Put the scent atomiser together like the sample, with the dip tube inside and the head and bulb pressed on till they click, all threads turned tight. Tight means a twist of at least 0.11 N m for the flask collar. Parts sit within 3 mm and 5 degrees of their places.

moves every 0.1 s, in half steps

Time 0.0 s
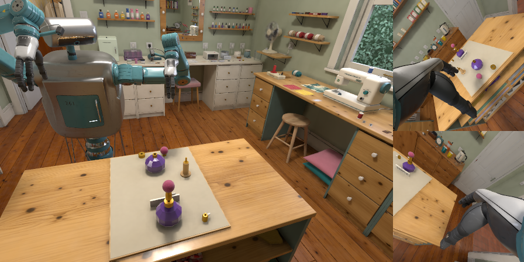C530 R372559422500600500517500401096t515488623i521606624m504606625e298534453 L474582480500600500482500598096t515512623i521394624m504394625e484584554

hold
B501503499
B504510498
B507521497
B511531495
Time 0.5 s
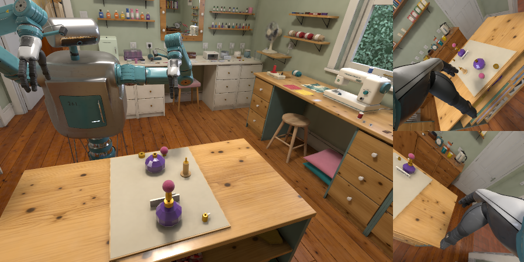C530 R377559421500600500517500401096t515488623i521606624m504606625e302534453 L479582478500600500483500599096t515512623i521394624m504394625e488584552

B514541493
B517548491
B519554490
B521558489
B522561489
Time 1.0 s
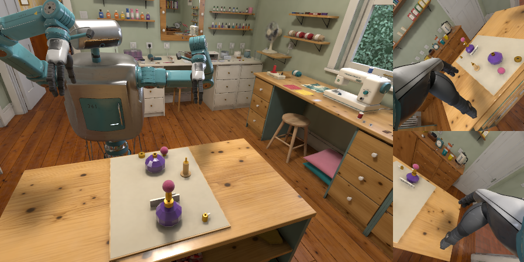C530 R403559414500600500513500401096t515488623i521606624m504606625e327534449 L507582468500600500487500599096t515512623i521394624m504394625e516584543

B523563489
B522562489
B521559489
B520554490
B517548492
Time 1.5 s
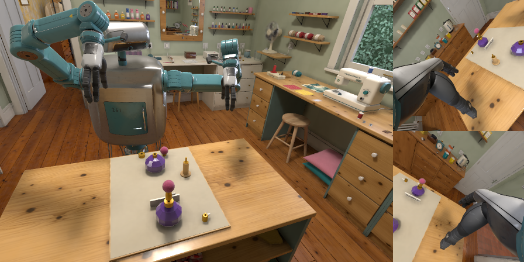C530 R431559406500600500509500400096t515488623i521606624m504606625e358534444 L538583456500600500491500600096t515512623i521394624m504394625e550584529

B514541493
B511532494
B508523496
B505513498
hold
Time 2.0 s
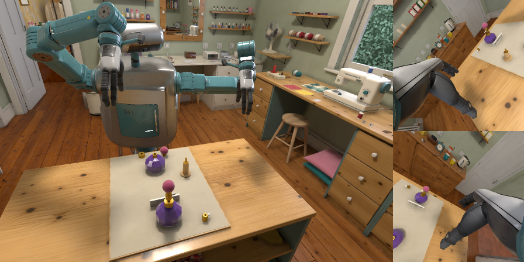C530 R443559402500600500507500400096t515488623i521606624m504606625e372534441 L550583450500600500492500600096t515512623i521394624m504394625e567584523

hold
hold
hold
hold
R500496500 L500498500
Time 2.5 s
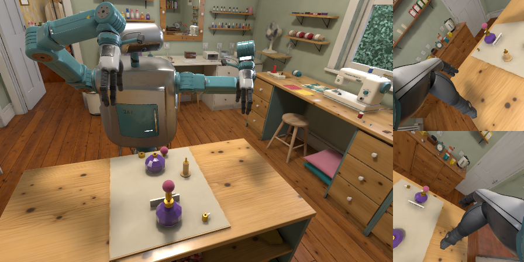C530 R443559402500600500507500400096t515488623i521606624m504606625e372534441 L550583450500600500492500600096t515512623i521394624m504394625e567584523

R499486503e505504492 L499488503e501496494
R500474504e507500489 L499474503e502486492
R499462503e509490492 L499460503e501470494
R499452503e511480498 L499452503e501458494
R499444503498500501500e515474502 L501444502500500500500e503452493
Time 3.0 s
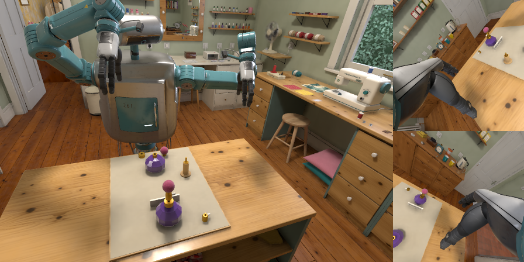C530 R443549403500600500507500400096t515488623i521606624m504606625e374532440 L550573451500600500492500600096t515512623i521394624m504394625e567579521

R500444500e515472505 L500444500e501450494
R500456500e509472504 L500456500e501456502
R500458500e508470505 L500458500e500456504
R502454499e509468506 L500452500e500452504
R502454499e509468506 L500452500e500450504
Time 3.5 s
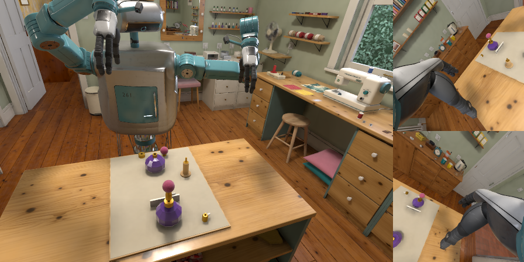C530 R443536403500600499507499400096t515488623i521606624m504606625e378524441 L550560451500600500492500600096t515512623i521394624m504394625e567566520

R499454498e508468505 L499454498e500452504
R499456498e508468505 L501456497e500452504
R501456497e510468505 L501454497e500450504
R502460499e509472504 L500458500e499454506
R501460497e509474504 L500460500e500456504
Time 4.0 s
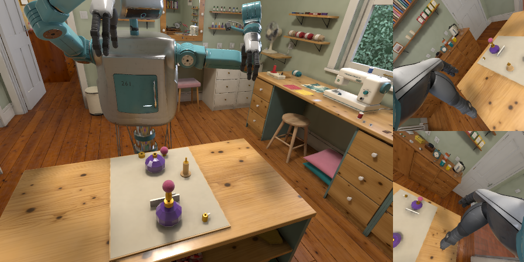C530 R443525403500600499507499400096t515488623i521606624m504606625e380515442 L550548451500600500492500600096t515512623i521394624m504394625e567553521

R499464498502500499500e510478501 L499464498e499460503
R499472498e509484499 L501472497e499468503
R501486497e510498496 L501484497e499484498
Re509508495
hold
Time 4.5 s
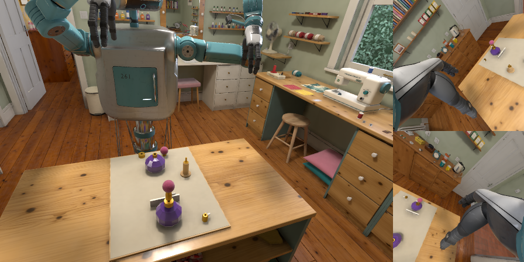C530 R443520402500600500507500400096t515488623i521606624m504606625e382513442 L550544450500600500492500600096t515512623i521394624m504394625e567546522

L500500500
hold
hold
hold
Li499500500m500508500
Li497500500m500530494
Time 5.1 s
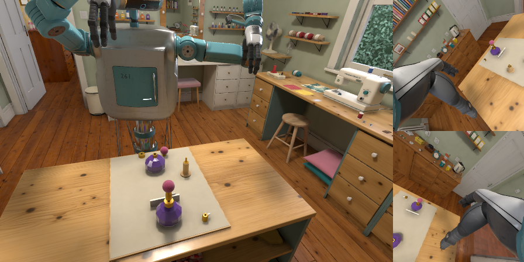C530 R443520402500600500507500400096t515488623i521606624m504606625e382513442 L550544450500600500492500600096t515512623i521394624m504398625e567547522

Li495500500m501553474
Li495500500m502553453
Lm502532456
R500500500 Lm501511474
Lm501502491
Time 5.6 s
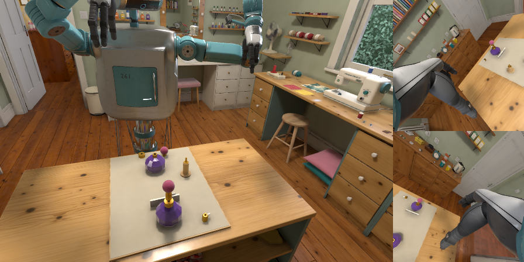C530 R443520402500600500507500400096t515488623i521606624m504606625e382513442 L550544450500600500492500600072t515512623i515395624m506456577e567546522

Lm500501497
hold
hold
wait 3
R496516505500500496500e480508494 L490514495t500498501i500506502
R493536507500500488500e457520487 L477530486500502500500t500493502i500513502
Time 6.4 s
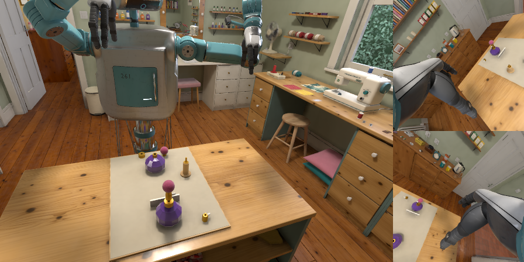C530 R443521403501600500507500400096t515488623i521606624m504606625e381514441 L549545450500600500493500600071t515512623i515395624m506457574e567547522

R486562511502500480500e428532483 L464552475500506500500t500488501i500516501
R482582516503500475500e409538486 L452568468500508500500t500488501i500512500
R479598523504500472500e406564485 L446580465500508500500t500490500i500509499
R480602524504500469500e413584488 L442582463500508500500i500511500e500506500
R479604523503500467500e418596496 L442584463500508500500i500512500
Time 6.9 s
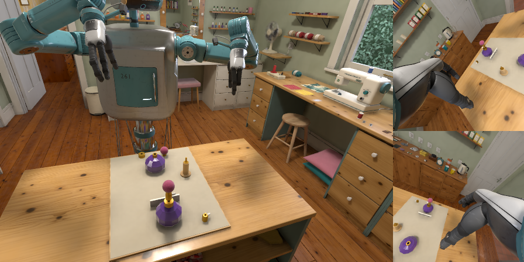C530 R439545408526596501507499400096t515488623i521606624m504606625e360528438 L535565441501600500500500600044t515496626i515418625m506457574e567550522

R478604521503500467500e422604506 L441584461500508500500t500498498i500512500
R479604523503500467500e426614517 L441584461498506501500t500493499i500512500
R480604521503500467500 L441584461498506501500t500490500i500512500
R480604521503500467500 L444584462498508501500t500489500i500505500
R479608523503500467500 L444584462498508501500t500489500i500505500e483408431
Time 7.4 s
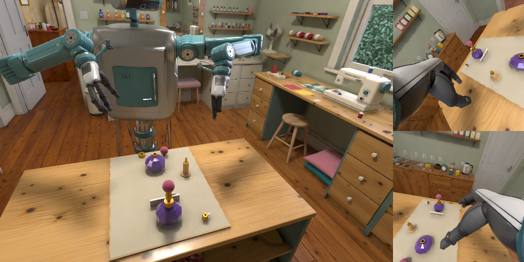C530 R435570413551586503507499400096t515488623i521606624m504606625e340556443 L522585432501600501505499600028t515487625i515433625m506457574e567534515

R479608523503500467500 L443584460498508501500t500489500e475428410
R480606521503500467500 L440584459498508501500t500489500
R480604521502500468500 L440584459498510501500t500499500
R480606524502500468500 L441584461498510501500t501492498i501510497m500500499
R480608524503500467500e458556584 L442582463498508501500t500498500i499500500m500499500e457518400
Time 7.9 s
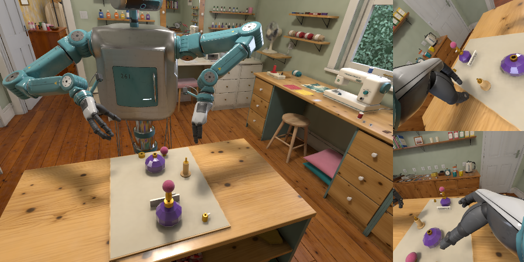C530 R430597419573568505507499400096t515488623i521606624m504606625e325578464 L506607423501600501513499599015t515477624i516437625m506457574e558523489

R481606523503500467500 L446574465498506501500t500495500e450514407
R482602520503500470500 L459556471498506501500t499500500i499496501m500500501e452510426
R484592519502500473500 L473536479t500490497i501509497m500500499e470510455
R487570517501500478500 L487518490t500498500i500499500m500501500e487512480
R494548513501500486500 Lt500500501e496508493
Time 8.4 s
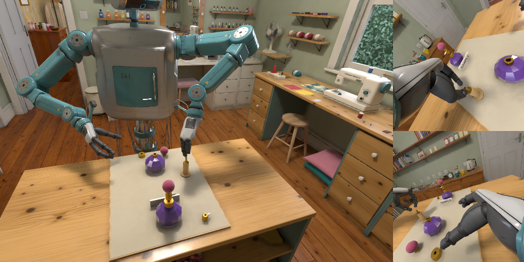C530 R427621425588547506507500400096t515488623i521606624m504606625e320589482 L497620417500600501517499598004t515468623i516441624m506456574e548526473

R497524507500500493500 Lm500500501
R498510501
hold
hold
hold
L501510497
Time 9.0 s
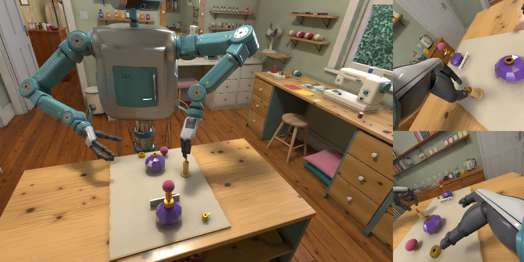C530 R426624425589544506507500400096t515488623i521606624m504606625e321591484 L497620417500600500517500599011t515472625i515436625m506456575e548526473

L501520497
L501526497
L499526498t500496500i500502500
L499524498e493512488
L500520500t500494499i500504499m500500497e486500485
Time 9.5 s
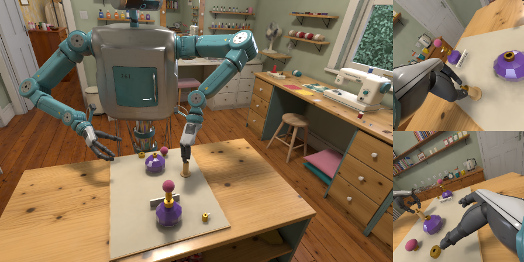C530 R426624425589544506507500400096t515488623i521606624m504606625e321591484 L497625416500600500517500599009t515470625i515436625m506456575e547530470

R500500500 Lt500498500i500503500m500500499
L500504500t500496499i500503499m500500499
Lt500500501i500500501m500500501
Lt500498500i500501500
Lt500497499i500502499m500500498
Lt500495500i500504500m500500501
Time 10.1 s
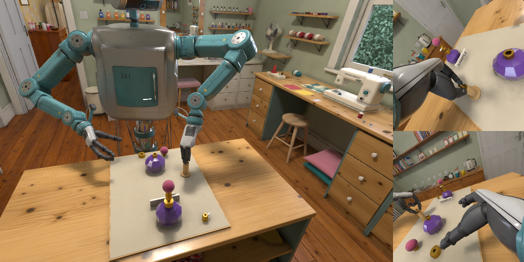C530 R426624425589544506507500400096t515488623i521606624m504606625e321591484 L497627416500600500517500599002t515465624i516440625m506456573e546530469

hold
Li500502501
Lt500501500i501505500
Lt500498499i500502499
Lt501494498i501504498m500500498
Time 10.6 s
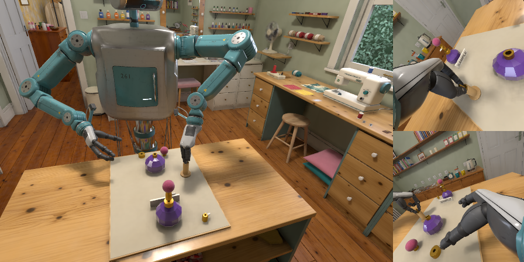C530 R426624425589544506507500400096t515488623i521606624m504606625e321591484 L497627416500600500517500599000t515463625i516444626m506456574e546530469

Li500502499m500500497
Li500503499
Lt500495499m500500497
Lt500496499i501504499m500500497
Lm500500497
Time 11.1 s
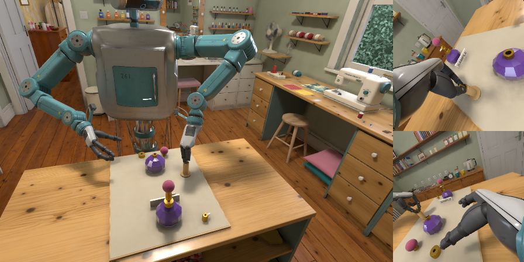C530 R426624425589544506507500400096t515488623i521606624m504606625e321591484 L497627416500600500517500599000t515461624i516443625m507456571e546530469

hold
hold
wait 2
L499500498
hold
hold
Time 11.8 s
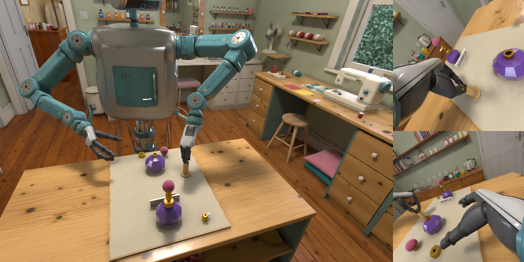C530 R426624425589544506507500400096t515488623i521606624m504606625e321591484 L497627416500600500517500599000t515462625i516443626m507456569e546530469

hold
L500484500
L500466500
L498446501
L498438501
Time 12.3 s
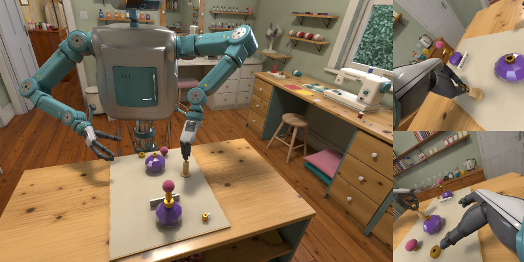C530 R426624425589544506507500400096t515488623i521606624m504606625e321591484 L497621416500600500517500599000t515462625i516443626m507456569e546524471

L497442502500502500500
L488452503
L463462509500504500500e474464492
L436468514500504500500e467470480
L415474519502506499500e468494471
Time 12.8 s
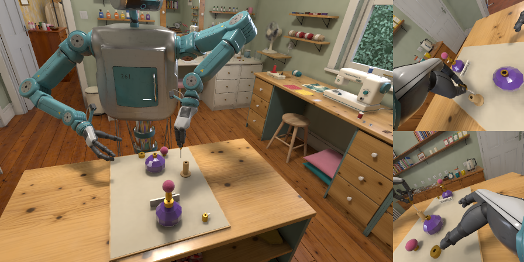C530 R426624425589544506507500400096t515488623i521606624m504606625e321592484 L489609418500600500520500598000t515462624i516443626m507456569e542514471

L406482523502508499500e463502462
L406490523500508500500e459512457
L412496521500506500500e462524458
L434506515501504502500e475532466
L461514510501504502500e486532478
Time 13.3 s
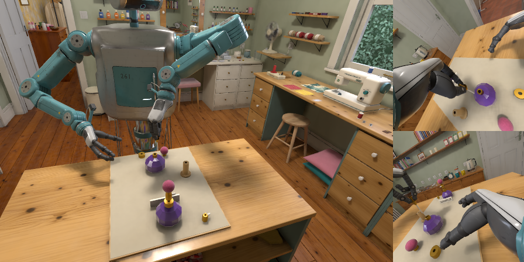C530 R426624425589544506507500400096t515488623i521606624m504606625e321591484 L468606423501600500525499597000t515462624i516443626m507456569e533518461

L483514503e498524489
L496510500
hold
L500502500
hold
hold
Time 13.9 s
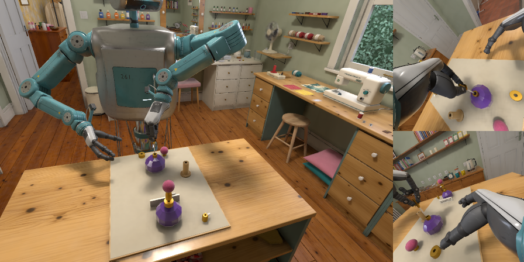C530 R426624425589544506507500400096t515488623i521606624m504606625e321592484 L465609423500600501526499597000t515462624i516443626m507456569e533522460

hold
R500498500 L500498500
Re497506499 Lt501495499e504504502
Re495514496 Le505508504
Re491520494 Le505510504
Re492520491 Le505508504
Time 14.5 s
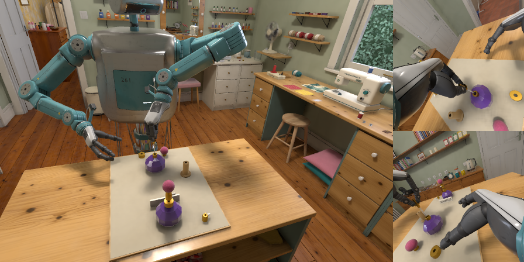C530 R426624425589544506507500400096t515488623i521606624m504606625e320594483 L465609423500600501526499597000t516461625i516443626m507456569e533523460

R500500500e493516493 L500500500e505508504
Re497512495
hold
hold
hold
hold
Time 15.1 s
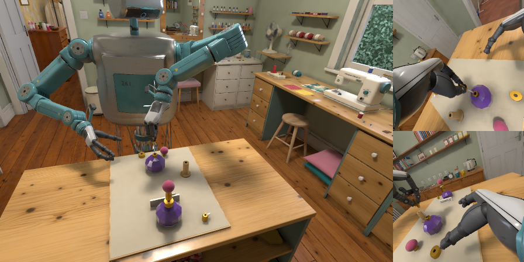C530 R426623425589544506507500400096t515488623i521606624m504606625e319597482 L465609424500600501526499597000t516461625i516443626m507456569e534524461

L502502499500514500500
L502502499500528500500
L502500499500536500500
L500502500500536500500
L499508498498526501500
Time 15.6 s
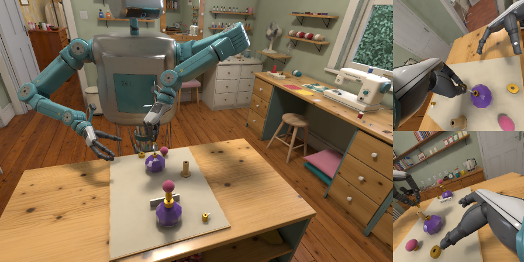C530 R426623425589544506507500400096t515488623i521606624m504606625e319597482 L465609423501600500547499588000t516461625i516443626m507456569e537523464

L499516498500514500500
L502524499
L501528502
L502536503
L502540503
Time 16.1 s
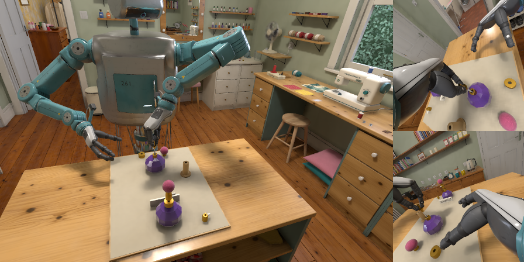C530 R426624425589544506507500400096t515488623i521606624m504606625e319597482 L465615423501600501553499585000t516461625i516443626m507456569e537528462

L501540502
L501534502
L501528502
L501524502
L500514500e497506495
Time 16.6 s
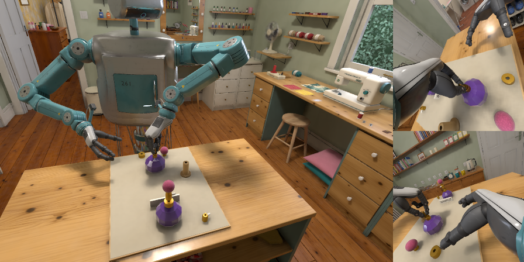C530 R426624425589544506507500400096t515488623i521606624m504606625e319597482 L466624424501600500553499585000t516461625i516443626m507456569e537535460

Le496498498
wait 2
Lt501498499i500502499
Lt500501500i500500501
Li500499500
Lt500502500i500498500
Lt500502500i500497499
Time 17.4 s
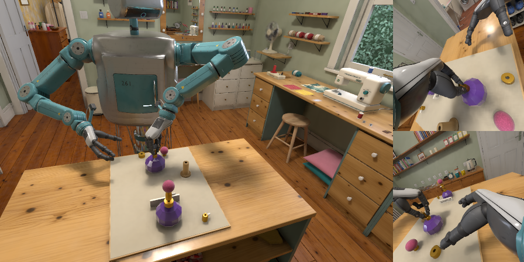C530 R426624425589544506507500400096t515488623i521606624m504606625e319597482 L466624424501600500553499585000t516462625i516442626m507456568e537535459

Lt500503500i500497500
Lt500509500i499491500m500500502
Lt500512500i499489500
Li499492500m500500502
Lm500500502
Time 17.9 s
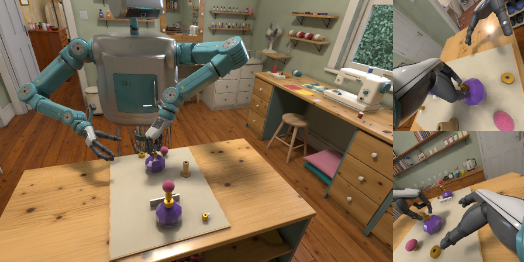C530 R426624425589544506507500400096t515488623i521606624m504606625e319597482 L466625424501600500553499585015t515474625i515431626m507456570e537535459

Lm500500502
Lm500500502
Lm500500502
Lm500500502
L500492500500502500500
L500478500498506501500
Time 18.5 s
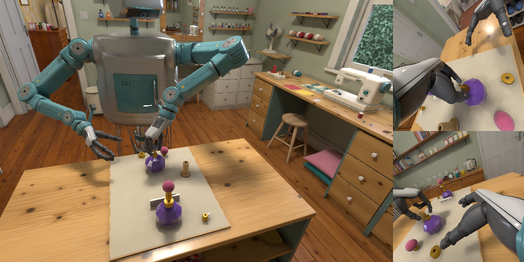C530 R426624425589544506507500400096t515488623i521606624m504606625e319597482 L466623424500600500554499584017t515476625i515431626m507457574e537534460

L500468500498516501500
L500464500500528500500
L502472499500526500500
L499486498500514500500
L500498500
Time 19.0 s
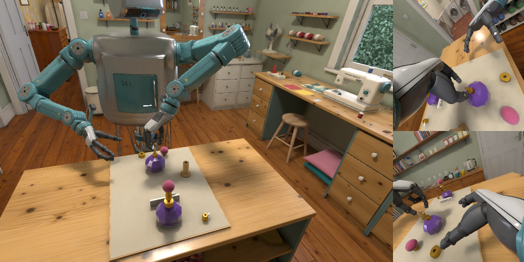C530 R426624425589544506507500400096t515488623i521606624m504606625e319597482 L466617424500600500567500574017t515476625i515431626m507457574e536525462

L500500500
hold
hold
R500502500 L500494500
Re505490504 L500484500e498482504
Re509482506 L501474502e498472504
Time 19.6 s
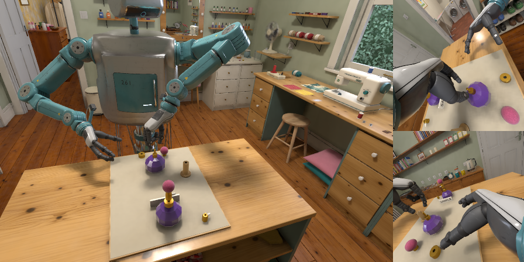C530 R426624425589544506507500400096t515488623i521606624m504606625e319596483 L466616424500600500567500575017t515476625i515431626m507457574e536523463

Re510478508 L501470502e498470504
R501502502e510482508 L501474502e498474504
Re506486506 L499480498e497478502
R500500500 L499490498
hold
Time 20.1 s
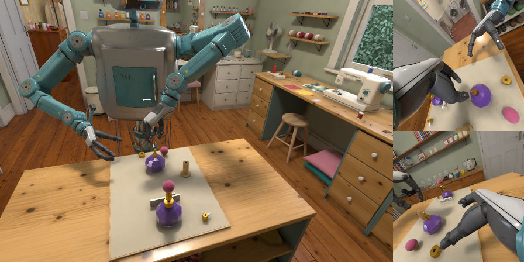C530 R426624425589544506507500400096t515488623i521606624m504606625e321592484 L466610424500600500567500575017t515476625i515431626m507457574e535517464

hold
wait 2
L503500498
L516496492498498497500
L537490487494494494500
L560482479492488491500
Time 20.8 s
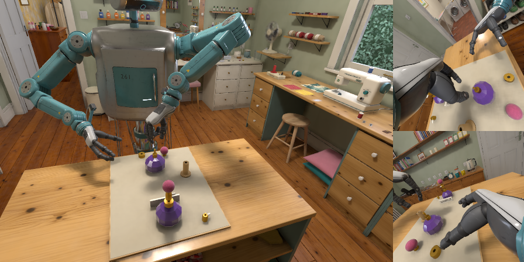C530 R426624425589544506507500400096t515488623i521606624m504606625e321592484 L469609422502600498565500576017t515476625i515431626m507457574e537516465

L583474475490484487500e538482542
L605468473488480484500e541482552
L621464479488476481500e546482563
L633460487488474481500e552486576
L638458500490472483500e553494587
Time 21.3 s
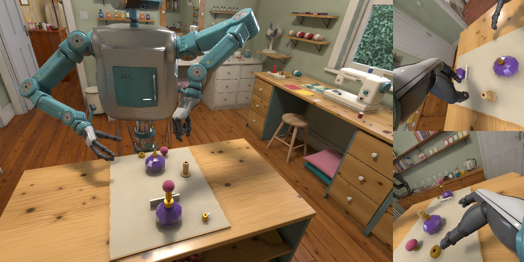C530 R426624425589544506507500400096t515488623i521606624m504606625e321592484 L498600416517598490550501587017t515476625i515431626m507457574e548512480

L638462514492470484500e553504594
L630470528497470488500e554520599
L616482539500472493500e548532597
L593494548502476496500e542548591
L566508553506482501500e537568583
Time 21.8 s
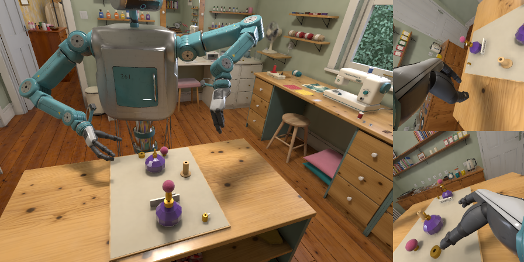C530 R426624425589544506507500400096t515488623i521606624m504606625e321592484 L530594424527596492527500596017t515476625i515431626m507457574e562518506

L536520551510488508500e530584568
L505528546510496513500e521592553
L476534538511506514500e513596537
L452532529510514517500e505600520
L433528520509522518500e497596499
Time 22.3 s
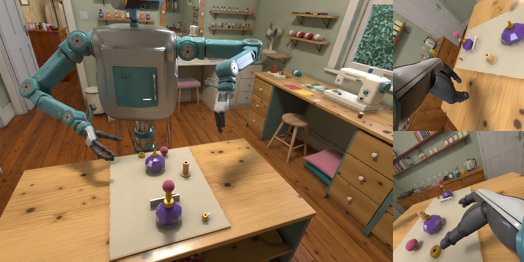C530 R426624425589544506507500400096t515488623i521606624m504606625e321592484 L529601435516599500528495596017t515476625i515431626m507457574e567543518

L418520513508528516500e492592484
L410512506504532514500
L409506504503534512500
L413500504502534511500e480562460
L422494503501532509500
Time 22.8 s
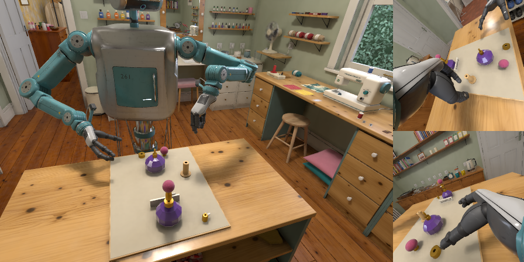C530 R426624425589544506507500400096t515488623i521606624m504606625e321592484 L506604437504600502554497584017t515476625i515431626m507457574e563564511

L434492503500528507500
L447492505499524506500
L462492502498518504500
L476496503498510501500
L489498502498504501500
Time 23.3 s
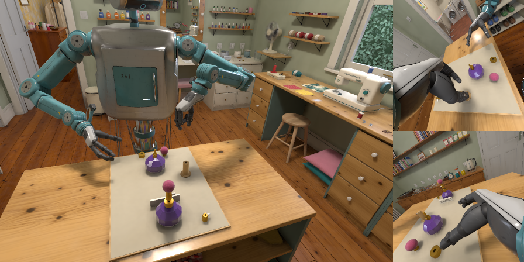C530 R426624425589544506507500400096t515488623i521606624m504606625e321592484 L493602438500600500569500572017t515476625i515431626m507457574e559572504

hold
hold
hold
Li500499500
Lt500506501i501492501m499500508
Lt499519501i502482501m498492528
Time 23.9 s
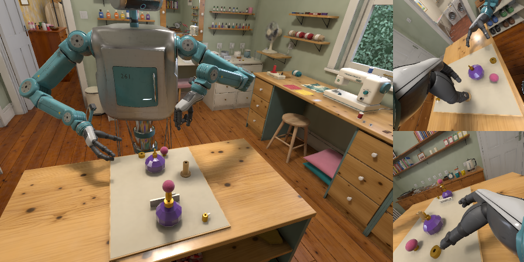C530 R426624425589544506507500400096t515488623i521606624m504606625e321592484 L493602438500600500569500572022t515479625i516426626m506457578e559572504

Lt500529500i505473500m497469546
Lt500529498i506475499m500440542
Lt500521497i506484498m501452525
Li504490497m503468505
Lm502486500
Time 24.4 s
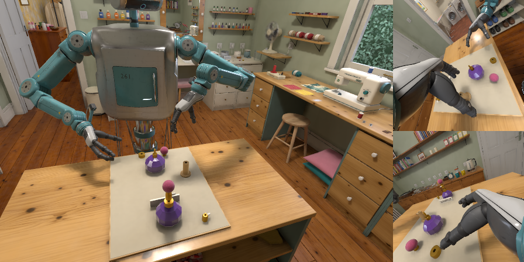C530 R426624425589544506507500400096t515488623i521606624m504606625e321592484 L493602438500600500569500572095t515511623i523399626m506403626e559572504

Lm501491499
hold
hold
hold
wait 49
L487510501t500495501i501498499m500502500
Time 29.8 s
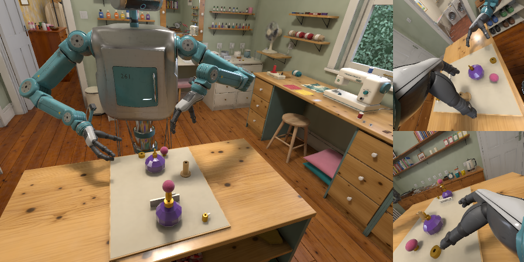C530 R426624425589544506507500400096t515488623i521606624m504606625e321592484 L493602438500600500569500572096t515512623i523399626m507394625e559572504

L473520502t500489501i501504499m500507500
L453534503500502500500t500484501i501509499m500513500
L438546505t500486500i500508499m500513500
L427554507t500487500i500509499m500513500
L423556508t500487500i500512500m500512500
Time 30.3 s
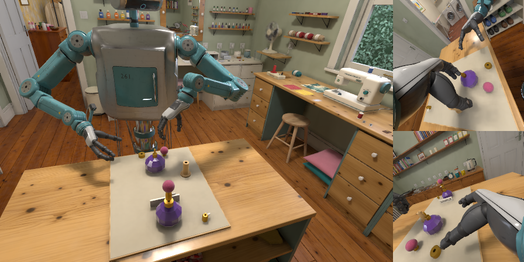C530 R426624425589544506507500400096t515488623i521606624m504606625e321592484 L480611439500600500570500572071t515494624i524408625m507408625e552583499

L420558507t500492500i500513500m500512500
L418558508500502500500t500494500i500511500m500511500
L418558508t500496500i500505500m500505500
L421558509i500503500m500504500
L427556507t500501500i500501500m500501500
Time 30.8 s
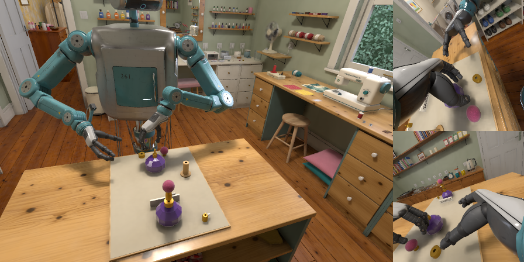C530 R426624425589544506507500400096t515488623i521606624m504606625e321592484 L457628441500600500570500571046t515484624i524423625m507422625e536598494

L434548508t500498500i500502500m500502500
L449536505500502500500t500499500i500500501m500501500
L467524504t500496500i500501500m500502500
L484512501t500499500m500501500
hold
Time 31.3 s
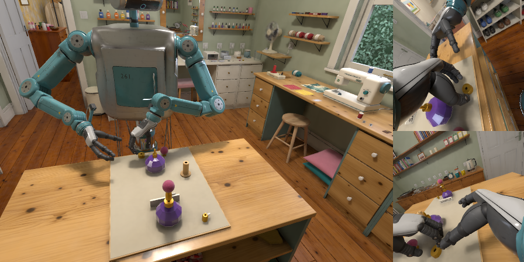C530 R426624425589544506507500400096t515488623i521606624m504606625e321592484 L447635442500600500571500570043t515482624i524424625m506424625e526604494

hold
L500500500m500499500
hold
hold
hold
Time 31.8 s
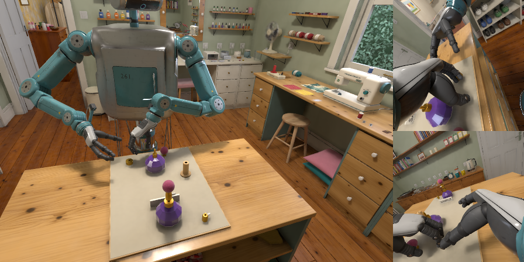C530 R426624425589544506507500400096t515488623i521606624m504606625e321592484 L447635442500600500571500570044t515482624i524424625m506423625e526604494

hold
R490500499 L490496487
R479500501 L479492473
R475500501501502497500 L465490458
R478500502 L460494450
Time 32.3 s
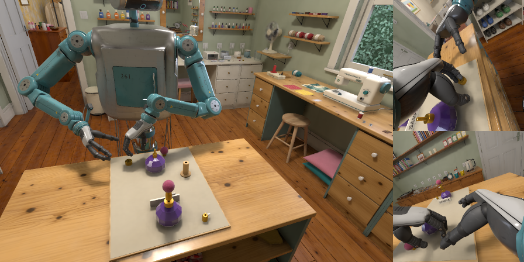C530 R422624426590543506506500400096t515488623i521606624m504606625e319590486 L442634436500600500571500570044t515482624i524424625m506423625e521604489

R487500501 L467502457
L480510472
L490510487
L497504495
hold
hold
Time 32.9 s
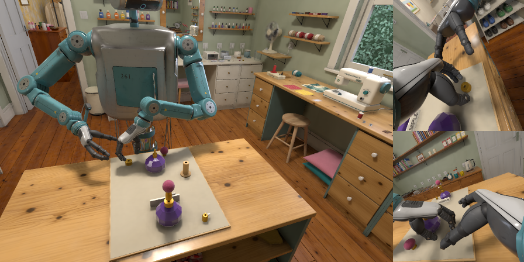C530 R421624426590543506506500400096t515488623i521606624m504606625e318589487 L438635431500600500571500570044t515482624i524424625m507423625e515604484

hold
R489500502 L494500494
R480500503 L490500487
R475500501 L491498489
R478500502 L495498496
R487500501
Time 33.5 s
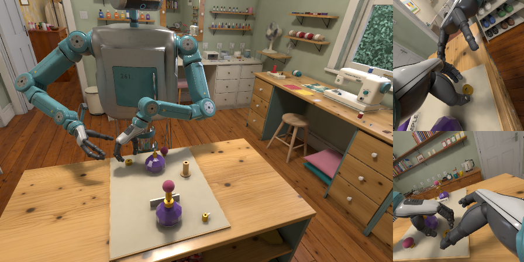C530 R417623426590543506506500400096t515488623i521606624m504606625e315587488 L436635429500600500571500570044t515482624i524424625m507423625e513604483

R494500501
hold
hold
hold
L500510500
L499520498
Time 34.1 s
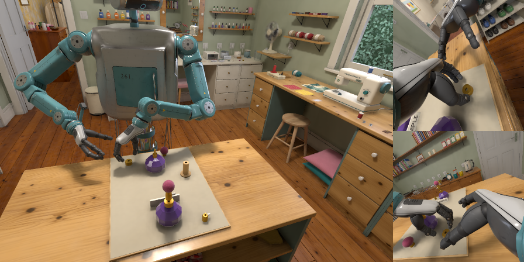C530 R416623426590543506506500400096t515488623i521606624m504606625e314586488 L436635429500600500571500570044t515482624i524424625m507423625e513604483

L499528498
L500528500t500498500i500502500m500502500
L500524500i500501500m500501500
L500520500t500494500i500502500m500503500
L500512500t500497500i500503500m500504500
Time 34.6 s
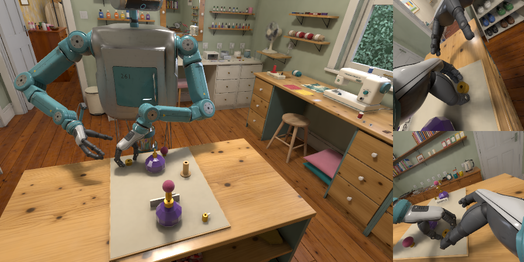C530 R416623426590543506506500400096t515488623i521606624m504606625e314586488 L436642429500600500571500570040t515480624i524425625m506425625e513606485

Lt500497500i500502500m500502500
Lt501492498i500505499m500504499
Lt501487497i499506499m500506498
Li499506499
Lt500492499i499505500m500505500
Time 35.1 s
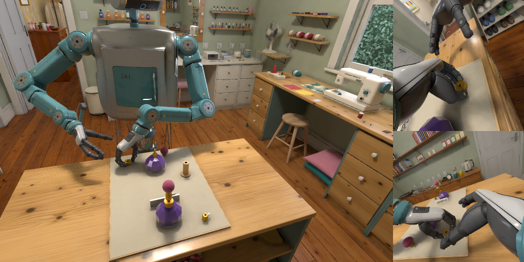C530 R416623426590543506506500400096t515488623i521606624m504606625e314586488 L436643429500600500571500570025t516471623i523431624m506431624e513606485

Li500505499m500503500
Lt500494499m500504500
Lt500492498i500506499m500505499
hold
Lt501491498
Li499506499
R504500500 L500498500500498500500t501487497i499507499m500506499
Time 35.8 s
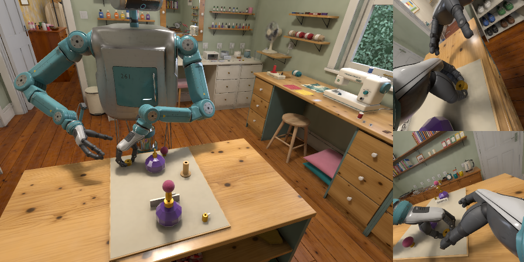C530 R416623426590543506506500400096t515488623i521606624m504606625e314586488 L436643429500600500571500570022t516470623i524433625m507433625e513606485

R515504498 L506484499500486500500t502479493i498511497m499510496
R531510497 L517466497500472500500t502478492i498512497
R555516494 L535448495500454500500t502477492i498514496m499512496
R576520493 L550434493500440500500
R588524490 L559428492500434500500e493504500
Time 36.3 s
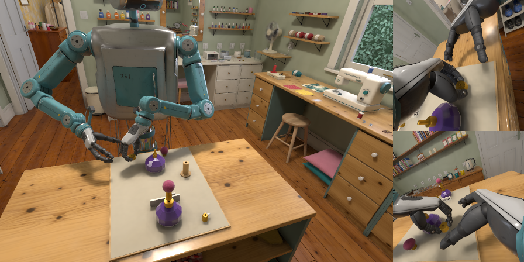C530 R427626425590543506507500400096t515488623i521606624m504606625e323594486 L443633428500600500546500589020t516469624i524434625m505434625e512607487

R593526490 L565428491499432498500e489500490
R591526491 L566432490501432497500
R582522492e573534481 L566436490502432499500
R561518493e556522484 L560448491502432499500
R542512495e540516492 L553464491499436498500e460504492
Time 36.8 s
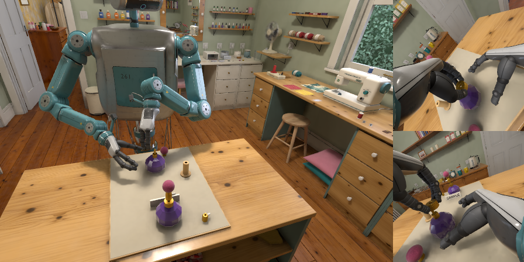C530 R449633423590543506507500400096t515488623i521606624m504606625e341605480 L460616425499600500487499599020t516469624i524434625m505434625e508607484

R535514500e535516500 L536492494501450497500e454514509
R537516503e537516503 L521514499501466497500e462516519
R544522503e545518505 L509518499501482497500
R550526505t500502501i500498501m500497500e553520505 L503510498
R547524504t500505501i500495501m500495500e549516507
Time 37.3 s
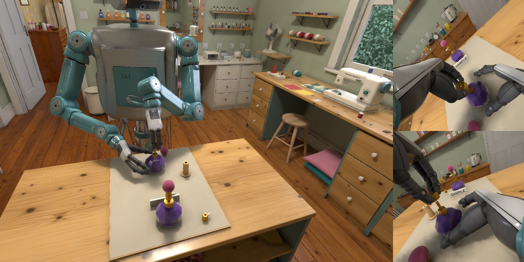C530 R460638423590543506506500400096t515488623i521605624m504606625e353609481 L465617424500600500461500592020t516469624i524434625m505434625e501610487

R537518503t500504501m500495500e539512506 L500502500
R520508502t500506501i500494501m500495500e523506502
Rt500506500i500495500m500495500e508502502
R500500500i500495500m500495500
Rt500504500i500496500m500495500
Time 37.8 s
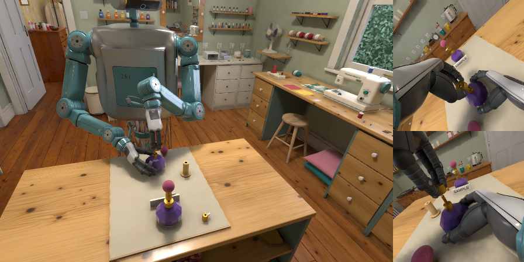C530 R465640424590543506506500400086t515497625i521597626m504599625e358611482 L465617424500600500461500592020t516469624i524434625m505434625e501609487

Rt500505500i500496500m500495500
Rt500506500i500496500m500495500
Ri500496500m500495500
Rt500499500i500501500m500495500
Rt500506501i500497500m500498500
Rt500517501i500490501m500496500
Rt501528499i500483501m500493500
Rt501529498i500483500m500491499
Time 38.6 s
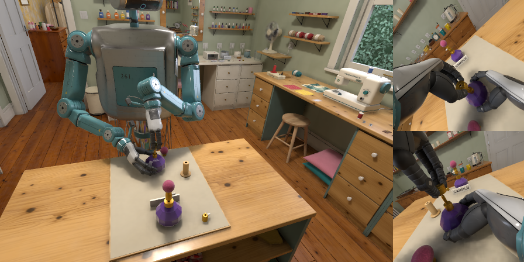C530 R465640424590543506506500400074t515502625i521591626m504592625e358611482 L465617424500600500461500592020t516469624i524434625m505434625e501609487

R500506500
R500510500
Ri499483500
L500500500
hold
R500508500
hold
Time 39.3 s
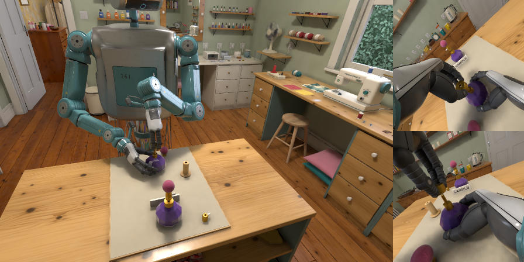C530 R465640424590543506507499400074t516503625i521591626m505592625e358611482 L465617425500600500461500592020t516469624i524434625m505434625e501609487

L499506498
L501514497
L501524497
L501528497
L500530500
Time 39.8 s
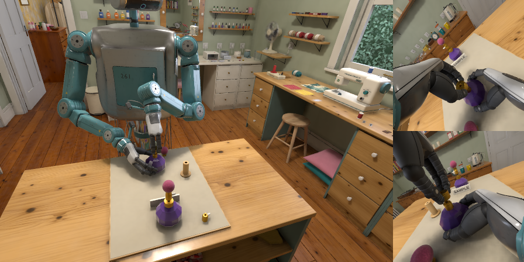C530 R465640424590543506506499400074t517503625i521591626m505592625e358611482 L465621424500600500461500592020t516469624i524434625m505434625e502610489

L500526500
L500520500
L500512500
L500508500
Lt501477491m501511495
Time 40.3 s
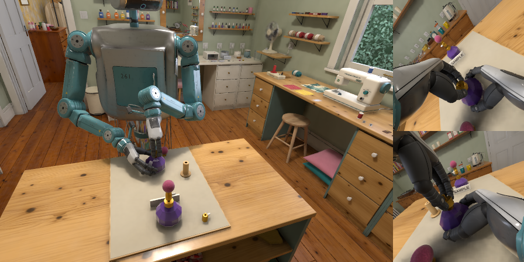C530 R465640424590543506506499400074t517503625i521591626m505592625e358611482 L465626424500600500461500592020t516469624i524434625m505434625e502611491

hold
Rt498527498
hold
L500500500500502500500t501479493i498512497m499511496
L501500497500514500500t501482494i498511497m499510496
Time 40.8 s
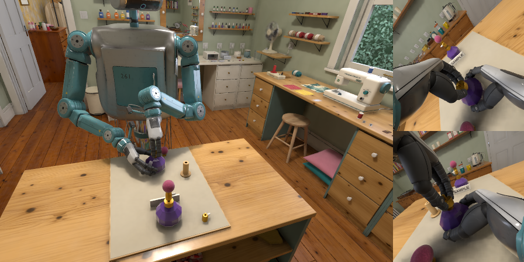C530 R465640424590543506506499400074t516503625i521591626m505592625e358611482 L465626424500600500461500592020t515469623i524434625m507434625e502611492

L501502497500528500500t500483494i498510497m500509496
L502502496500542500500t500484495m500508497
L501502497501556502500t501485495i499509497
L501502497501576502500t501485496i499508498m500507498
L501502497500594500500t501485496
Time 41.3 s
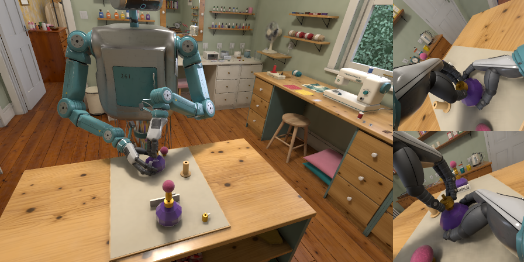C530 R465640424590543506506499400074t516503625i521591626m505592625e358611482 L465626424501600500513499599021t515471624i524435625m506434625e514609493

R500508500 L501500497500604500500t501485496i499507499m500506498
L500502500501606502500
L500502500502606503500t502484495i499506498
L500502500502606503500
L499502498501606502500
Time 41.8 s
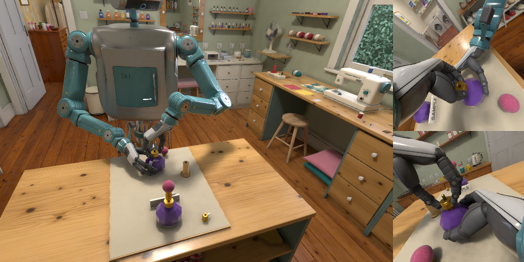C530 R465640424590543506506499400074t516503625i521591626m505592625e358611482 L465626424501600500588499547021t515471624i524435625m506434625e532597486

L499500498499606503500t502486496
L499500498501606502500
L497500499501606502500
L497500499501606502500
L498500501500606500500
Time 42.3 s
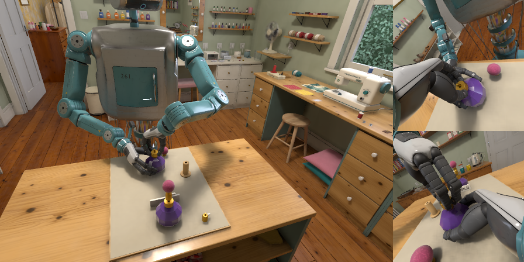C530 R465640424590543505506499400074t516503625i521591626m505592625e358611482 L465626423500600500590500456021t516471624i524435625m506435625e525587469

L497500502500606500500
L497500502500608500500e443438430
L497500502502608499500e448418431
L498500501501604497500e447416441
L498500501500586500500e452430457
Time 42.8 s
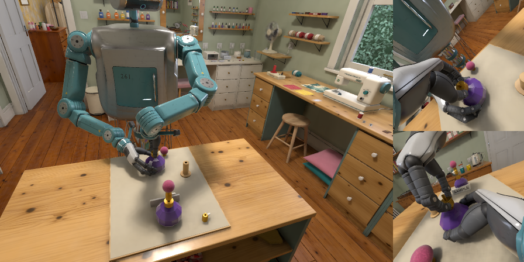C530 R465640424590543506506500400074t516503625i521591626m505592625e358611482 L465626423500600500517500401021t516471624i524435625m506435625e511571452

L499500503502564499500t500489497i499504499m500503499e463446471
L501500502501534497500t500496499i500501500m500501500
Rt497527498m500491500 L500500500499504498500t500501500i500499500m500499500
L501500502500474500500t500501500i500499500m500499500
L501502502500450500500t500502500i500498500m500498500
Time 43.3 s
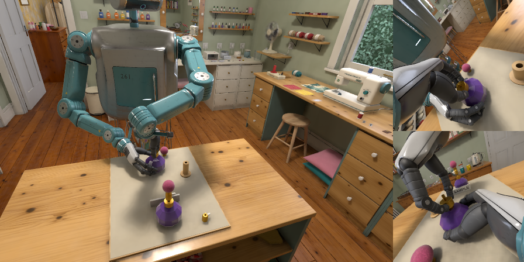C530 R465640424590543506506500400074t516503625i521591626m505592625e358611482 L465626424500600500504500400025t516473624i524433625m506434625e508564449

L500502500502424499500t500502500i500498500m500497500e554508519
L500502500500404500500t500502500i500497500m500497500
L502500499500394500500t500502500i500499500
L503500501500392500500i500499500e591510549
L502500499500392500500m500499500
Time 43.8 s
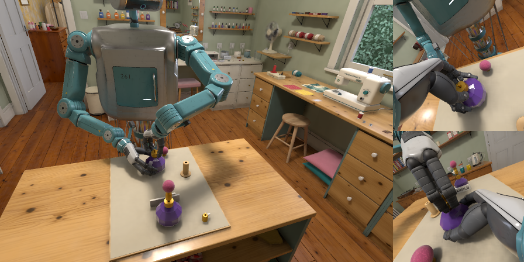C530 R465640424590543506506500400074t516503625i521591626m505592625e358611482 L465626424501600500583499444030t516476624i524431625m506431625e526567457

L500500500501394502500t500501500i500499500m500498500
L500500500499394503500i500498500
L502502499498396501500t499501500
L501500502498400501500
L498500504499402503500e529534550
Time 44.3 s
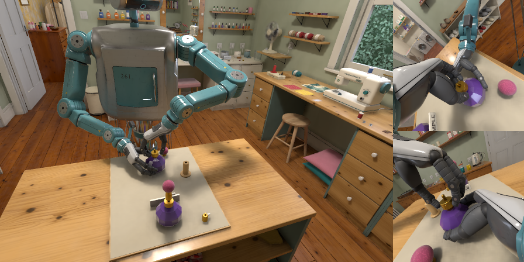C530 R465640424590543506506500400074t516503625i521591626m505592625e358611482 L465626424501600500595499533033t515477624i524429625m506429625e544567471

L497500502500400500500e506572552
L502502499500396500500
L502500496497392499500
L501500497497392499500
L498500497497392499500
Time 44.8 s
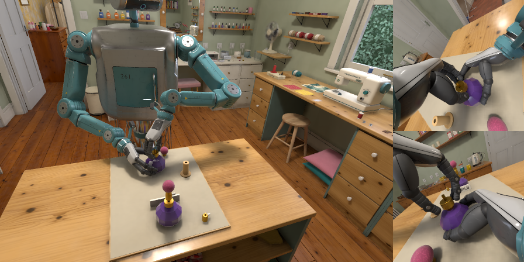C530 R465640424590543506506500400074t516503625i521591626m505592625e358611482 L465626424500600501529499596033t515477624i524429625m506429625e540583479

L499500498499392498500t500499500m500501500
L500500500499404498500t500495500i500504500m500504500
L500500500501424497500
L500500500501450497500i500504500m500504500
L500500500501474497500t500501500i500499500m500500501
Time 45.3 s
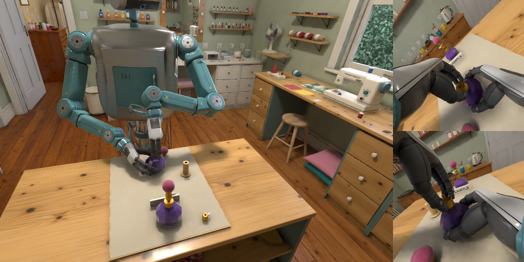C530 R465640424590543506506500400074t516503625i521591626m505592625e358611482 L465626424499600500463500593026t515473624i524433625m506433625e522595475

L500502500501508497500t500495499i500501500m500502499
L500502500502538499500t501492498i500503499m500503498
L500502500500570500500t501493499m500503499
L500500500500594500500m500503499e585450520
L500500500501606502500t500492498m500504499
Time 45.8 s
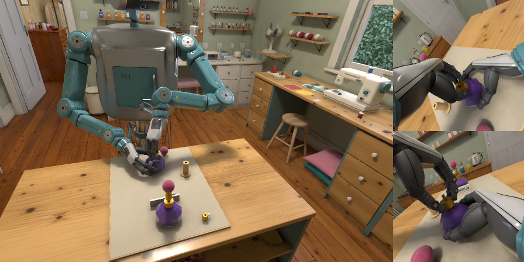C530 R465640424590543506506500400074t516503625i521591626m505592625e358611482 L465626424501600500516500599023t516472624i524434625m506433625e533590478

L500500500501610502500t500491498i499503500m500505499
L500500500501610502500t500489497i499504499m500506498
L500500500501606502500t500488497i499505499
L499500498502602503500t501487497m500507498e514444473
L501500497502598503500t501486496i499506499m500508498
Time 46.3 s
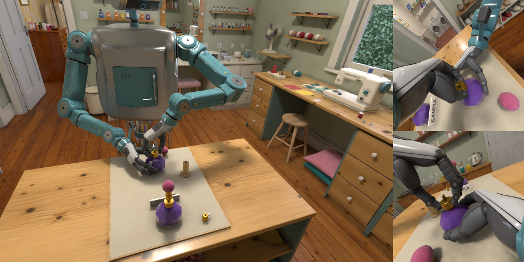C530 R465640424590543506506500400074t516503625i521591626m505592625e358611482 L465627424501600501590499545022t515471624i523435625m506434625e544574476

L501500497501598502500
L499500498501602502500
L497500499501608502500
L498500501501610502500t500487497m499506498
L498500501500612500500t499488497i500505499
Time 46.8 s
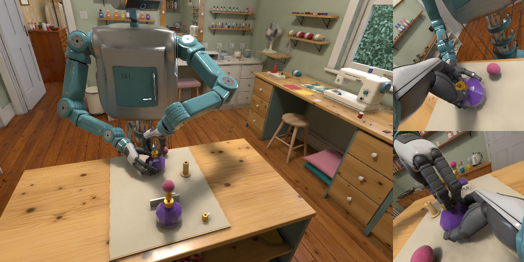C530 R465640423590543506506500400074t516503625i521591626m505592625e358611482 L465627423500600500589500454022t516471624i523435625m506434625e533572464

L497500502500612500500i500504499e412482437
L497500502502612499500t499489497m500505498
L498500501501612497500t499490497i499503499e409474451
L497500502501604497500t499491498m501504499
L497500502501586497500i499502499m500503499e436478476
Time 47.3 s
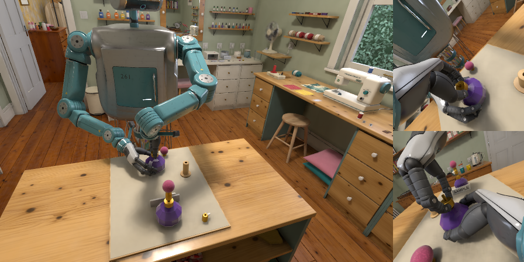C530 R465640423590543506506500400074t516503625i521591626m505592625e358611482 L465627423499600500514500401022t516472624i524435625m506434625e511567451

L499498503502560499500i500503499e459474483
L499500503501532497500t499490497
L499500503m500504498
hold
L499500503500500500500t499489497i499504499m500505498
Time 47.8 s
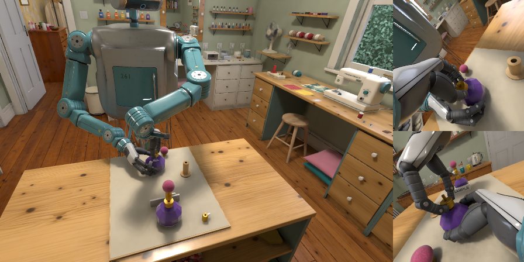C530 R465640424590543506506500400074t516503625i521591626m505592625e358611482 L465627423500600500494500400022t516472624i524435625m506434625e505563449

Lt499486496i499505499m500506498
Lt499488497m500505499
L499500503502498499500t500495499i500502500m500502500
L499500503502492499500t500501500i500499500m500499500
L499500503501476497500t500501500i500498500m500499500
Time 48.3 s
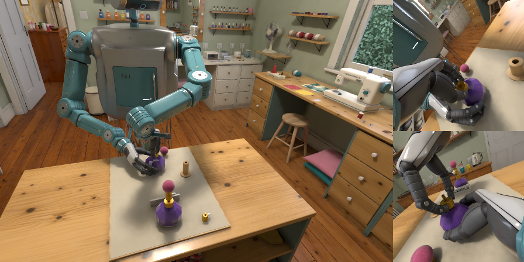C530 R465640424590543506506500400074t516503625i521591626m505592625e358611482 L465627423499600500499500400024t516473624i524434625m506434625e506563449

L501500502499454498500t500502500i500498500m500498500
L501500502500428500500t500502500i500497500m500497500
L503500501500408500500t500503500i500497500m500496500e576510528
L502502499502396499500i500498500
L502500499500392500500
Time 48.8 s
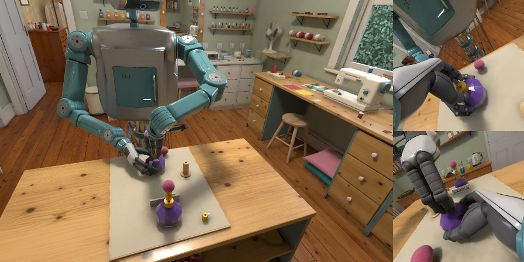C530 R465640424590543506506500400074t516503625i521591626m505592625e358611482 L465627424501600500560500420031t515476624i524431625m506430625e520566454

L502500499500392500500t500501500i500499500e592508554
L503500501500392500500m500499500
L501502502501394502500t500501500i500499500
L500500500499396503500i500499500
L500500500498402501500
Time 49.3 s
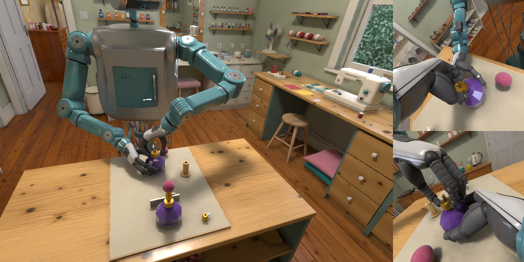C530 R465640424590543506506500400074t516503625i521591626m505592625e358611482 L465627423501600500599499512033t515477624i524429625m506429625e541567468

L499500503498408501500e533510543
L498502504500410500500e515548547
L498502501500404500500e498568543
L501502497500398500500
L501498497498394501500
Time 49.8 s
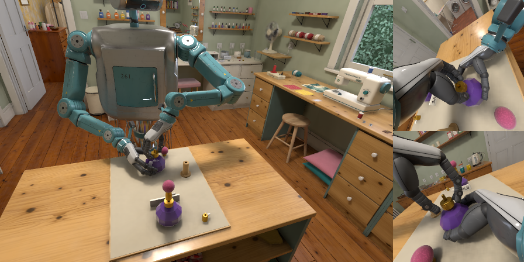C530 R465640424590543506506500400074t516503625i521591626m505592625e358611482 L465627424501600501563499578034t515477624i524429625m506429625e544577478

L501498497497392499500
L499500498499392498500
L499502498499396498500t500496500i500503500m500504500e421548471
L500502500499414498500t500495500i500504500m500505500
L501500502501438497500i500504500m500505500
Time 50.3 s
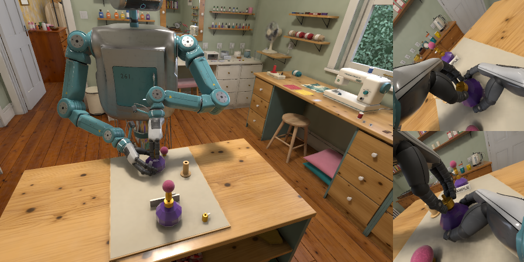C530 R465640424590543506506500400074t516503625i521591626m505592625e358611482 L465626423499600500478500598029t515475624i524431625m506432625e528590474

L501502502502464496500t500499500i500502500m500501500
L500502500501490497500t500497499m500501499
L500502500501522497500t501491498i499503499m500504498
L500500500500554500500t501485496i499506498m500506497
L502500499500582500500m500506498e576456517
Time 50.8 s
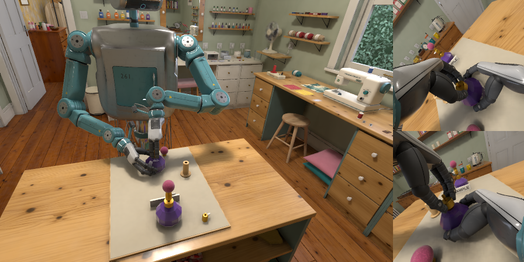C530 R465640423590543506506500400074t516503625i521591626m505592625e358611482 L465627424500600500480500598023t516472624i524434625m506434624e528590474

L500500500500600500500t501486496i499506498m500507498
L500500500501610502500i499506499
L500500500501610502500
L500500500501608502500t500487497
L498500501502606503500e524424474
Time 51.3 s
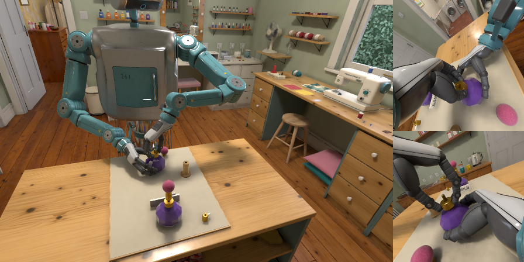C530 R465640424590543506506500400074t516503625i521591626m505592625e358611482 L465627424501600500568499573022t516471624i524434625m506434625e544576477

L499500498502598503500e507422458
L501500497501588502500
L499500498501590502500
L499500498501598502500
L497500499501606502500
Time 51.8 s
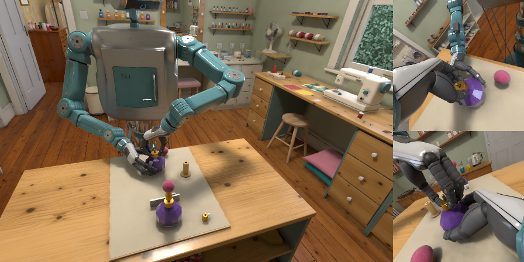C530 R465640424590543506506500400074t516503625i521591626m505592625e358611482 L465627423500600500599500488021t516471624i524435625m506435625e540566467

L498500501500610500500t499488497i499504499m500505499
L498500501500610500500t499489497e414496440
L498500501502610499500
L497500502502612499500t499490497m500504498
L497500502502612499500i500504499
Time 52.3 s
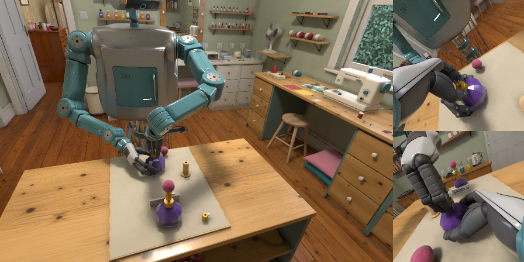C530 R465640423590543506506500400074t516503625i521591626m505592625e358611482 L465627423499600500544500410022t516472624i523434625m506435625e519566453

L498500504502600499500t499491497e419484468
L499498503501582497500t499489497
L499498503501556497500t499487497i499504499m500505499
Lt499486496i499505498m500505498
Lt499485496i499506498m500507498
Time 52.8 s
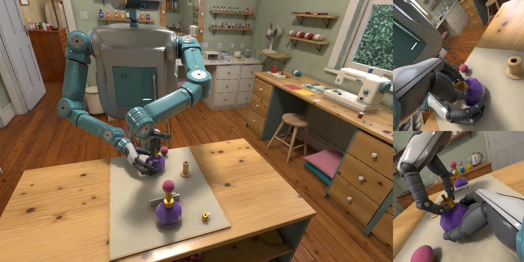C530 R465640424590543506506500400074t516503625i521591626m505592625e358611482 L465627423500600500495500400021t516471624i524435625m506435625e505563448

hold
L499500503500502500500i499506499
hold
hold
L499498503502496499500t499490498i499504499m500505499
L499500503502488499500t500497499i500501499m500502499
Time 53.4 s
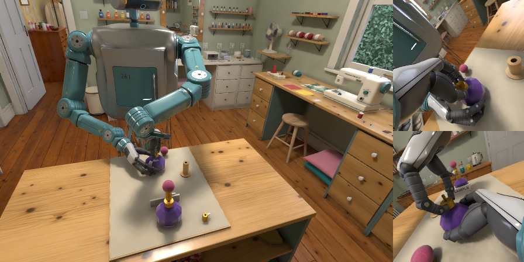C530 R465640424590543506506500400074t516503625i521591626m505592625e358611482 L465627423500600500495500400022t516472624i524435625m506435625e506563449

L499500503502470499500t500501500i500499500m500499500
L498500501500450500500i500498500
L500500500500424500500t500501500i500498500m500498500e556508519
L503500501500404500500t500501500i500497500m500497500
L503500501500394500500t500503500i500497500m500496500
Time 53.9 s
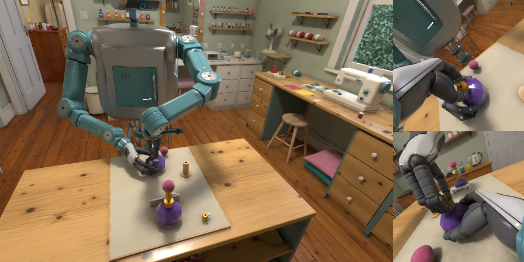C530 R465640424590543506506500400074t516503625i521591626m505592625e358611482 L465627424500600500547500412027t516475624i524432625m506433625e517565452

L503502501500392500500e592510547
L502502499500392500500
L502500499501394502500i500499500m500498500
L500500500501396502500
L501500502500396500500i500499500
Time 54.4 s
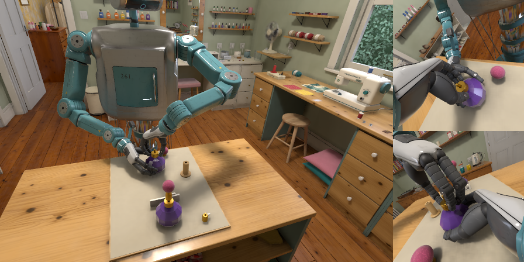C530 R465640424590543506506500400074t516503625i521591626m505592625e358611482 L465627423501600500599499488033t515477624i524430625m506429625e538566466

L501502502500402500500
L499500503498408501500e533516543
L498502501498408501500e514554545
L500502500498402501500e497570542
L501500497498398501500
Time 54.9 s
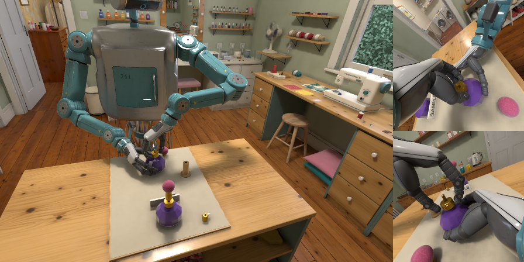C530 R465640424590543506506500400074t516503625i521591626m505592625e358611482 L465627424501600501574499568033t515477624i524429625m506429625e545574477

L501498497497394499500
L501500497499392498500
L499500498499390498500
L500500500499400498500t500495500i500504500m500505500e423544470
L500500500499418498500
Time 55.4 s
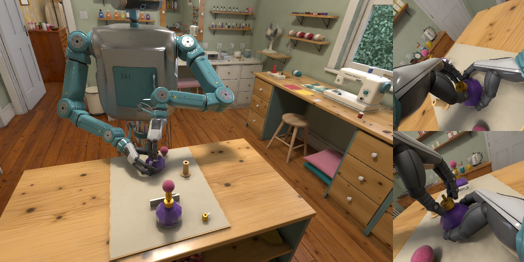C530 R465640424590543506506500400074t516503625i521591626m505592625e358611482 L465627424499600500489500599032t515477624i524430625m506429625e531589475

L502500499501442497500t500495500m500505500
L501502502501468497500t500499500i499500500m500501500
L500502500501496497500t500494499i499502500m500502499
L500502500502528499500t501489497i499504499m500504498
L500502500502560499500t500494498i500502499m500502499e557468512
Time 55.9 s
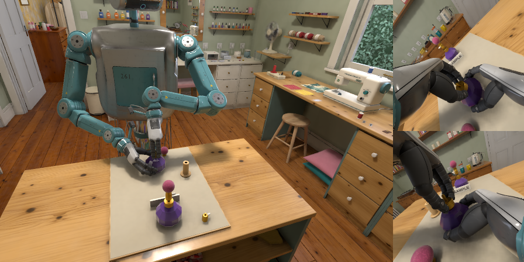C530 R465640424590543506506500400074t516503625i521591626m505592625e358611482 L465627424500600500470500595023t515471624i523434625m506434625e526591473

L502502499500588500500t500493498i500503499m500504499
L500500500501604502500t500492498
L500500500501610502500t500490498i500504500m500505499
L500502500501610502500t500489497i499505499m500506498
L500502500501608502500t501487497m500507498e536432490
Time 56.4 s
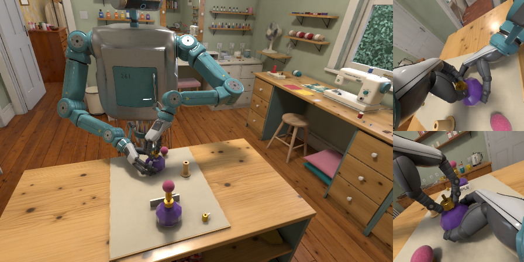C530 R465640423590543506506500400074t516503625i521591626m505592625e358611482 L465627424501600500547499588022t515471624i524434625m506434625e543577477

L500500500502602503500t501486496i499506498e521420469
L499500498501592502500t502486496e500430458
L501500497501586502500
L499500498501590502500i499505499
L499500498501596502500
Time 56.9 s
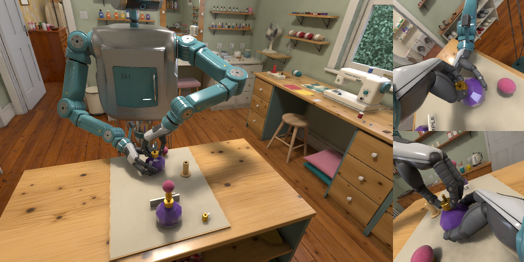C530 R465640424590543506506500400074t516503625i521591626m505592625e358611482 L465627424501600500599499513021t516471624i524435625m506435625e543565469

L498500501501602502500
L498500501501606502500
L497500502500610500500e414496440
L497500502502612499500
L497500502502612499500t499487497
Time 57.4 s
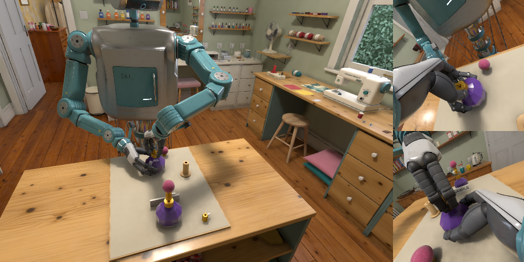C530 R465640423590543506506500400074t516503625i521591626m505592625e358611482 L465627423500600500568500427021t516471624i523435625m506435625e524565455

L497500502502610499500
L499500503501600497500m500505498e420486469
L499500503501582497500t499488497i500504499
L499498503501554497500t499489497m500504498
L499500503502526499500t499491497i500503499
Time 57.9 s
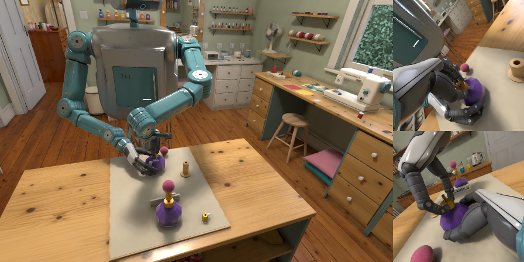C530 R465640424590543506506500400074t516503625i521591626m505592625e358611482 L465627423500600500498500400021t516471624i524435625m506435625e506563449

L499500503t499492498m500503499
Li499502499
L499500503499500498500t499489497i499503499m500504499
Lt499488496i499504499m500505498
Lt499487496i499505499m500506498
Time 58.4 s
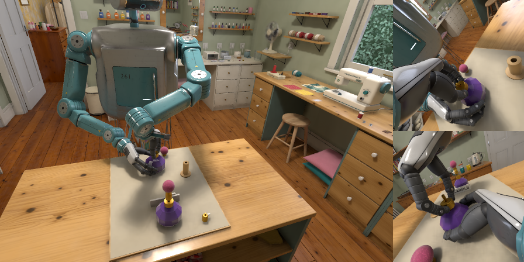C530 R465640424590543506506500400074t516503625i521591626m505592625e358611482 L465627423500600500495500400022t516471624i524435625m506435625e505563448

Lt499490497i499504499m500504498
L499498503502496499500t500497500i500501500m500501500
L499498503502490499500t500501500i500499500m500499500
L498500501500472500500t500501500i500498500m500498500
L500500500500450500500t500501500i500497500m500498500
L503500501500424500500t500502500i500497500m500497500e558506518
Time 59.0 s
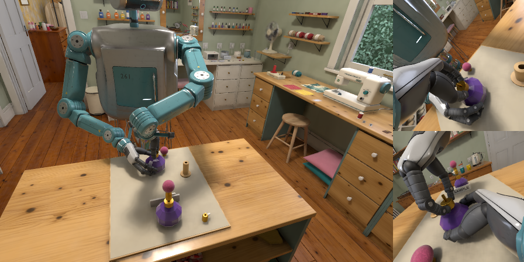C530 R465640424590543506506500400074t516503625i521591626m505592625e358611482 L465627424500600500515500401026t516474624i524433625m506433625e509564450

L503502501500404500500t500503500i500497500m500497500
L502502499500394500500i500499500m500497500
L500500500500392500500t500502500e592510547
L502500499500392500500i500499500
L503500501501392502500m500499500
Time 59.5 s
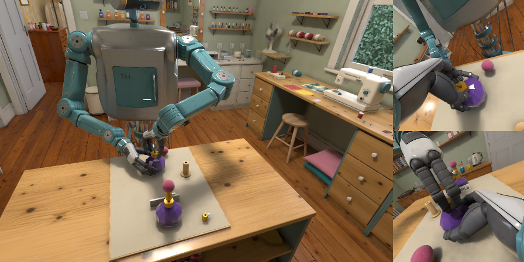C530 R465640424590543506506500400074t516503625i521591626m505592625e358611482 L465627424501600500582499443032t516477624i524430625m506430625e531566460

L503500501499396503500e574492555
L500502500498400501500
L500502500500406500500
L499502503501410502500e532518541
L498500504498410501500e516558549
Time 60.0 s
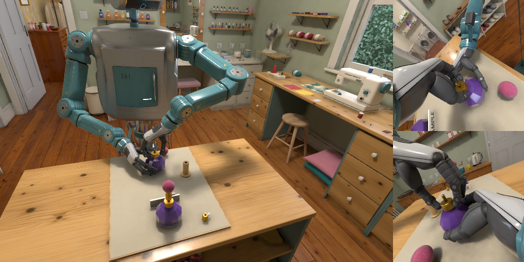C530 R465640424590543506506500400074t516503625i521591626m505592625e358611482 L465627424501600501596498530033t516477624i524429625m506429625e545565471

L498500501498404501500e499580548
L501500497498396501500
L501500497499392498500
L501498497499392498500
L501500497499392498500
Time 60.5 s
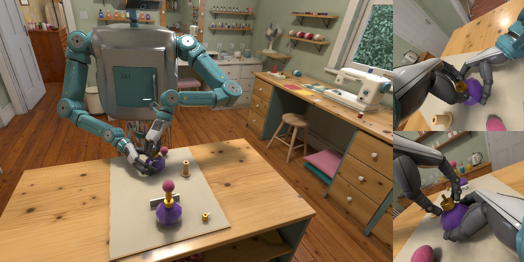C530 R465640424590543506506500400074t516503625i521591626m505592625e358611482 L465627424500600501527499596033t516477624i524429625m506429625e539583477

L499500498499398498500t500495500i500503500m500504500
L498500501499416498500
L500502500501440497500t499495500i500504500m500504500
L501502502501466497500i500504500m500504500
L500502500501492497500t499500500m500504500
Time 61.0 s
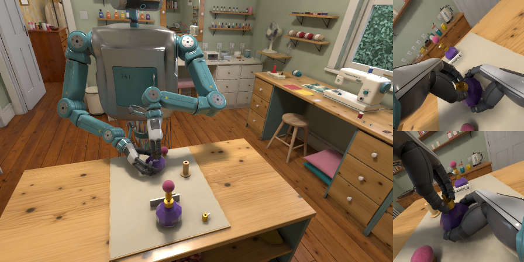C530 R465640424590543506506500400074t516503625i521591626m505592625e358611482 L465627424499600500463500593025t515473625i524433625m506433625e523593474

L500502500499524498500i500504500m500499500
L500502500500554500500t501493499i500501500m500502499e553472510
L500502500502582499500t502484496i499504499m500506498
L500500500502598499500t502477492i499508497m499510496
L502500499501604502500i499509497m499510496
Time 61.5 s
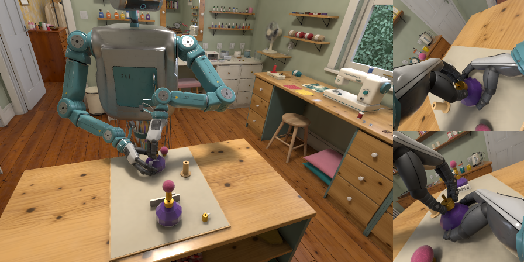C530 R465640424590543506506500400074t516503625i521591626m505592625e358611482 L465627424501600500515499599022t516471624i524435625m506434625e536586477

L502500499502604503500t501478493i499510497m500511496
L502500499501602502500e543438497
L499500498499598503500e526436482
L499500498501594502500e511428465
L501498497501590502500e494442459
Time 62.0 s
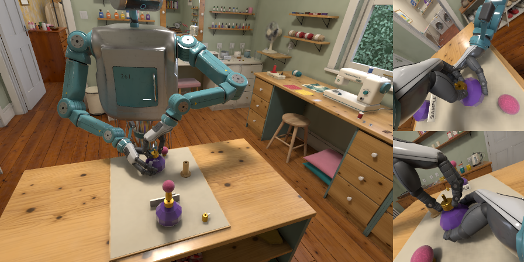C530 R465640424590543506506500400074t516503625i521591626m505592625e358611482 L465627424501600500587499550020t515471624i524436625m507434625e545569474

L501498497501588502500
L499498498501592502500
L499498498501596502500
Rt499527498 L496498498501602502500
L497498499501596502500
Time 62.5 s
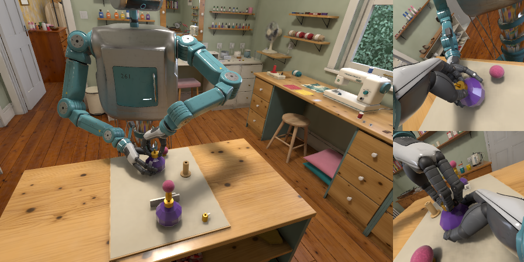C530 R465640423590543506506500400074t516503625i521591626m505592625e358611482 L465627424500600500595500469020t517471624i524436625m507435625e535567463

L497498499500586500500e433494452
L497498502500574500500t497478493
L499498503502566499500
L499498503502558499500t495478492m500507497
L500498504501556497500
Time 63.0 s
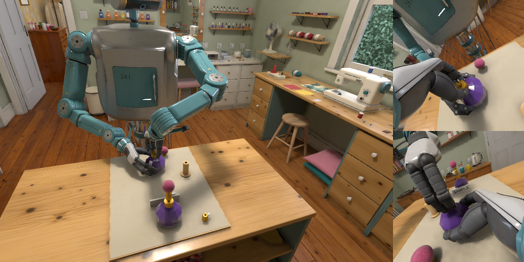C530 R465640424590543505506499400074t516503625i521591626m505592625e358611482 L465627423499600500558501418020t520471624i524435625m506437624e520566454

L500500504501552497500
L500500504501548497500
L502498503501534497500t492478493i498511497e474490488
L502498503501518497500
Lt489479492
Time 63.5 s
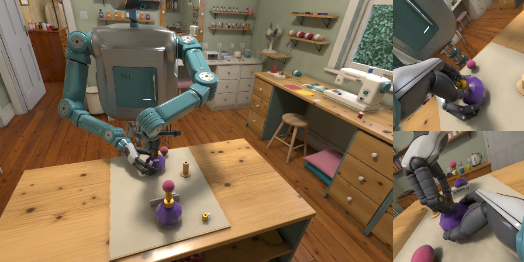C530 R465640424590543505506499400074t517503625i521591626m505591625e359611483 L464627423499600500529500404020t517470624i523433625m506438624e512565451

hold
Rt497527498
L505500504502504499500t501479493i499514496m500505498
L506500501502514499500t507483495
L504500502501524497500
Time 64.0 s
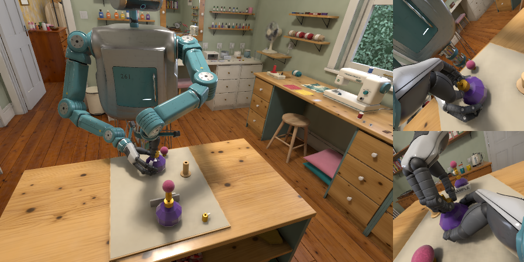C530 R465640424590543505506499400074t517503625i522591626m505592625e359611482 L464627423499600500524501403015t508467623i524434625m506440623e511565450

L504500502501526497500
L506502501501526497500t506481494m500502499
L507502500501524497500
L508502502501520497500t506480494i498515495m500502500
L507502500499512498500t507484495i498515495m500505499
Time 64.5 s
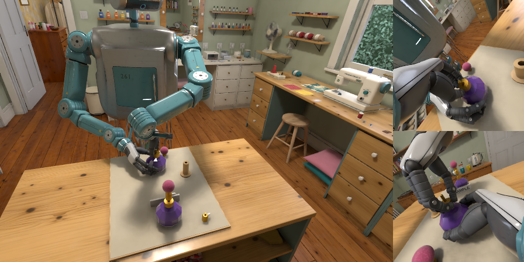C530 R465640424590542505506499400074t517503625i522591626m505592625e359611482 L464627424499600501505501400011t510464623i524434625m506442622e506564449

L507502500
Lt508485495i497516495
Lt508483495i497517495
Lt508484495
L509502499501496497500t504492498i499508498
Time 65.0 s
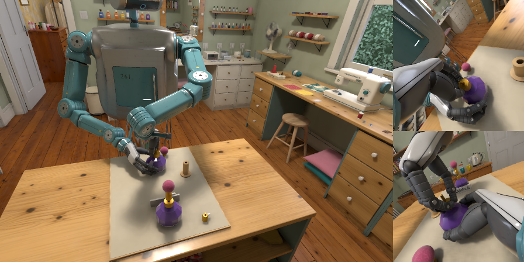C530 R465640424590542506506499400074t517503625i522591626m505592625e359611482 L464627424499600500502500400009t510464623i523435626m506446622e506564449

L509502499501488497500t500500499i501500500m500499500
Rt496527498m500491500 L507504500501482497500t500501500i501499500
L507502500500480496500t501501500i501498500m500498500
L507502500501474497500t502502500i500498499m500497500
L507502500501464497500t502503500i500496500m500496501e529500508
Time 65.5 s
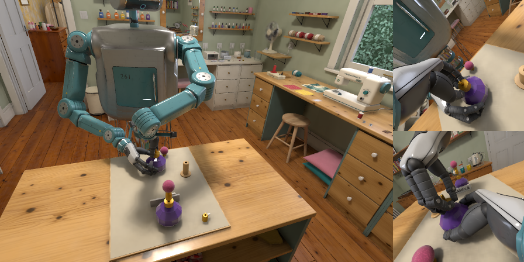C530 R465640424590542506507500400074t516503625i522591626m505592625e359611482 L464627424499600500520501402015t508468623i524432625m506444622e509565450

L507502500501448497500t505512501i500491500m501484502
L507502500501434497500t508513501i500493500m501480503
L506502501502424499500t508513501i500497500m500480502
L503500501500420500500t504506501i499501500m500492502
L500500500500428500500t501500500m500500501e563504534
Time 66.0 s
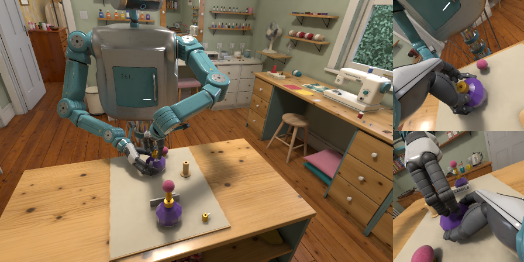C530 R465640424590543506507500400074t516503625i522591626m505592626e358611482 L465627424500600500574500432043t516483624i524426625m507422625e523567456

L500500500500444500500t499497500m500504500
L500500500500466500500
L500502500501484502500t499499500
hold
L502502499500500500500
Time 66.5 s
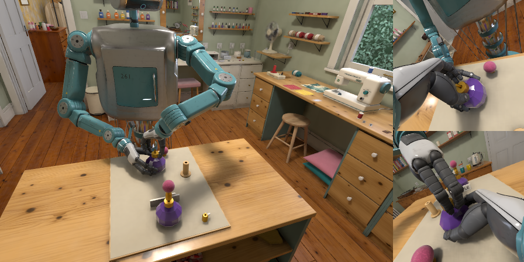C530 R465640424590543506506500400074t516503625i522591626m505592626e358611482 L465627424500600500587500450038t515480624i523427625m507426625e530567460

L502500499
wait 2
Lt500497500i500503500m500503500
L502500499t500496500i500502500m500502500
Lt500499500i500502500
Lt500496500i500505500m500504500
Lt500496500
Li500505500m500504500
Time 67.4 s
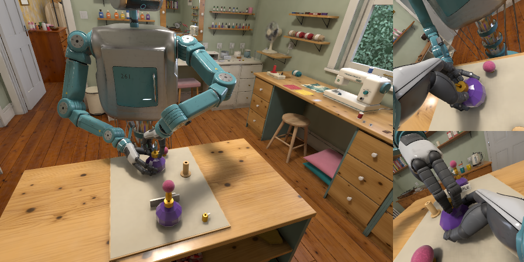C530 R465640424590543506506500400074t516503625i522591626m505592626e358611482 L465627424500600500586500450029t515475624i523432626m507431625e530567460

Lt500496500i500505500m500504500
L500500500t500501500i500505500m500504500
Li500501500m500504500
Lm500505501
Lt500495499i500504499m500501500
Lt501486497i499508498m500504498
Lm499505497
Lt501485497i499508498m499506497
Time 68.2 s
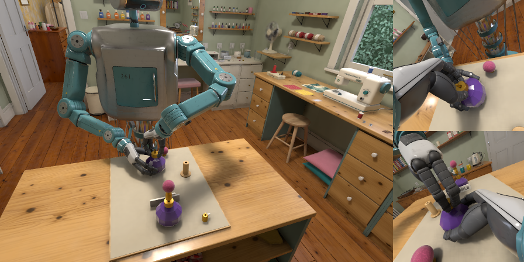C530 R465640424590543506506500400074t516503625i522591626m505592626e358611482 L465627424500600500586500450022t515473624i524436626m507436625e530567460

L500500500500510500500t501485496i499509497m499507497
L500500500500520500500
L500500500500528500500
L500500500500534500500m500506498
L500500500500536500500
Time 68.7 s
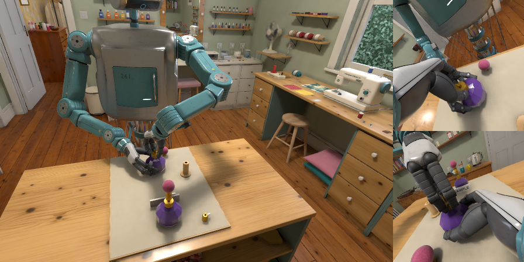C530 R465640424590543506506500400074t516503625i521591626m505592626e358611482 L465627424500600500573500432021t517472624i524437625m505437625e526567457

L500500500500536500500t500484496i498510498
L500500500500532500500t499482495i498511497m501506498
L500500500500524500500t498480494i498512496m501507497
L500500500500514500500
Lt495480493m500507497
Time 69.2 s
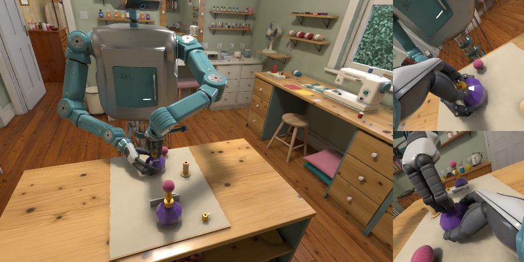C530 R465640424590543505506500400074t516503625i521591626m505592626e359611482 L465627424500600500558500418020t519472624i524437625m506437625e520567454

hold
hold
R497502499498498501500t499513500i500491500m500495500 L502500499500498500500t497490497i499506498m500504498
R497498499497496502500t501500500i500499500m500499500 L500500500500496500500t501500500i500501500m501500500
Rt500499500i500501500m500501500 Lt500501500i500499500m500499500
Rt499499500i500502500m500502500 Lt500502500i500499500m500498500
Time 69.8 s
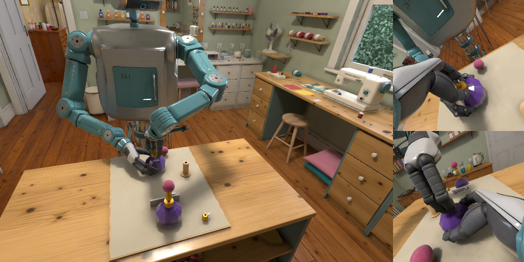C530 R465640424590544506507499400077t517501625i521593626m505593626e358611481 L465627424500600500559500420023t520474624i524435626m506436625e521567455

Rt499499500i500502500m500503500 Lt499502500i500498500m500498500
Rt499498500i500503500m500503500 Lt499503500i500497500m500497500
Rt499491500i500505501m500508500 Lt498508500i500490500m500490500
Rt500488499i500510499m500511500 Lt497509500i500489500m500488500
Rt500490498i500509498 Lt497507500
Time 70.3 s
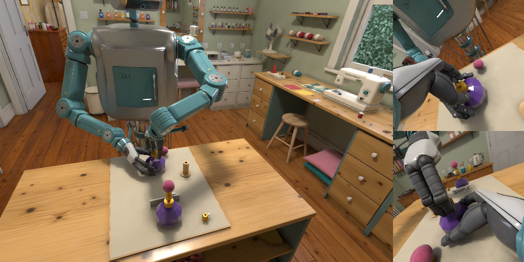C530 R465640424590544506508498400093t515492624i522600626m505601626e358610481 L465627424500600500559500419039t518480624i524427626m506427625e521567455

Lt497503500m501496500
Lt498501500
hold
R496498500m499501500 L500494500500496500500
R483492499 L502476499500490500500e514484501
R466482498 L504458495500476500500t500495500i500505499m500504500e528476504
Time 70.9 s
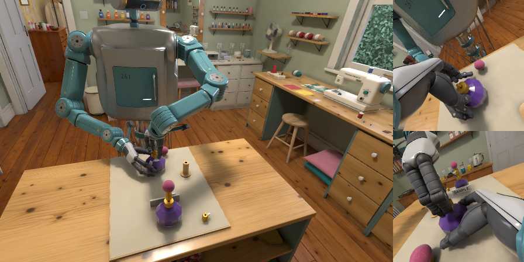C530 R463639423590544506508498400096t516487623i521602626m504606626e356610481 L465625424500600500562500421046t515484624i524423626m507423625e522566455

R451474497 L510446489500456500500i500506499e543476513
R441466496 L516442481500440500500t500495500i500506500m500504500e554476523
R436460495499500498500 L526448470500432500500t500499500i500500501m499500500e553476526
R439460496 L533460458500432500500t500493499i499502500m499503500e549480526
R453468496 L541472449501432502500t500501500i500501500m500499500e542486526
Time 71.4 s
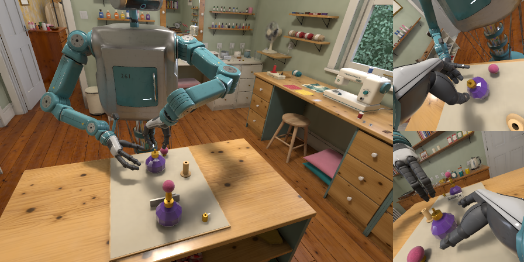C530 R448630423590543506507498400096t516487623i521602626m504606626e341604480 L471612417501600500592499462036t516478624i524428626m506427625e534559460

R473480498 L547482443501432502500t500493499i500506499m500504500e535488523
R488490500 L555488436500432500500t499501500i501500500m500500501
L557494432500432500500t500497500i500501500m500502500
L558496429500432500500t500503500i500497500
L558498429499432498500t500502501
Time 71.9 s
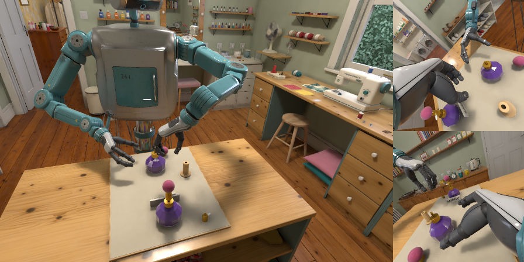C530 R444628422590543506508498400096t516487623i521602626m504606626e337602479 L483609402500600501599500517031t515475624i524430625m506429625e541557465

L558498429499432498500i500499500
L558498429497432499500e506484501
L558498429497430499500
L558496429499430498500
L556500430500432500500
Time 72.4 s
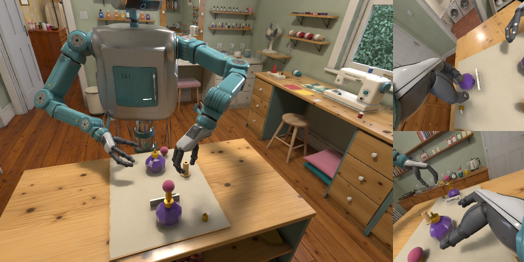C530 R444628422590543506508498400096t516487623i521602626m504606626e337601480 L499608382500600501565500576033t515477625i524429625m506429625e542554465

L554506431499432498500
L552516435499432498500
L544532442499432498500
L538554451499432498500
L529576463499436498500e452522468
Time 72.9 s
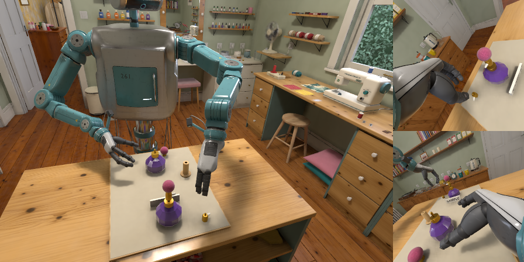C530 R444628422590543506508498400096t516487623i521602626m504606626e337601480 L512614366499600501509499600033t515477625i524429625m506429625e534554459

L517590478499446498500
L505586490498458497500
L501568497501472497500
L500544500501484497500
L498522501
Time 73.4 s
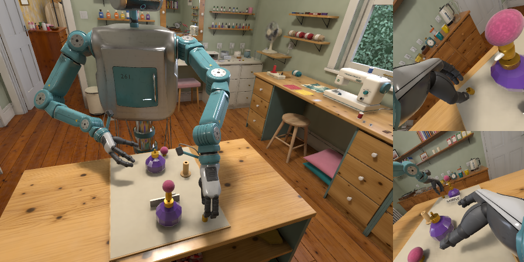C530 R444628422590543506508498400096t516487623i521602626m504606626e337602479 L515632363499600501476499597033t515477625i524429625m506429625e524562454

L498508501499498498500
hold
hold
hold
hold
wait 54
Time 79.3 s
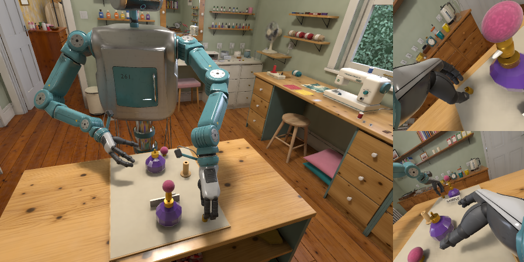C530 R444628422590543506508498400096t516487623i521603625m504606626e337602479 L514633363500600500474500597033t515477625i524429625m506429625e523562454

hold
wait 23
L500512500
L501522502
L500530500
L500528500t500496499i500502500m500502500
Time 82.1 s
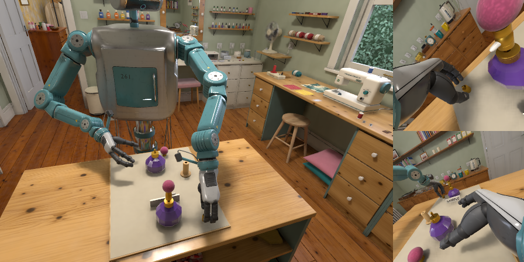C530 R444628422590543506508498400096t516487623i521604625m504606626e337602479 L514638363500600500474500597033t515477625i524429625m506429625e521565454

L500526500i500501500m500501500
L500522500t500492499i500502500m500502500
L500514500t500498500i500503500m500503500
Lt500498500i500502500m500502500
Lt500502500
Lt500499500i500501500
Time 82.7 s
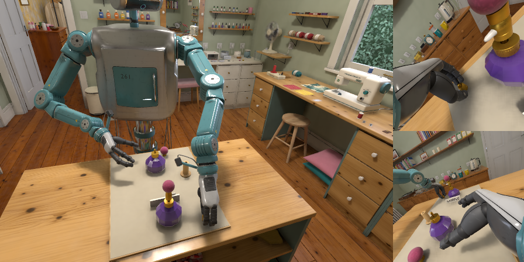C530 R444628422590543506508498400096t516487623i521604625m504606626e337602479 L515642363500600500474500597025t515472624i524432625m506433625e519567454

Lt500494499i499503499m500502499
Lt500497500i500504500m500504500
Lt500497500i500504500
Lt500499501m500503501
Li500504500m500504500
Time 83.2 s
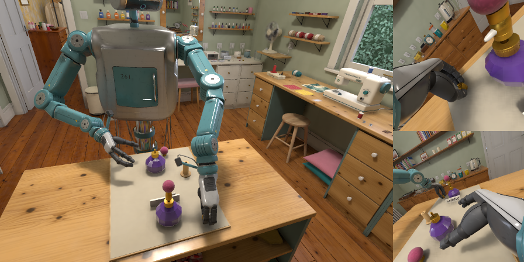C530 R444628422590543506508498400096t516487623i521604625m504606626e337602479 L515642363500600500474500597016t515468624i524437625m506437625e519567454

Lt500497500i500504500m500504500
Lt500496500i500504500m500505500
Lt499500500i500499500m500504500
Lt500499500i500501500m501500500
Lt501494498i499503499m500501499
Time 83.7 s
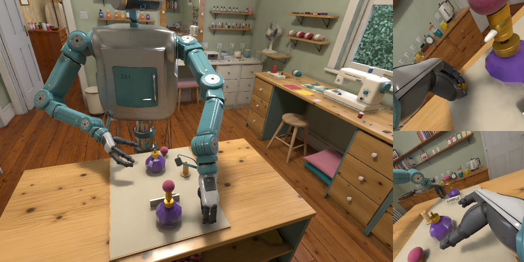C530 R444628422590543506508498400096t516487623i521604625m504606626e337602479 L515642363500600500474500597014t515468625i524438626m507440625e519567454

Lt501489497i499506499m500503498
Lt501491498i499504499
Lt501491497i499505498
hold
Lt501491497
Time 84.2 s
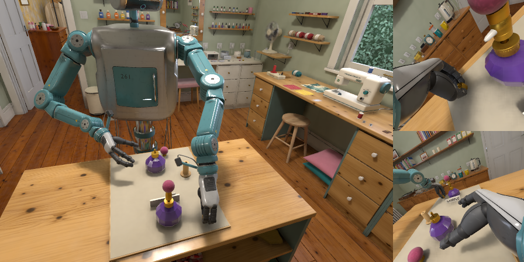C530 R444628422590543506508498400096t516487623i521604625m504606626e337602479 L515642363500600500474500597012t515466624i524439625m507440625e519567454

Lm500504498
hold
Lt501491497
Lt501490497i499506498
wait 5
Lm499504498
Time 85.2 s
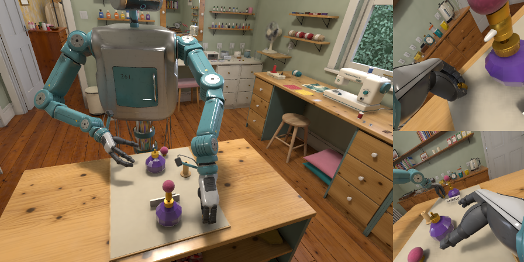C530 R444628422590543506508498400096t516487623i521604625m504606626e337602479 L515642363500600500474500597011t515466624i524439625m507441625e519567454

Lt501489497
hold
hold
Lm500504499
L497494502t502483494i499509497m500507497
L490484511500504500500t503475490i498513496m500511495
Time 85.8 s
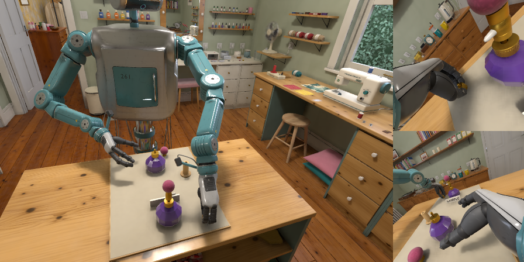C530 R444628422590543506508498400096t516487623i521604625m504606626e337602479 L514641363500600500475500597011t515466624i524439625m506441625e519567454

L480472524500508500500
L464462545500510500500i497514495m499511495e566466523
L450460564501512502500
L440462574501514502500
L436464579503514501500
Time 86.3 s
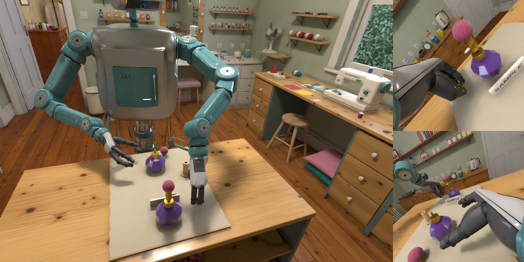C530 R444628422590543506508498400096t516487623i521604625m504606626e337602479 L504633376500600500484501599009t515465624i524439625m505442624e535560460

L436464579503514501500
L436466579503514501500e531480521
L434466580500514500500e524482516
L434466580500514500500e517486513
L434466580503516501500e512488509
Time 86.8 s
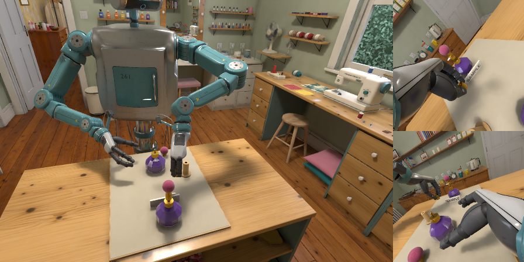C530 R444628422590543506508498400096t516487623i521604625m504606626e337601479 L488623397500600499496501600009t515465624i524439625m505443624e543556466

L434466580503516501500e507490503
L436466579503514501500e499494498
L437468576503514501500e497492495
L437474574502514499500e487494487
L447486566502512499500e484500486
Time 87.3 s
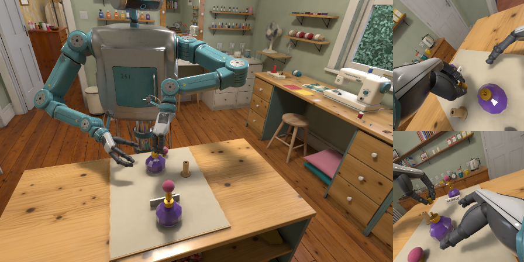C530 R444628422590543506508498400096t516487623i521604625m504606626e337602479 L471615417500600500509500600009t515465624i524439625m505443624e542554465

L462498545500510500500
L478508525501506502500
L491510512
L498508504
hold
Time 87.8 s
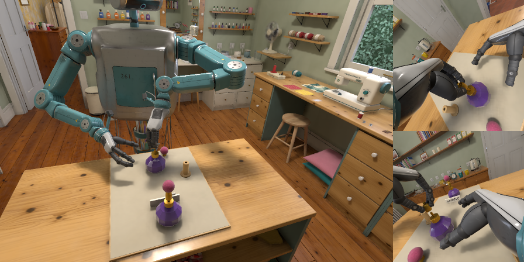C530 R444628422590543506508498400096t516487623i521604625m504606626e337601480 L466616424500600500514500599009t515465624i524439625m505443624e541556464

hold
Lt502476490i497515494m500509496
hold
hold
hold
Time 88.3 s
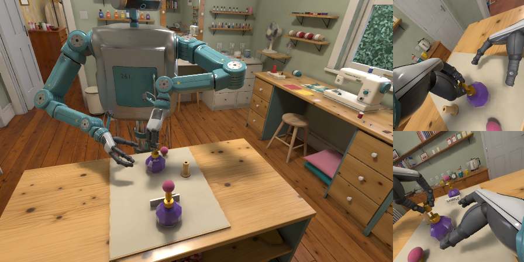C530 R444628422590543506508498400096t516487623i521604625m504606626e337601480 L466616424500600500514500599009t515464624i524439625m505442624e541556464

hold
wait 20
Li497516494m500508497
hold
hold
hold
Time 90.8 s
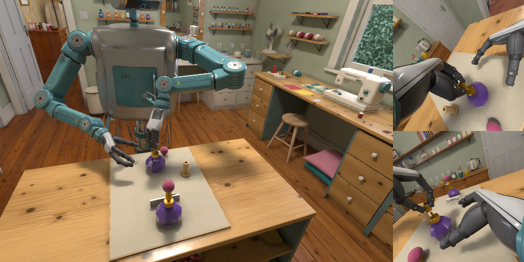C530 R444628422590543506508498400096t516487623i521604625m504606626e337601480 L466616424500600500514500599009t514464624i525440625m505442625e541556464

hold
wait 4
Lt505476490m500509495
hold
hold
hold
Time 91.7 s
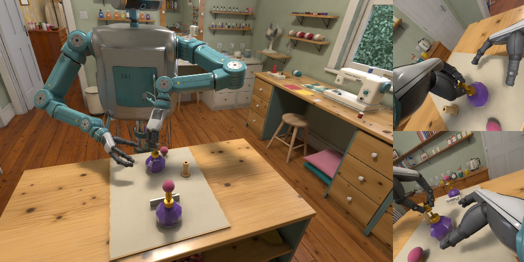C530 R444628422590543506508498400096t516487623i521604625m504606626e337601480 L466616424500600500514500599008t515464624i525440625m505442624e541556464

hold
hold
hold
Li496517493m500508496
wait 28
Lt505476490i496518492m500508497
hold
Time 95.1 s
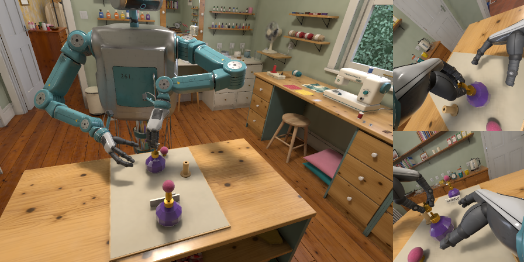C530 R444628422590543506508498400096t516487623i521604625m504606626e337601480 L466616424500600500514500599009t515465624i524440625m505442624e541556464

hold
hold
hold
hold
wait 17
L500506500497496499500
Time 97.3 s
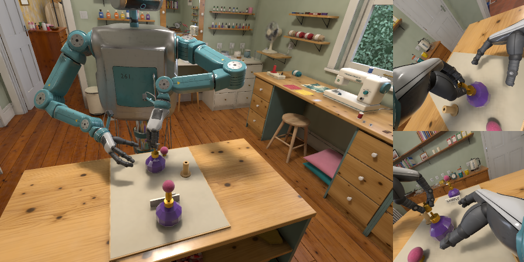C530 R444628422590543506508498400096t516487623i521604625m504606626e337601480 L466616424500600500513500599009t515465624i524440625m505443624e541556464

L499512503493492500500
L499516503
L501514502
L500514500
L500518500
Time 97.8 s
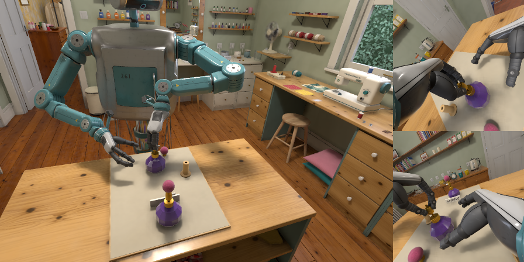C530 R444628422590543506508498400096t516487623i521604625m504606626e337601480 L466618424500600497510503599009t515465624i524440625m505443624e540559464

L501522502
L501524502
L501522502
hold
L501506502t504476490m501506498
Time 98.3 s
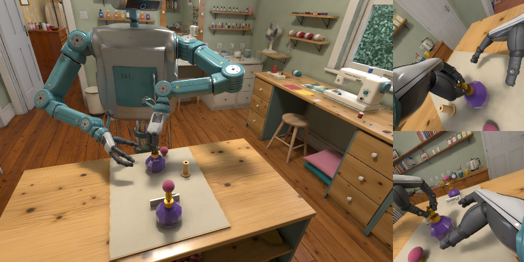C530 R444628423590543506508498400096t516487623i521604625m504606626e337601480 L466620424500600496510504599009t515465624i524440625m505443624e540560464

L501500502
L500494500
L500490500
hold
L500492500
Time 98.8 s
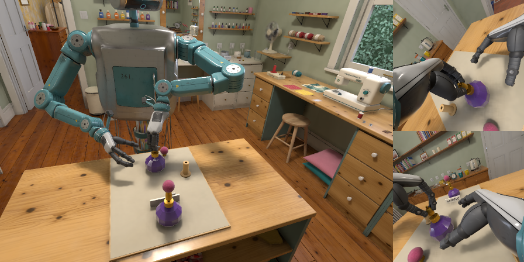C530 R444628422590543506508498400096t516487623i521604625m504606626e337601480 L466619424500600497510503599009t515465624i524440625m507442625e540559464

hold
hold
hold
hold
R500500500
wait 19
Lt503476490i497518493m499508496
hold
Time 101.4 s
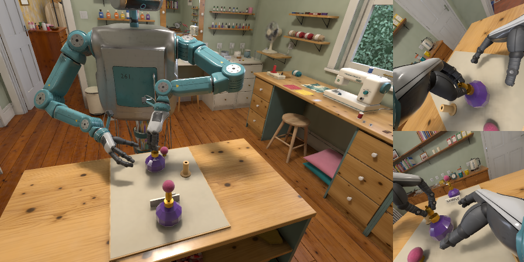C530 R444628422590543506508498400096t516487623i521604625m504606626e337601480 L466619424500600497510503599009t515465624i524440625m506442625e540559464

hold
hold
hold
hold
hold
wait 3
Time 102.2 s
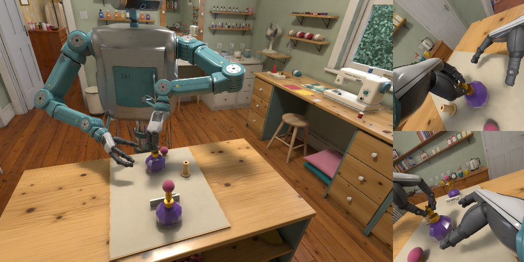C530 R444628422590543506508498400096t516487623i521604625m504606626e337601480 L466619424500600497510503599009t515465624i525440625m506442625e540559464

hold
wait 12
Lt505476490i495518492
hold
hold
hold
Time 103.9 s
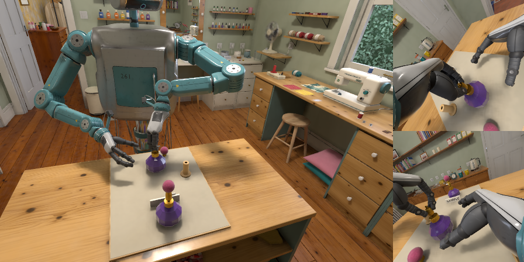C530 R444628422590543506508498400096t516487623i521604625m504606626e337601480 L466619424500600497510503599009t517465624i522439625m505443624e540559464

hold
Lt501476490i499518493m501506497
hold
hold
hold
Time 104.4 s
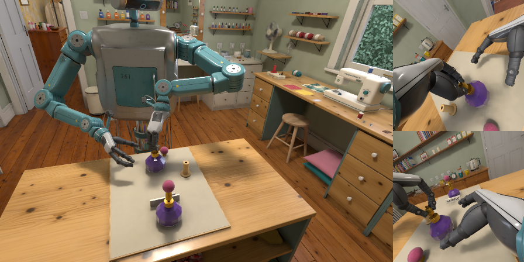C530 R444628422590543506508498400096t516487623i521604625m504606626e337601480 L466619424500600497510503599009t518465624i523439625m506443624e540559464

hold
Lt499476490i498519492m500505497
hold
hold
L500500500499500498500t501479492i496517493
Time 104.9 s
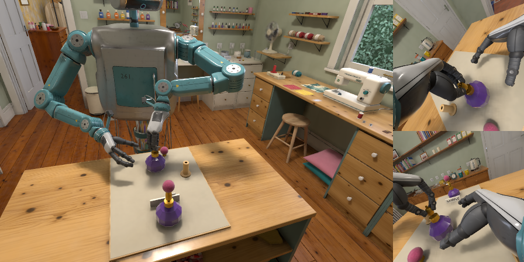C530 R444628422590543506508498400096t516487623i521604625m504606626e337601480 L466619424500600497510503599009t513465624i525440625m507441625e540559464

L500504500t502486495i497512495m500504498
L498504501497500499500t502495499i499504499m500502499
L498502501t501500500i500499500m500500499
Lt501501500i500498500m500499500
Lt501501500i500498500m500498500
Lt501502500i500498500m500498500
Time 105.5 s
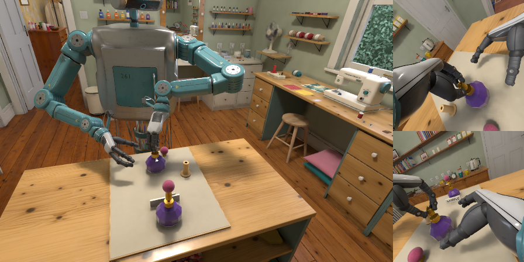C530 R444628422590543506508498400096t516487623i521604625m504606626e337601480 L466620424501600496510504599013t514467624i525438625m507440625e540560464

Lt501506500i500495500m500494500
Lt501512500i499488500m500487500
L500500500t501512500m500484500
Li499493500m500490500
Lm500497500
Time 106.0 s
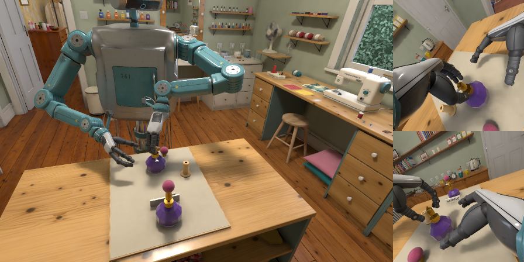C530 R444628422590543506508498400096t516487623i521604625m504606626e337601480 L465620424500600496510504599039t515479624i524426625m507424625e540560464

Lm500502500
hold
L500490500500504500500t500505500i500495500m500496500
L501472502500512500500t500506500e510474501
L502458508502528499500i500495500e525458510
L504454518503550501500e542452530
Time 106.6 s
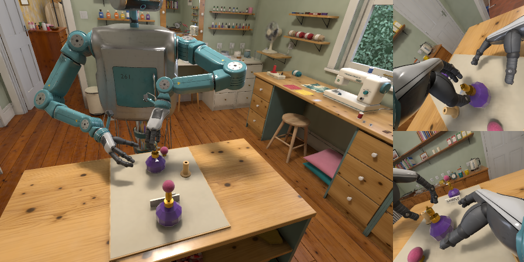C530 R444628422590543506508498400096t516487623i521604625m504606626e337602479 L466615425501600496520504598049t515485624i524421625m507421625e542555465

L508460532503564501500
L514480550503568501500
L517506562504570500500
L518528571503570498500
L516550568503570498500
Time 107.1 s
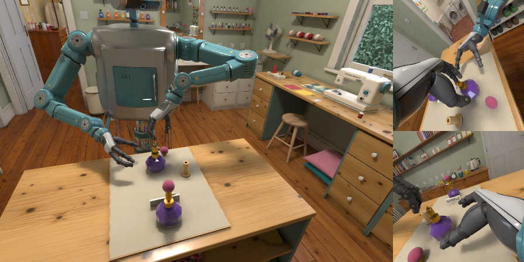C530 R444628422590543506508498400096t516487623i521604625m504606626e337602479 L469612438500600498572501569051t515486624i524420625m507421625e554548478

L514572553503564501500e509500515
L510578531503552501500
L505564516502534499500
L501540506502520499500
L499520503
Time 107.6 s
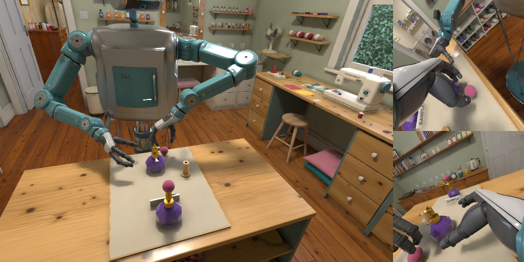C530 R444628422590543506508498400096t516487623i521604625m504606626e337602479 L471628446500600500593500536051t515486624i524420625m507421625e554549478

hold
hold
hold
hold
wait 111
L501512502
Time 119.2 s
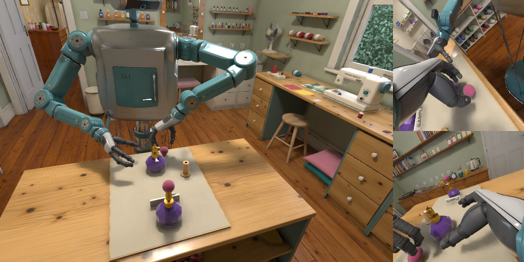C530 R444628422590543506508498400096t516487623i521604625m504606626e337602479 L471629446500600500594500534051t515486624i524420625m507421625e554549478

L501522502
L500530500
L499530498t500496500i500503500m500502500
L500528500t500497500i500501500m499500500
L500522500t501493500i499503500m500502500
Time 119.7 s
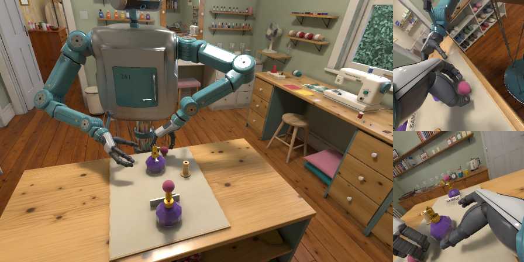C530 R444628422590543506508498400096t516487623i521604625m504606626e337602479 L471637446500600500594500534047t515484624i524422625m506422625e553553477

L500514500t500497500i500503500m500503500
Lt500496500m500502500
L500500500t500501500
Lt500498500i500501500
Lt500494500i499503500m500503500
Lt500496500i500505500m500504500
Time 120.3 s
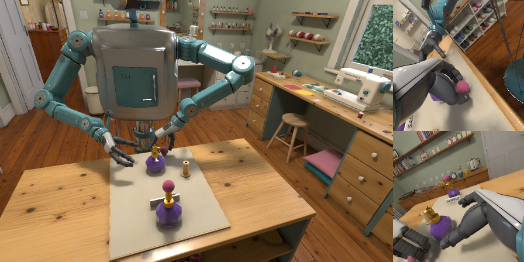C530 R444628422590543506508498400096t516487623i521604625m504606626e337602479 L471638446500600500594500534037t515478624i524426625m506425625e552554477

Lt500496500i500505500
Lt500497500i500505500m500504500
Li500505500m500504500
Lt500502500i500501500m500504500
Lt500502500m500504501
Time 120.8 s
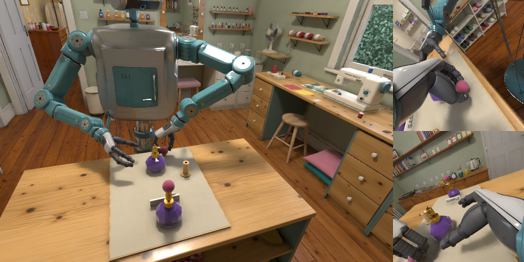C530 R444628422590543506508498400096t516487623i521604625m504606626e337602479 L471638446500600500594500534032t515477624i524431626m506431625e552554477

Li500499500m500501501
Lt500493499i500504499m500500499
Lt501489498i499506499m500502498
Lt500493499i499504499m500501499
Lt501493499i499504499m500503499
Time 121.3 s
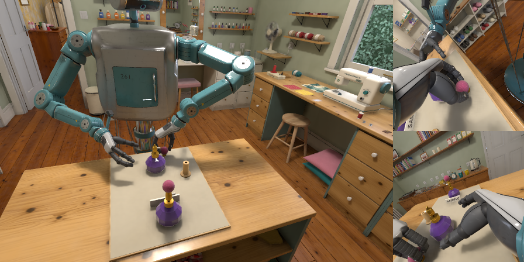C530 R444628422590543506508498400096t516487623i521604625m504606626e337602479 L471638446500600500594500534029t515476624i524432625m506431625e552554477

Lt501492499i499505499
Lm500504499
Lt501491498i500506499
hold
Lt501490498
Lm500504499
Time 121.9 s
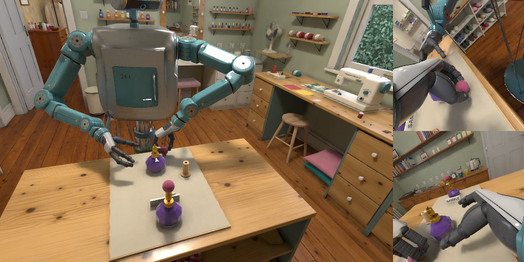C530 R444628422590543506508498400096t516487623i521604625m504606626e337602479 L471638446500600500594500534029t515475624i524432625m506431625e552554477

Li499506499
Lt501490498
Lt501489498
hold
Li499507498
hold
hold
Lt501488497m500505499
hold
Lt502487497i499507498
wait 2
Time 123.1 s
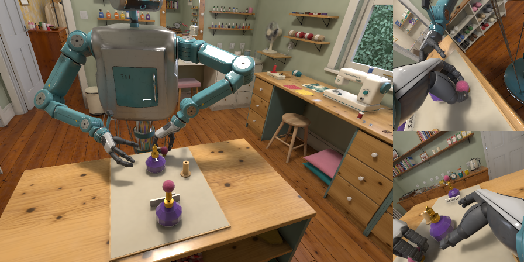C530 R444628422590543506508498400096t516487623i521604625m504606626e337602479 L471638446500600500594500534028t515475624i524432625m507432625e552554477

hold
hold
L500484500t502484496i498509498m499506498
L500464500t503473491i498515496m499512496
L500438496t504465486i497518494m499515494
L498420489i498519494e507450503
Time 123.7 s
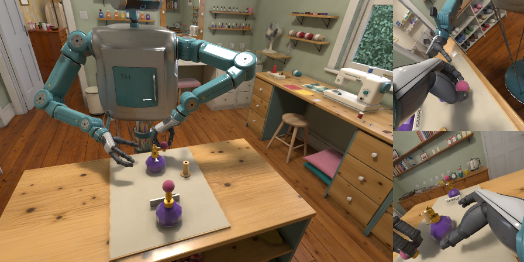C530 R444628422590543506508498400096t516487623i521604625m504606626e337602479 L471628446500600500594500534026t515474624i524432625m506433625e554551478

L494410478t504465486i497520494m500516494
L490410464i497520493
L485418446
L483430431
L481448427t504468488i498519494m499514494
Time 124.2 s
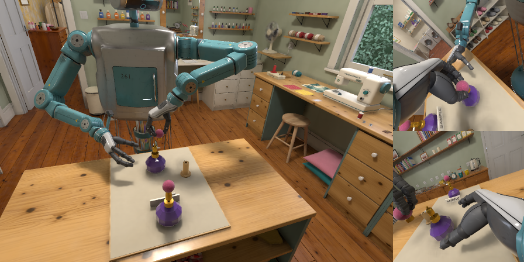C530 R444628422590543506508498400096t516487623i521604625m504606626e337601479 L469609435500600500594500534026t515474624i524433625m506433625e552539474

L481464432t503473491i498516495m499511496
L487486449t503470489i498517495m499513495
L493502469t504466487i497519494m500515494
L497510488t504465485i497520493e492500491
L500508496t504465486e494498494
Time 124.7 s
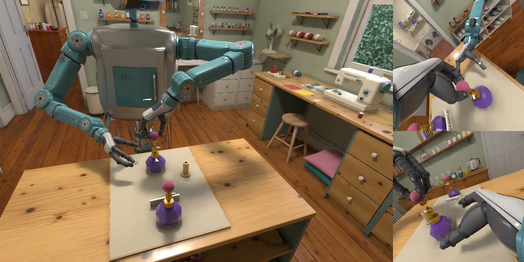C530 R444628422590543506508498400096t516487623i521604625m504606626e337602479 L466606424500600501594500534026t515474624i524433626m506433625e546538468

Lt503471490i498517495m499512496
L500502500t503475492i498515495m499510496
hold
hold
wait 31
Lt502474491m500509497
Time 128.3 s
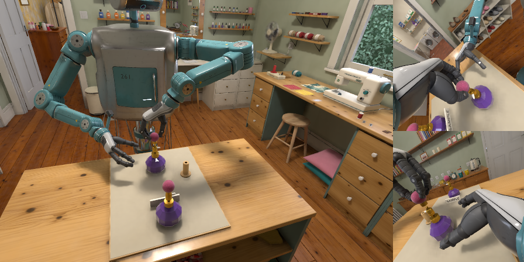C530 R444628422590543506508498400096t516487623i521604625m504606626e337602479 L466606423500600500594500534026t515474624i524433625m506433625e546538468

hold
hold
hold
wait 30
Lt504474491i497516495
hold
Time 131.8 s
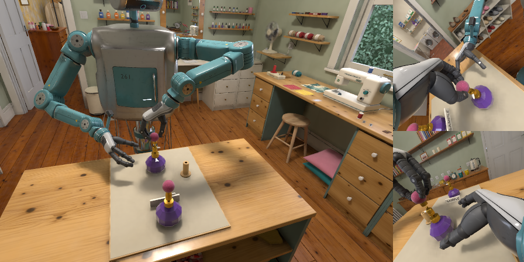C530 R444628422590543506508498400096t516487623i521604625m504606626e337602479 L466606423500600500594500534026t515474624i524433625m506433625e546538468

hold
hold
hold
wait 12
Lt502474491
hold
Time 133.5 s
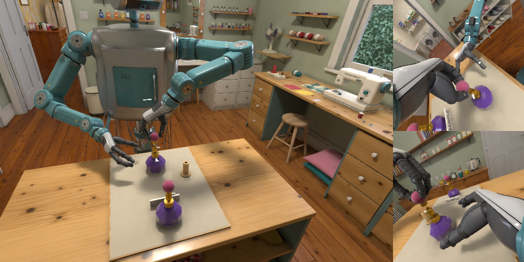C530 R444628422590543506508498400096t516487623i521604625m504606626e337602479 L466606423500600500594500534026t515474624i523433625m506433625e546538468

hold
hold
hold
L500506500
L500512500
L500514500
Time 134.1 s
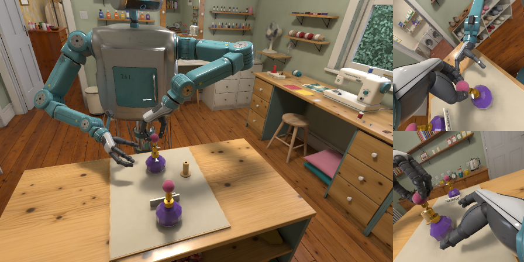C530 R444628422590543506508498400096t516487623i521604625m504606626e337602479 L466607423500600500594500534026t515474624i523433625m506433625e546538468

L500514500
L500514500
L500516500
L500516500
L501520502t503472491i498517495
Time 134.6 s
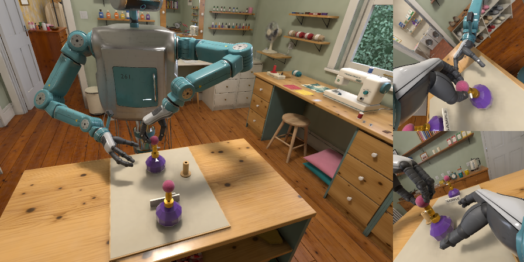C530 R444628422590543506508498400096t516487623i521604625m504606626e337602479 L465610423500600500594500534027t515474624i523433625m506433625e546540467

L501524502t503469489i498518494m500511496
L501528502t504466486i498520493m500513495
L503528501t504464486i498519494m500516493
L504524502
L504514502
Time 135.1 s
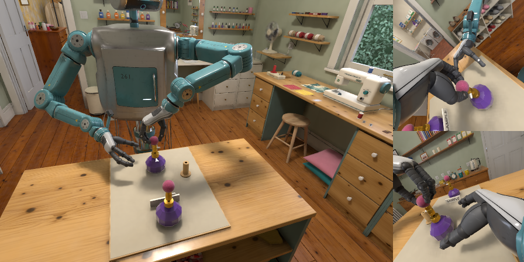C530 R444628423590543506508498400096t516487623i521604625m504606626e337602479 L465611423500600499594500534026t515474624i524433625m507433625e545540467

L504504502
L503496501
L501490502
L501490502t504467487i497518494m499514494
L500490500t503473491i498515496m499512496
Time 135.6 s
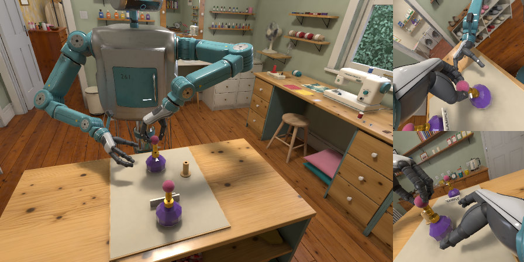C530 R444628422590543506508498400096t516487623i521604625m504606626e336602479 L466609424500600501594500534026t515474624i524433626m506433625e546540467

Lt504470489i497517495m499513495
Lt504466487i497518494m499515494
Lt504465485i497520493m499516492
Lt504465486m500516493
hold
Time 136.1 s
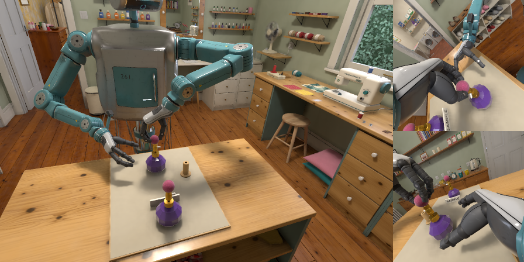C530 R444628422590543506508498400096t516487623i521604625m504606626e337602479 L466609423500600500594500534026t515474624i525433626m506433625e546540467

hold
hold
hold
hold
hold
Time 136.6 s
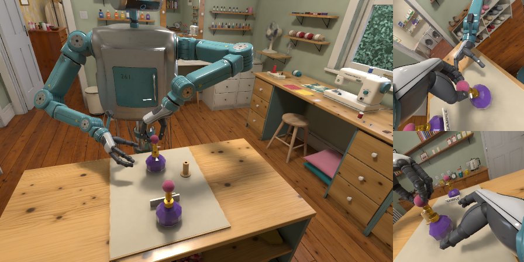C530 R444628422590543506508498400096t516487623i521604625m504606626e337602479 L466609423500600500594500534026t515474624i525433626m507433625e546540467

hold
hold
hold
hold
hold
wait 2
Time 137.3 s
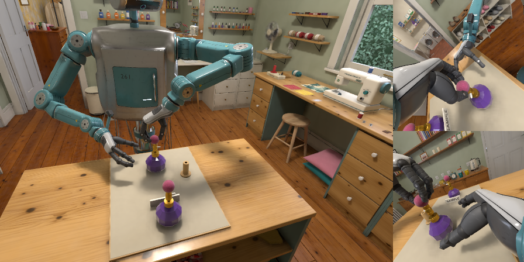C530 R444628422590543506508498400096t516487623i521604625m504606626e337602479 L466609423500600500594500534026t515474624i525433626m507433625e546540467

hold
hold
hold
hold
hold
hold
hold
hold
hold
hold
hold
hold
hold
hold
hold
hold
hold
Lt505465485
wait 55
Lt506465486i496521493
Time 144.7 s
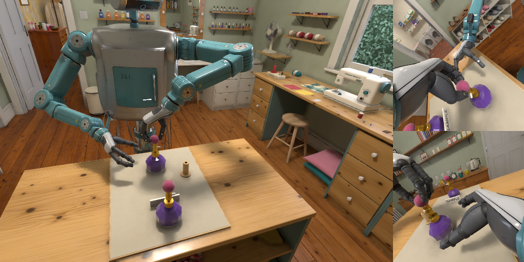C530 R444628422590543506508498400096t516487623i521604625m504606626e337602479 L466609423500600500594500534026t515474624i525433626m507433625e546540467

hold
hold
hold
hold
hold
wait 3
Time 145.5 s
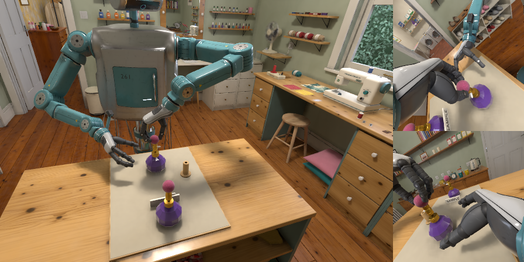C530 R444628422590543506508498400096t516487623i521604625m504606626e337602479 L466609423500600500594500534026t517474624i525433626m507433625e546540467

Lt503465486
hold
hold
hold
hold
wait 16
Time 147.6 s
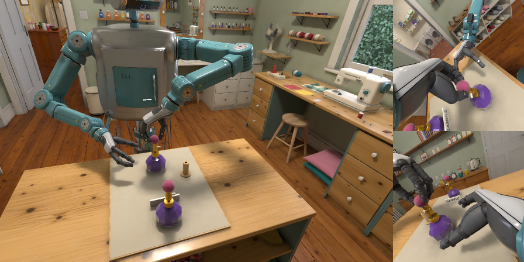C530 R444628422590543506508498400096t516487623i521604625m504606626e337602479 L466609423500600500594500534026t516474624i525433626m507433625e546540467

Lt502465486
hold
hold
hold
hold
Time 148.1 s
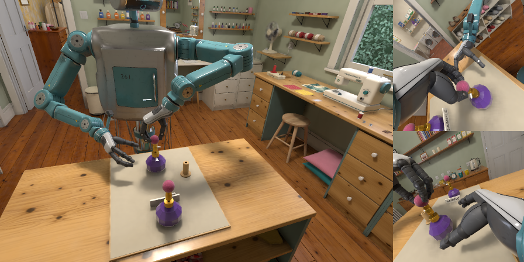C530 R444628422590543506508498400096t516487623i521604625m504606626e337602479 L466609423500600500594500534026t514474624i525434626m507433625e546540467

hold
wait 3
L500500500499500503500t504471490i496517494m499512495
L501504502498500504500t503480494i497512496m499508496
L501504502t501493499i499504499m500503499
L501502502t499500500i501500500m501500500
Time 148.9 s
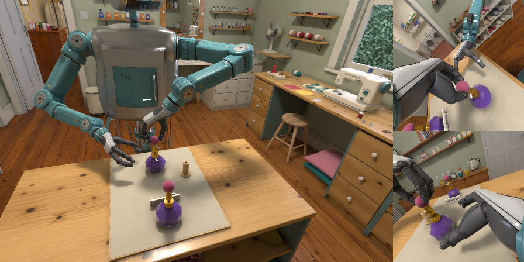C530 R444628422590543506508498400096t516487623i521604625m504606626e337602479 L466610423498600499594502534027t514475624i524433626m506433625e547541468

Lt500501500i501499500m501499500
Lt500501499i501498500m500498500
Lt500501499i500498500m500497500
Lt500505500i500495500m500494500
Lt500509500i499489499m500488500
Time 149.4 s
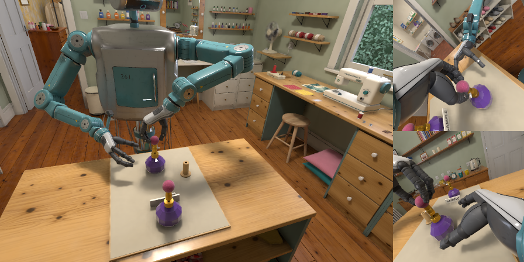C530 R444628422590543506508498400096t516487623i521604625m504606626e337602479 L466610424498600499594502534032t514477624i525430626m507430625e547541468

Lt501512500i499487499m500486500
Lt501509500i499491500m499492500
hold
hold
hold
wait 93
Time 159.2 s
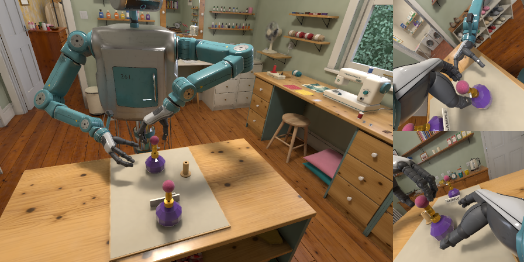C530 R444628422590543506508498400096t516487623i521604625m504606626e337602479 L466610424498600499594502534057t515490624i524417626m506417625e547541468

L500484500e501486502
L504464502e504478507
L519444507e519476523
L537434517e532474541
L556440526
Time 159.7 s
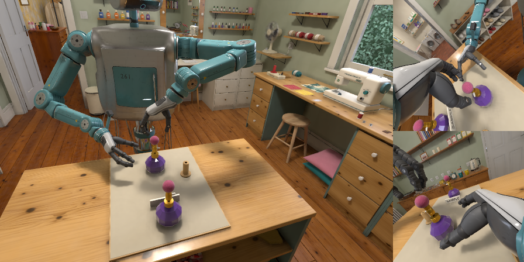C530 R444628422590543506508498400096t516487623i521604625m504606626e337602479 L470600425498600499594502534057t515490624i524417626m506417625e550536473

L565454530
L555474525
L539486518
L520494509
hold
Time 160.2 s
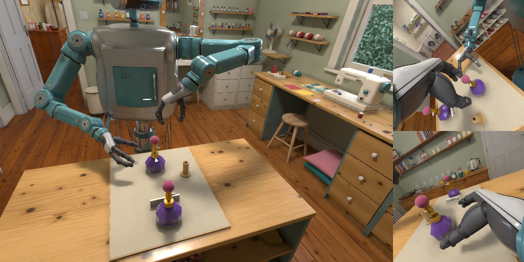C530 R444628422590543506508498400096t516487623i521604625m504606626e337601479 L482593431498600499594502534057t515490624i524417626m506417625e558535485

hold
hold
hold
hold
hold
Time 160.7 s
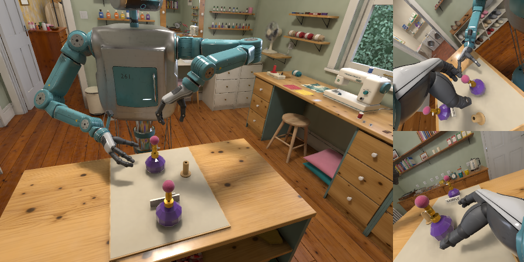C530 R444628422590543506508498400096t516487623i521604625m504606626e337601479 L482593431498600499594502534057t515490624i524417626m506417625e558535485

hold
hold
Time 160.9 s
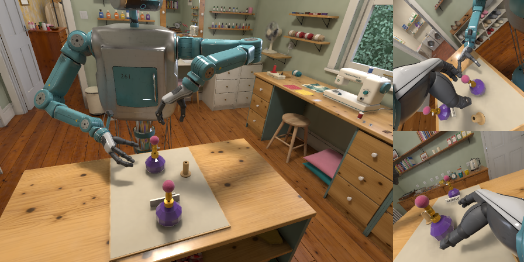C530 R444628422590543506508498400096t516487623i521604625m504606626e337601479 L482593431498600499594502534057t515490624i524417626m506417625e558535485

hold
hold
hold
hold
hold
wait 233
done
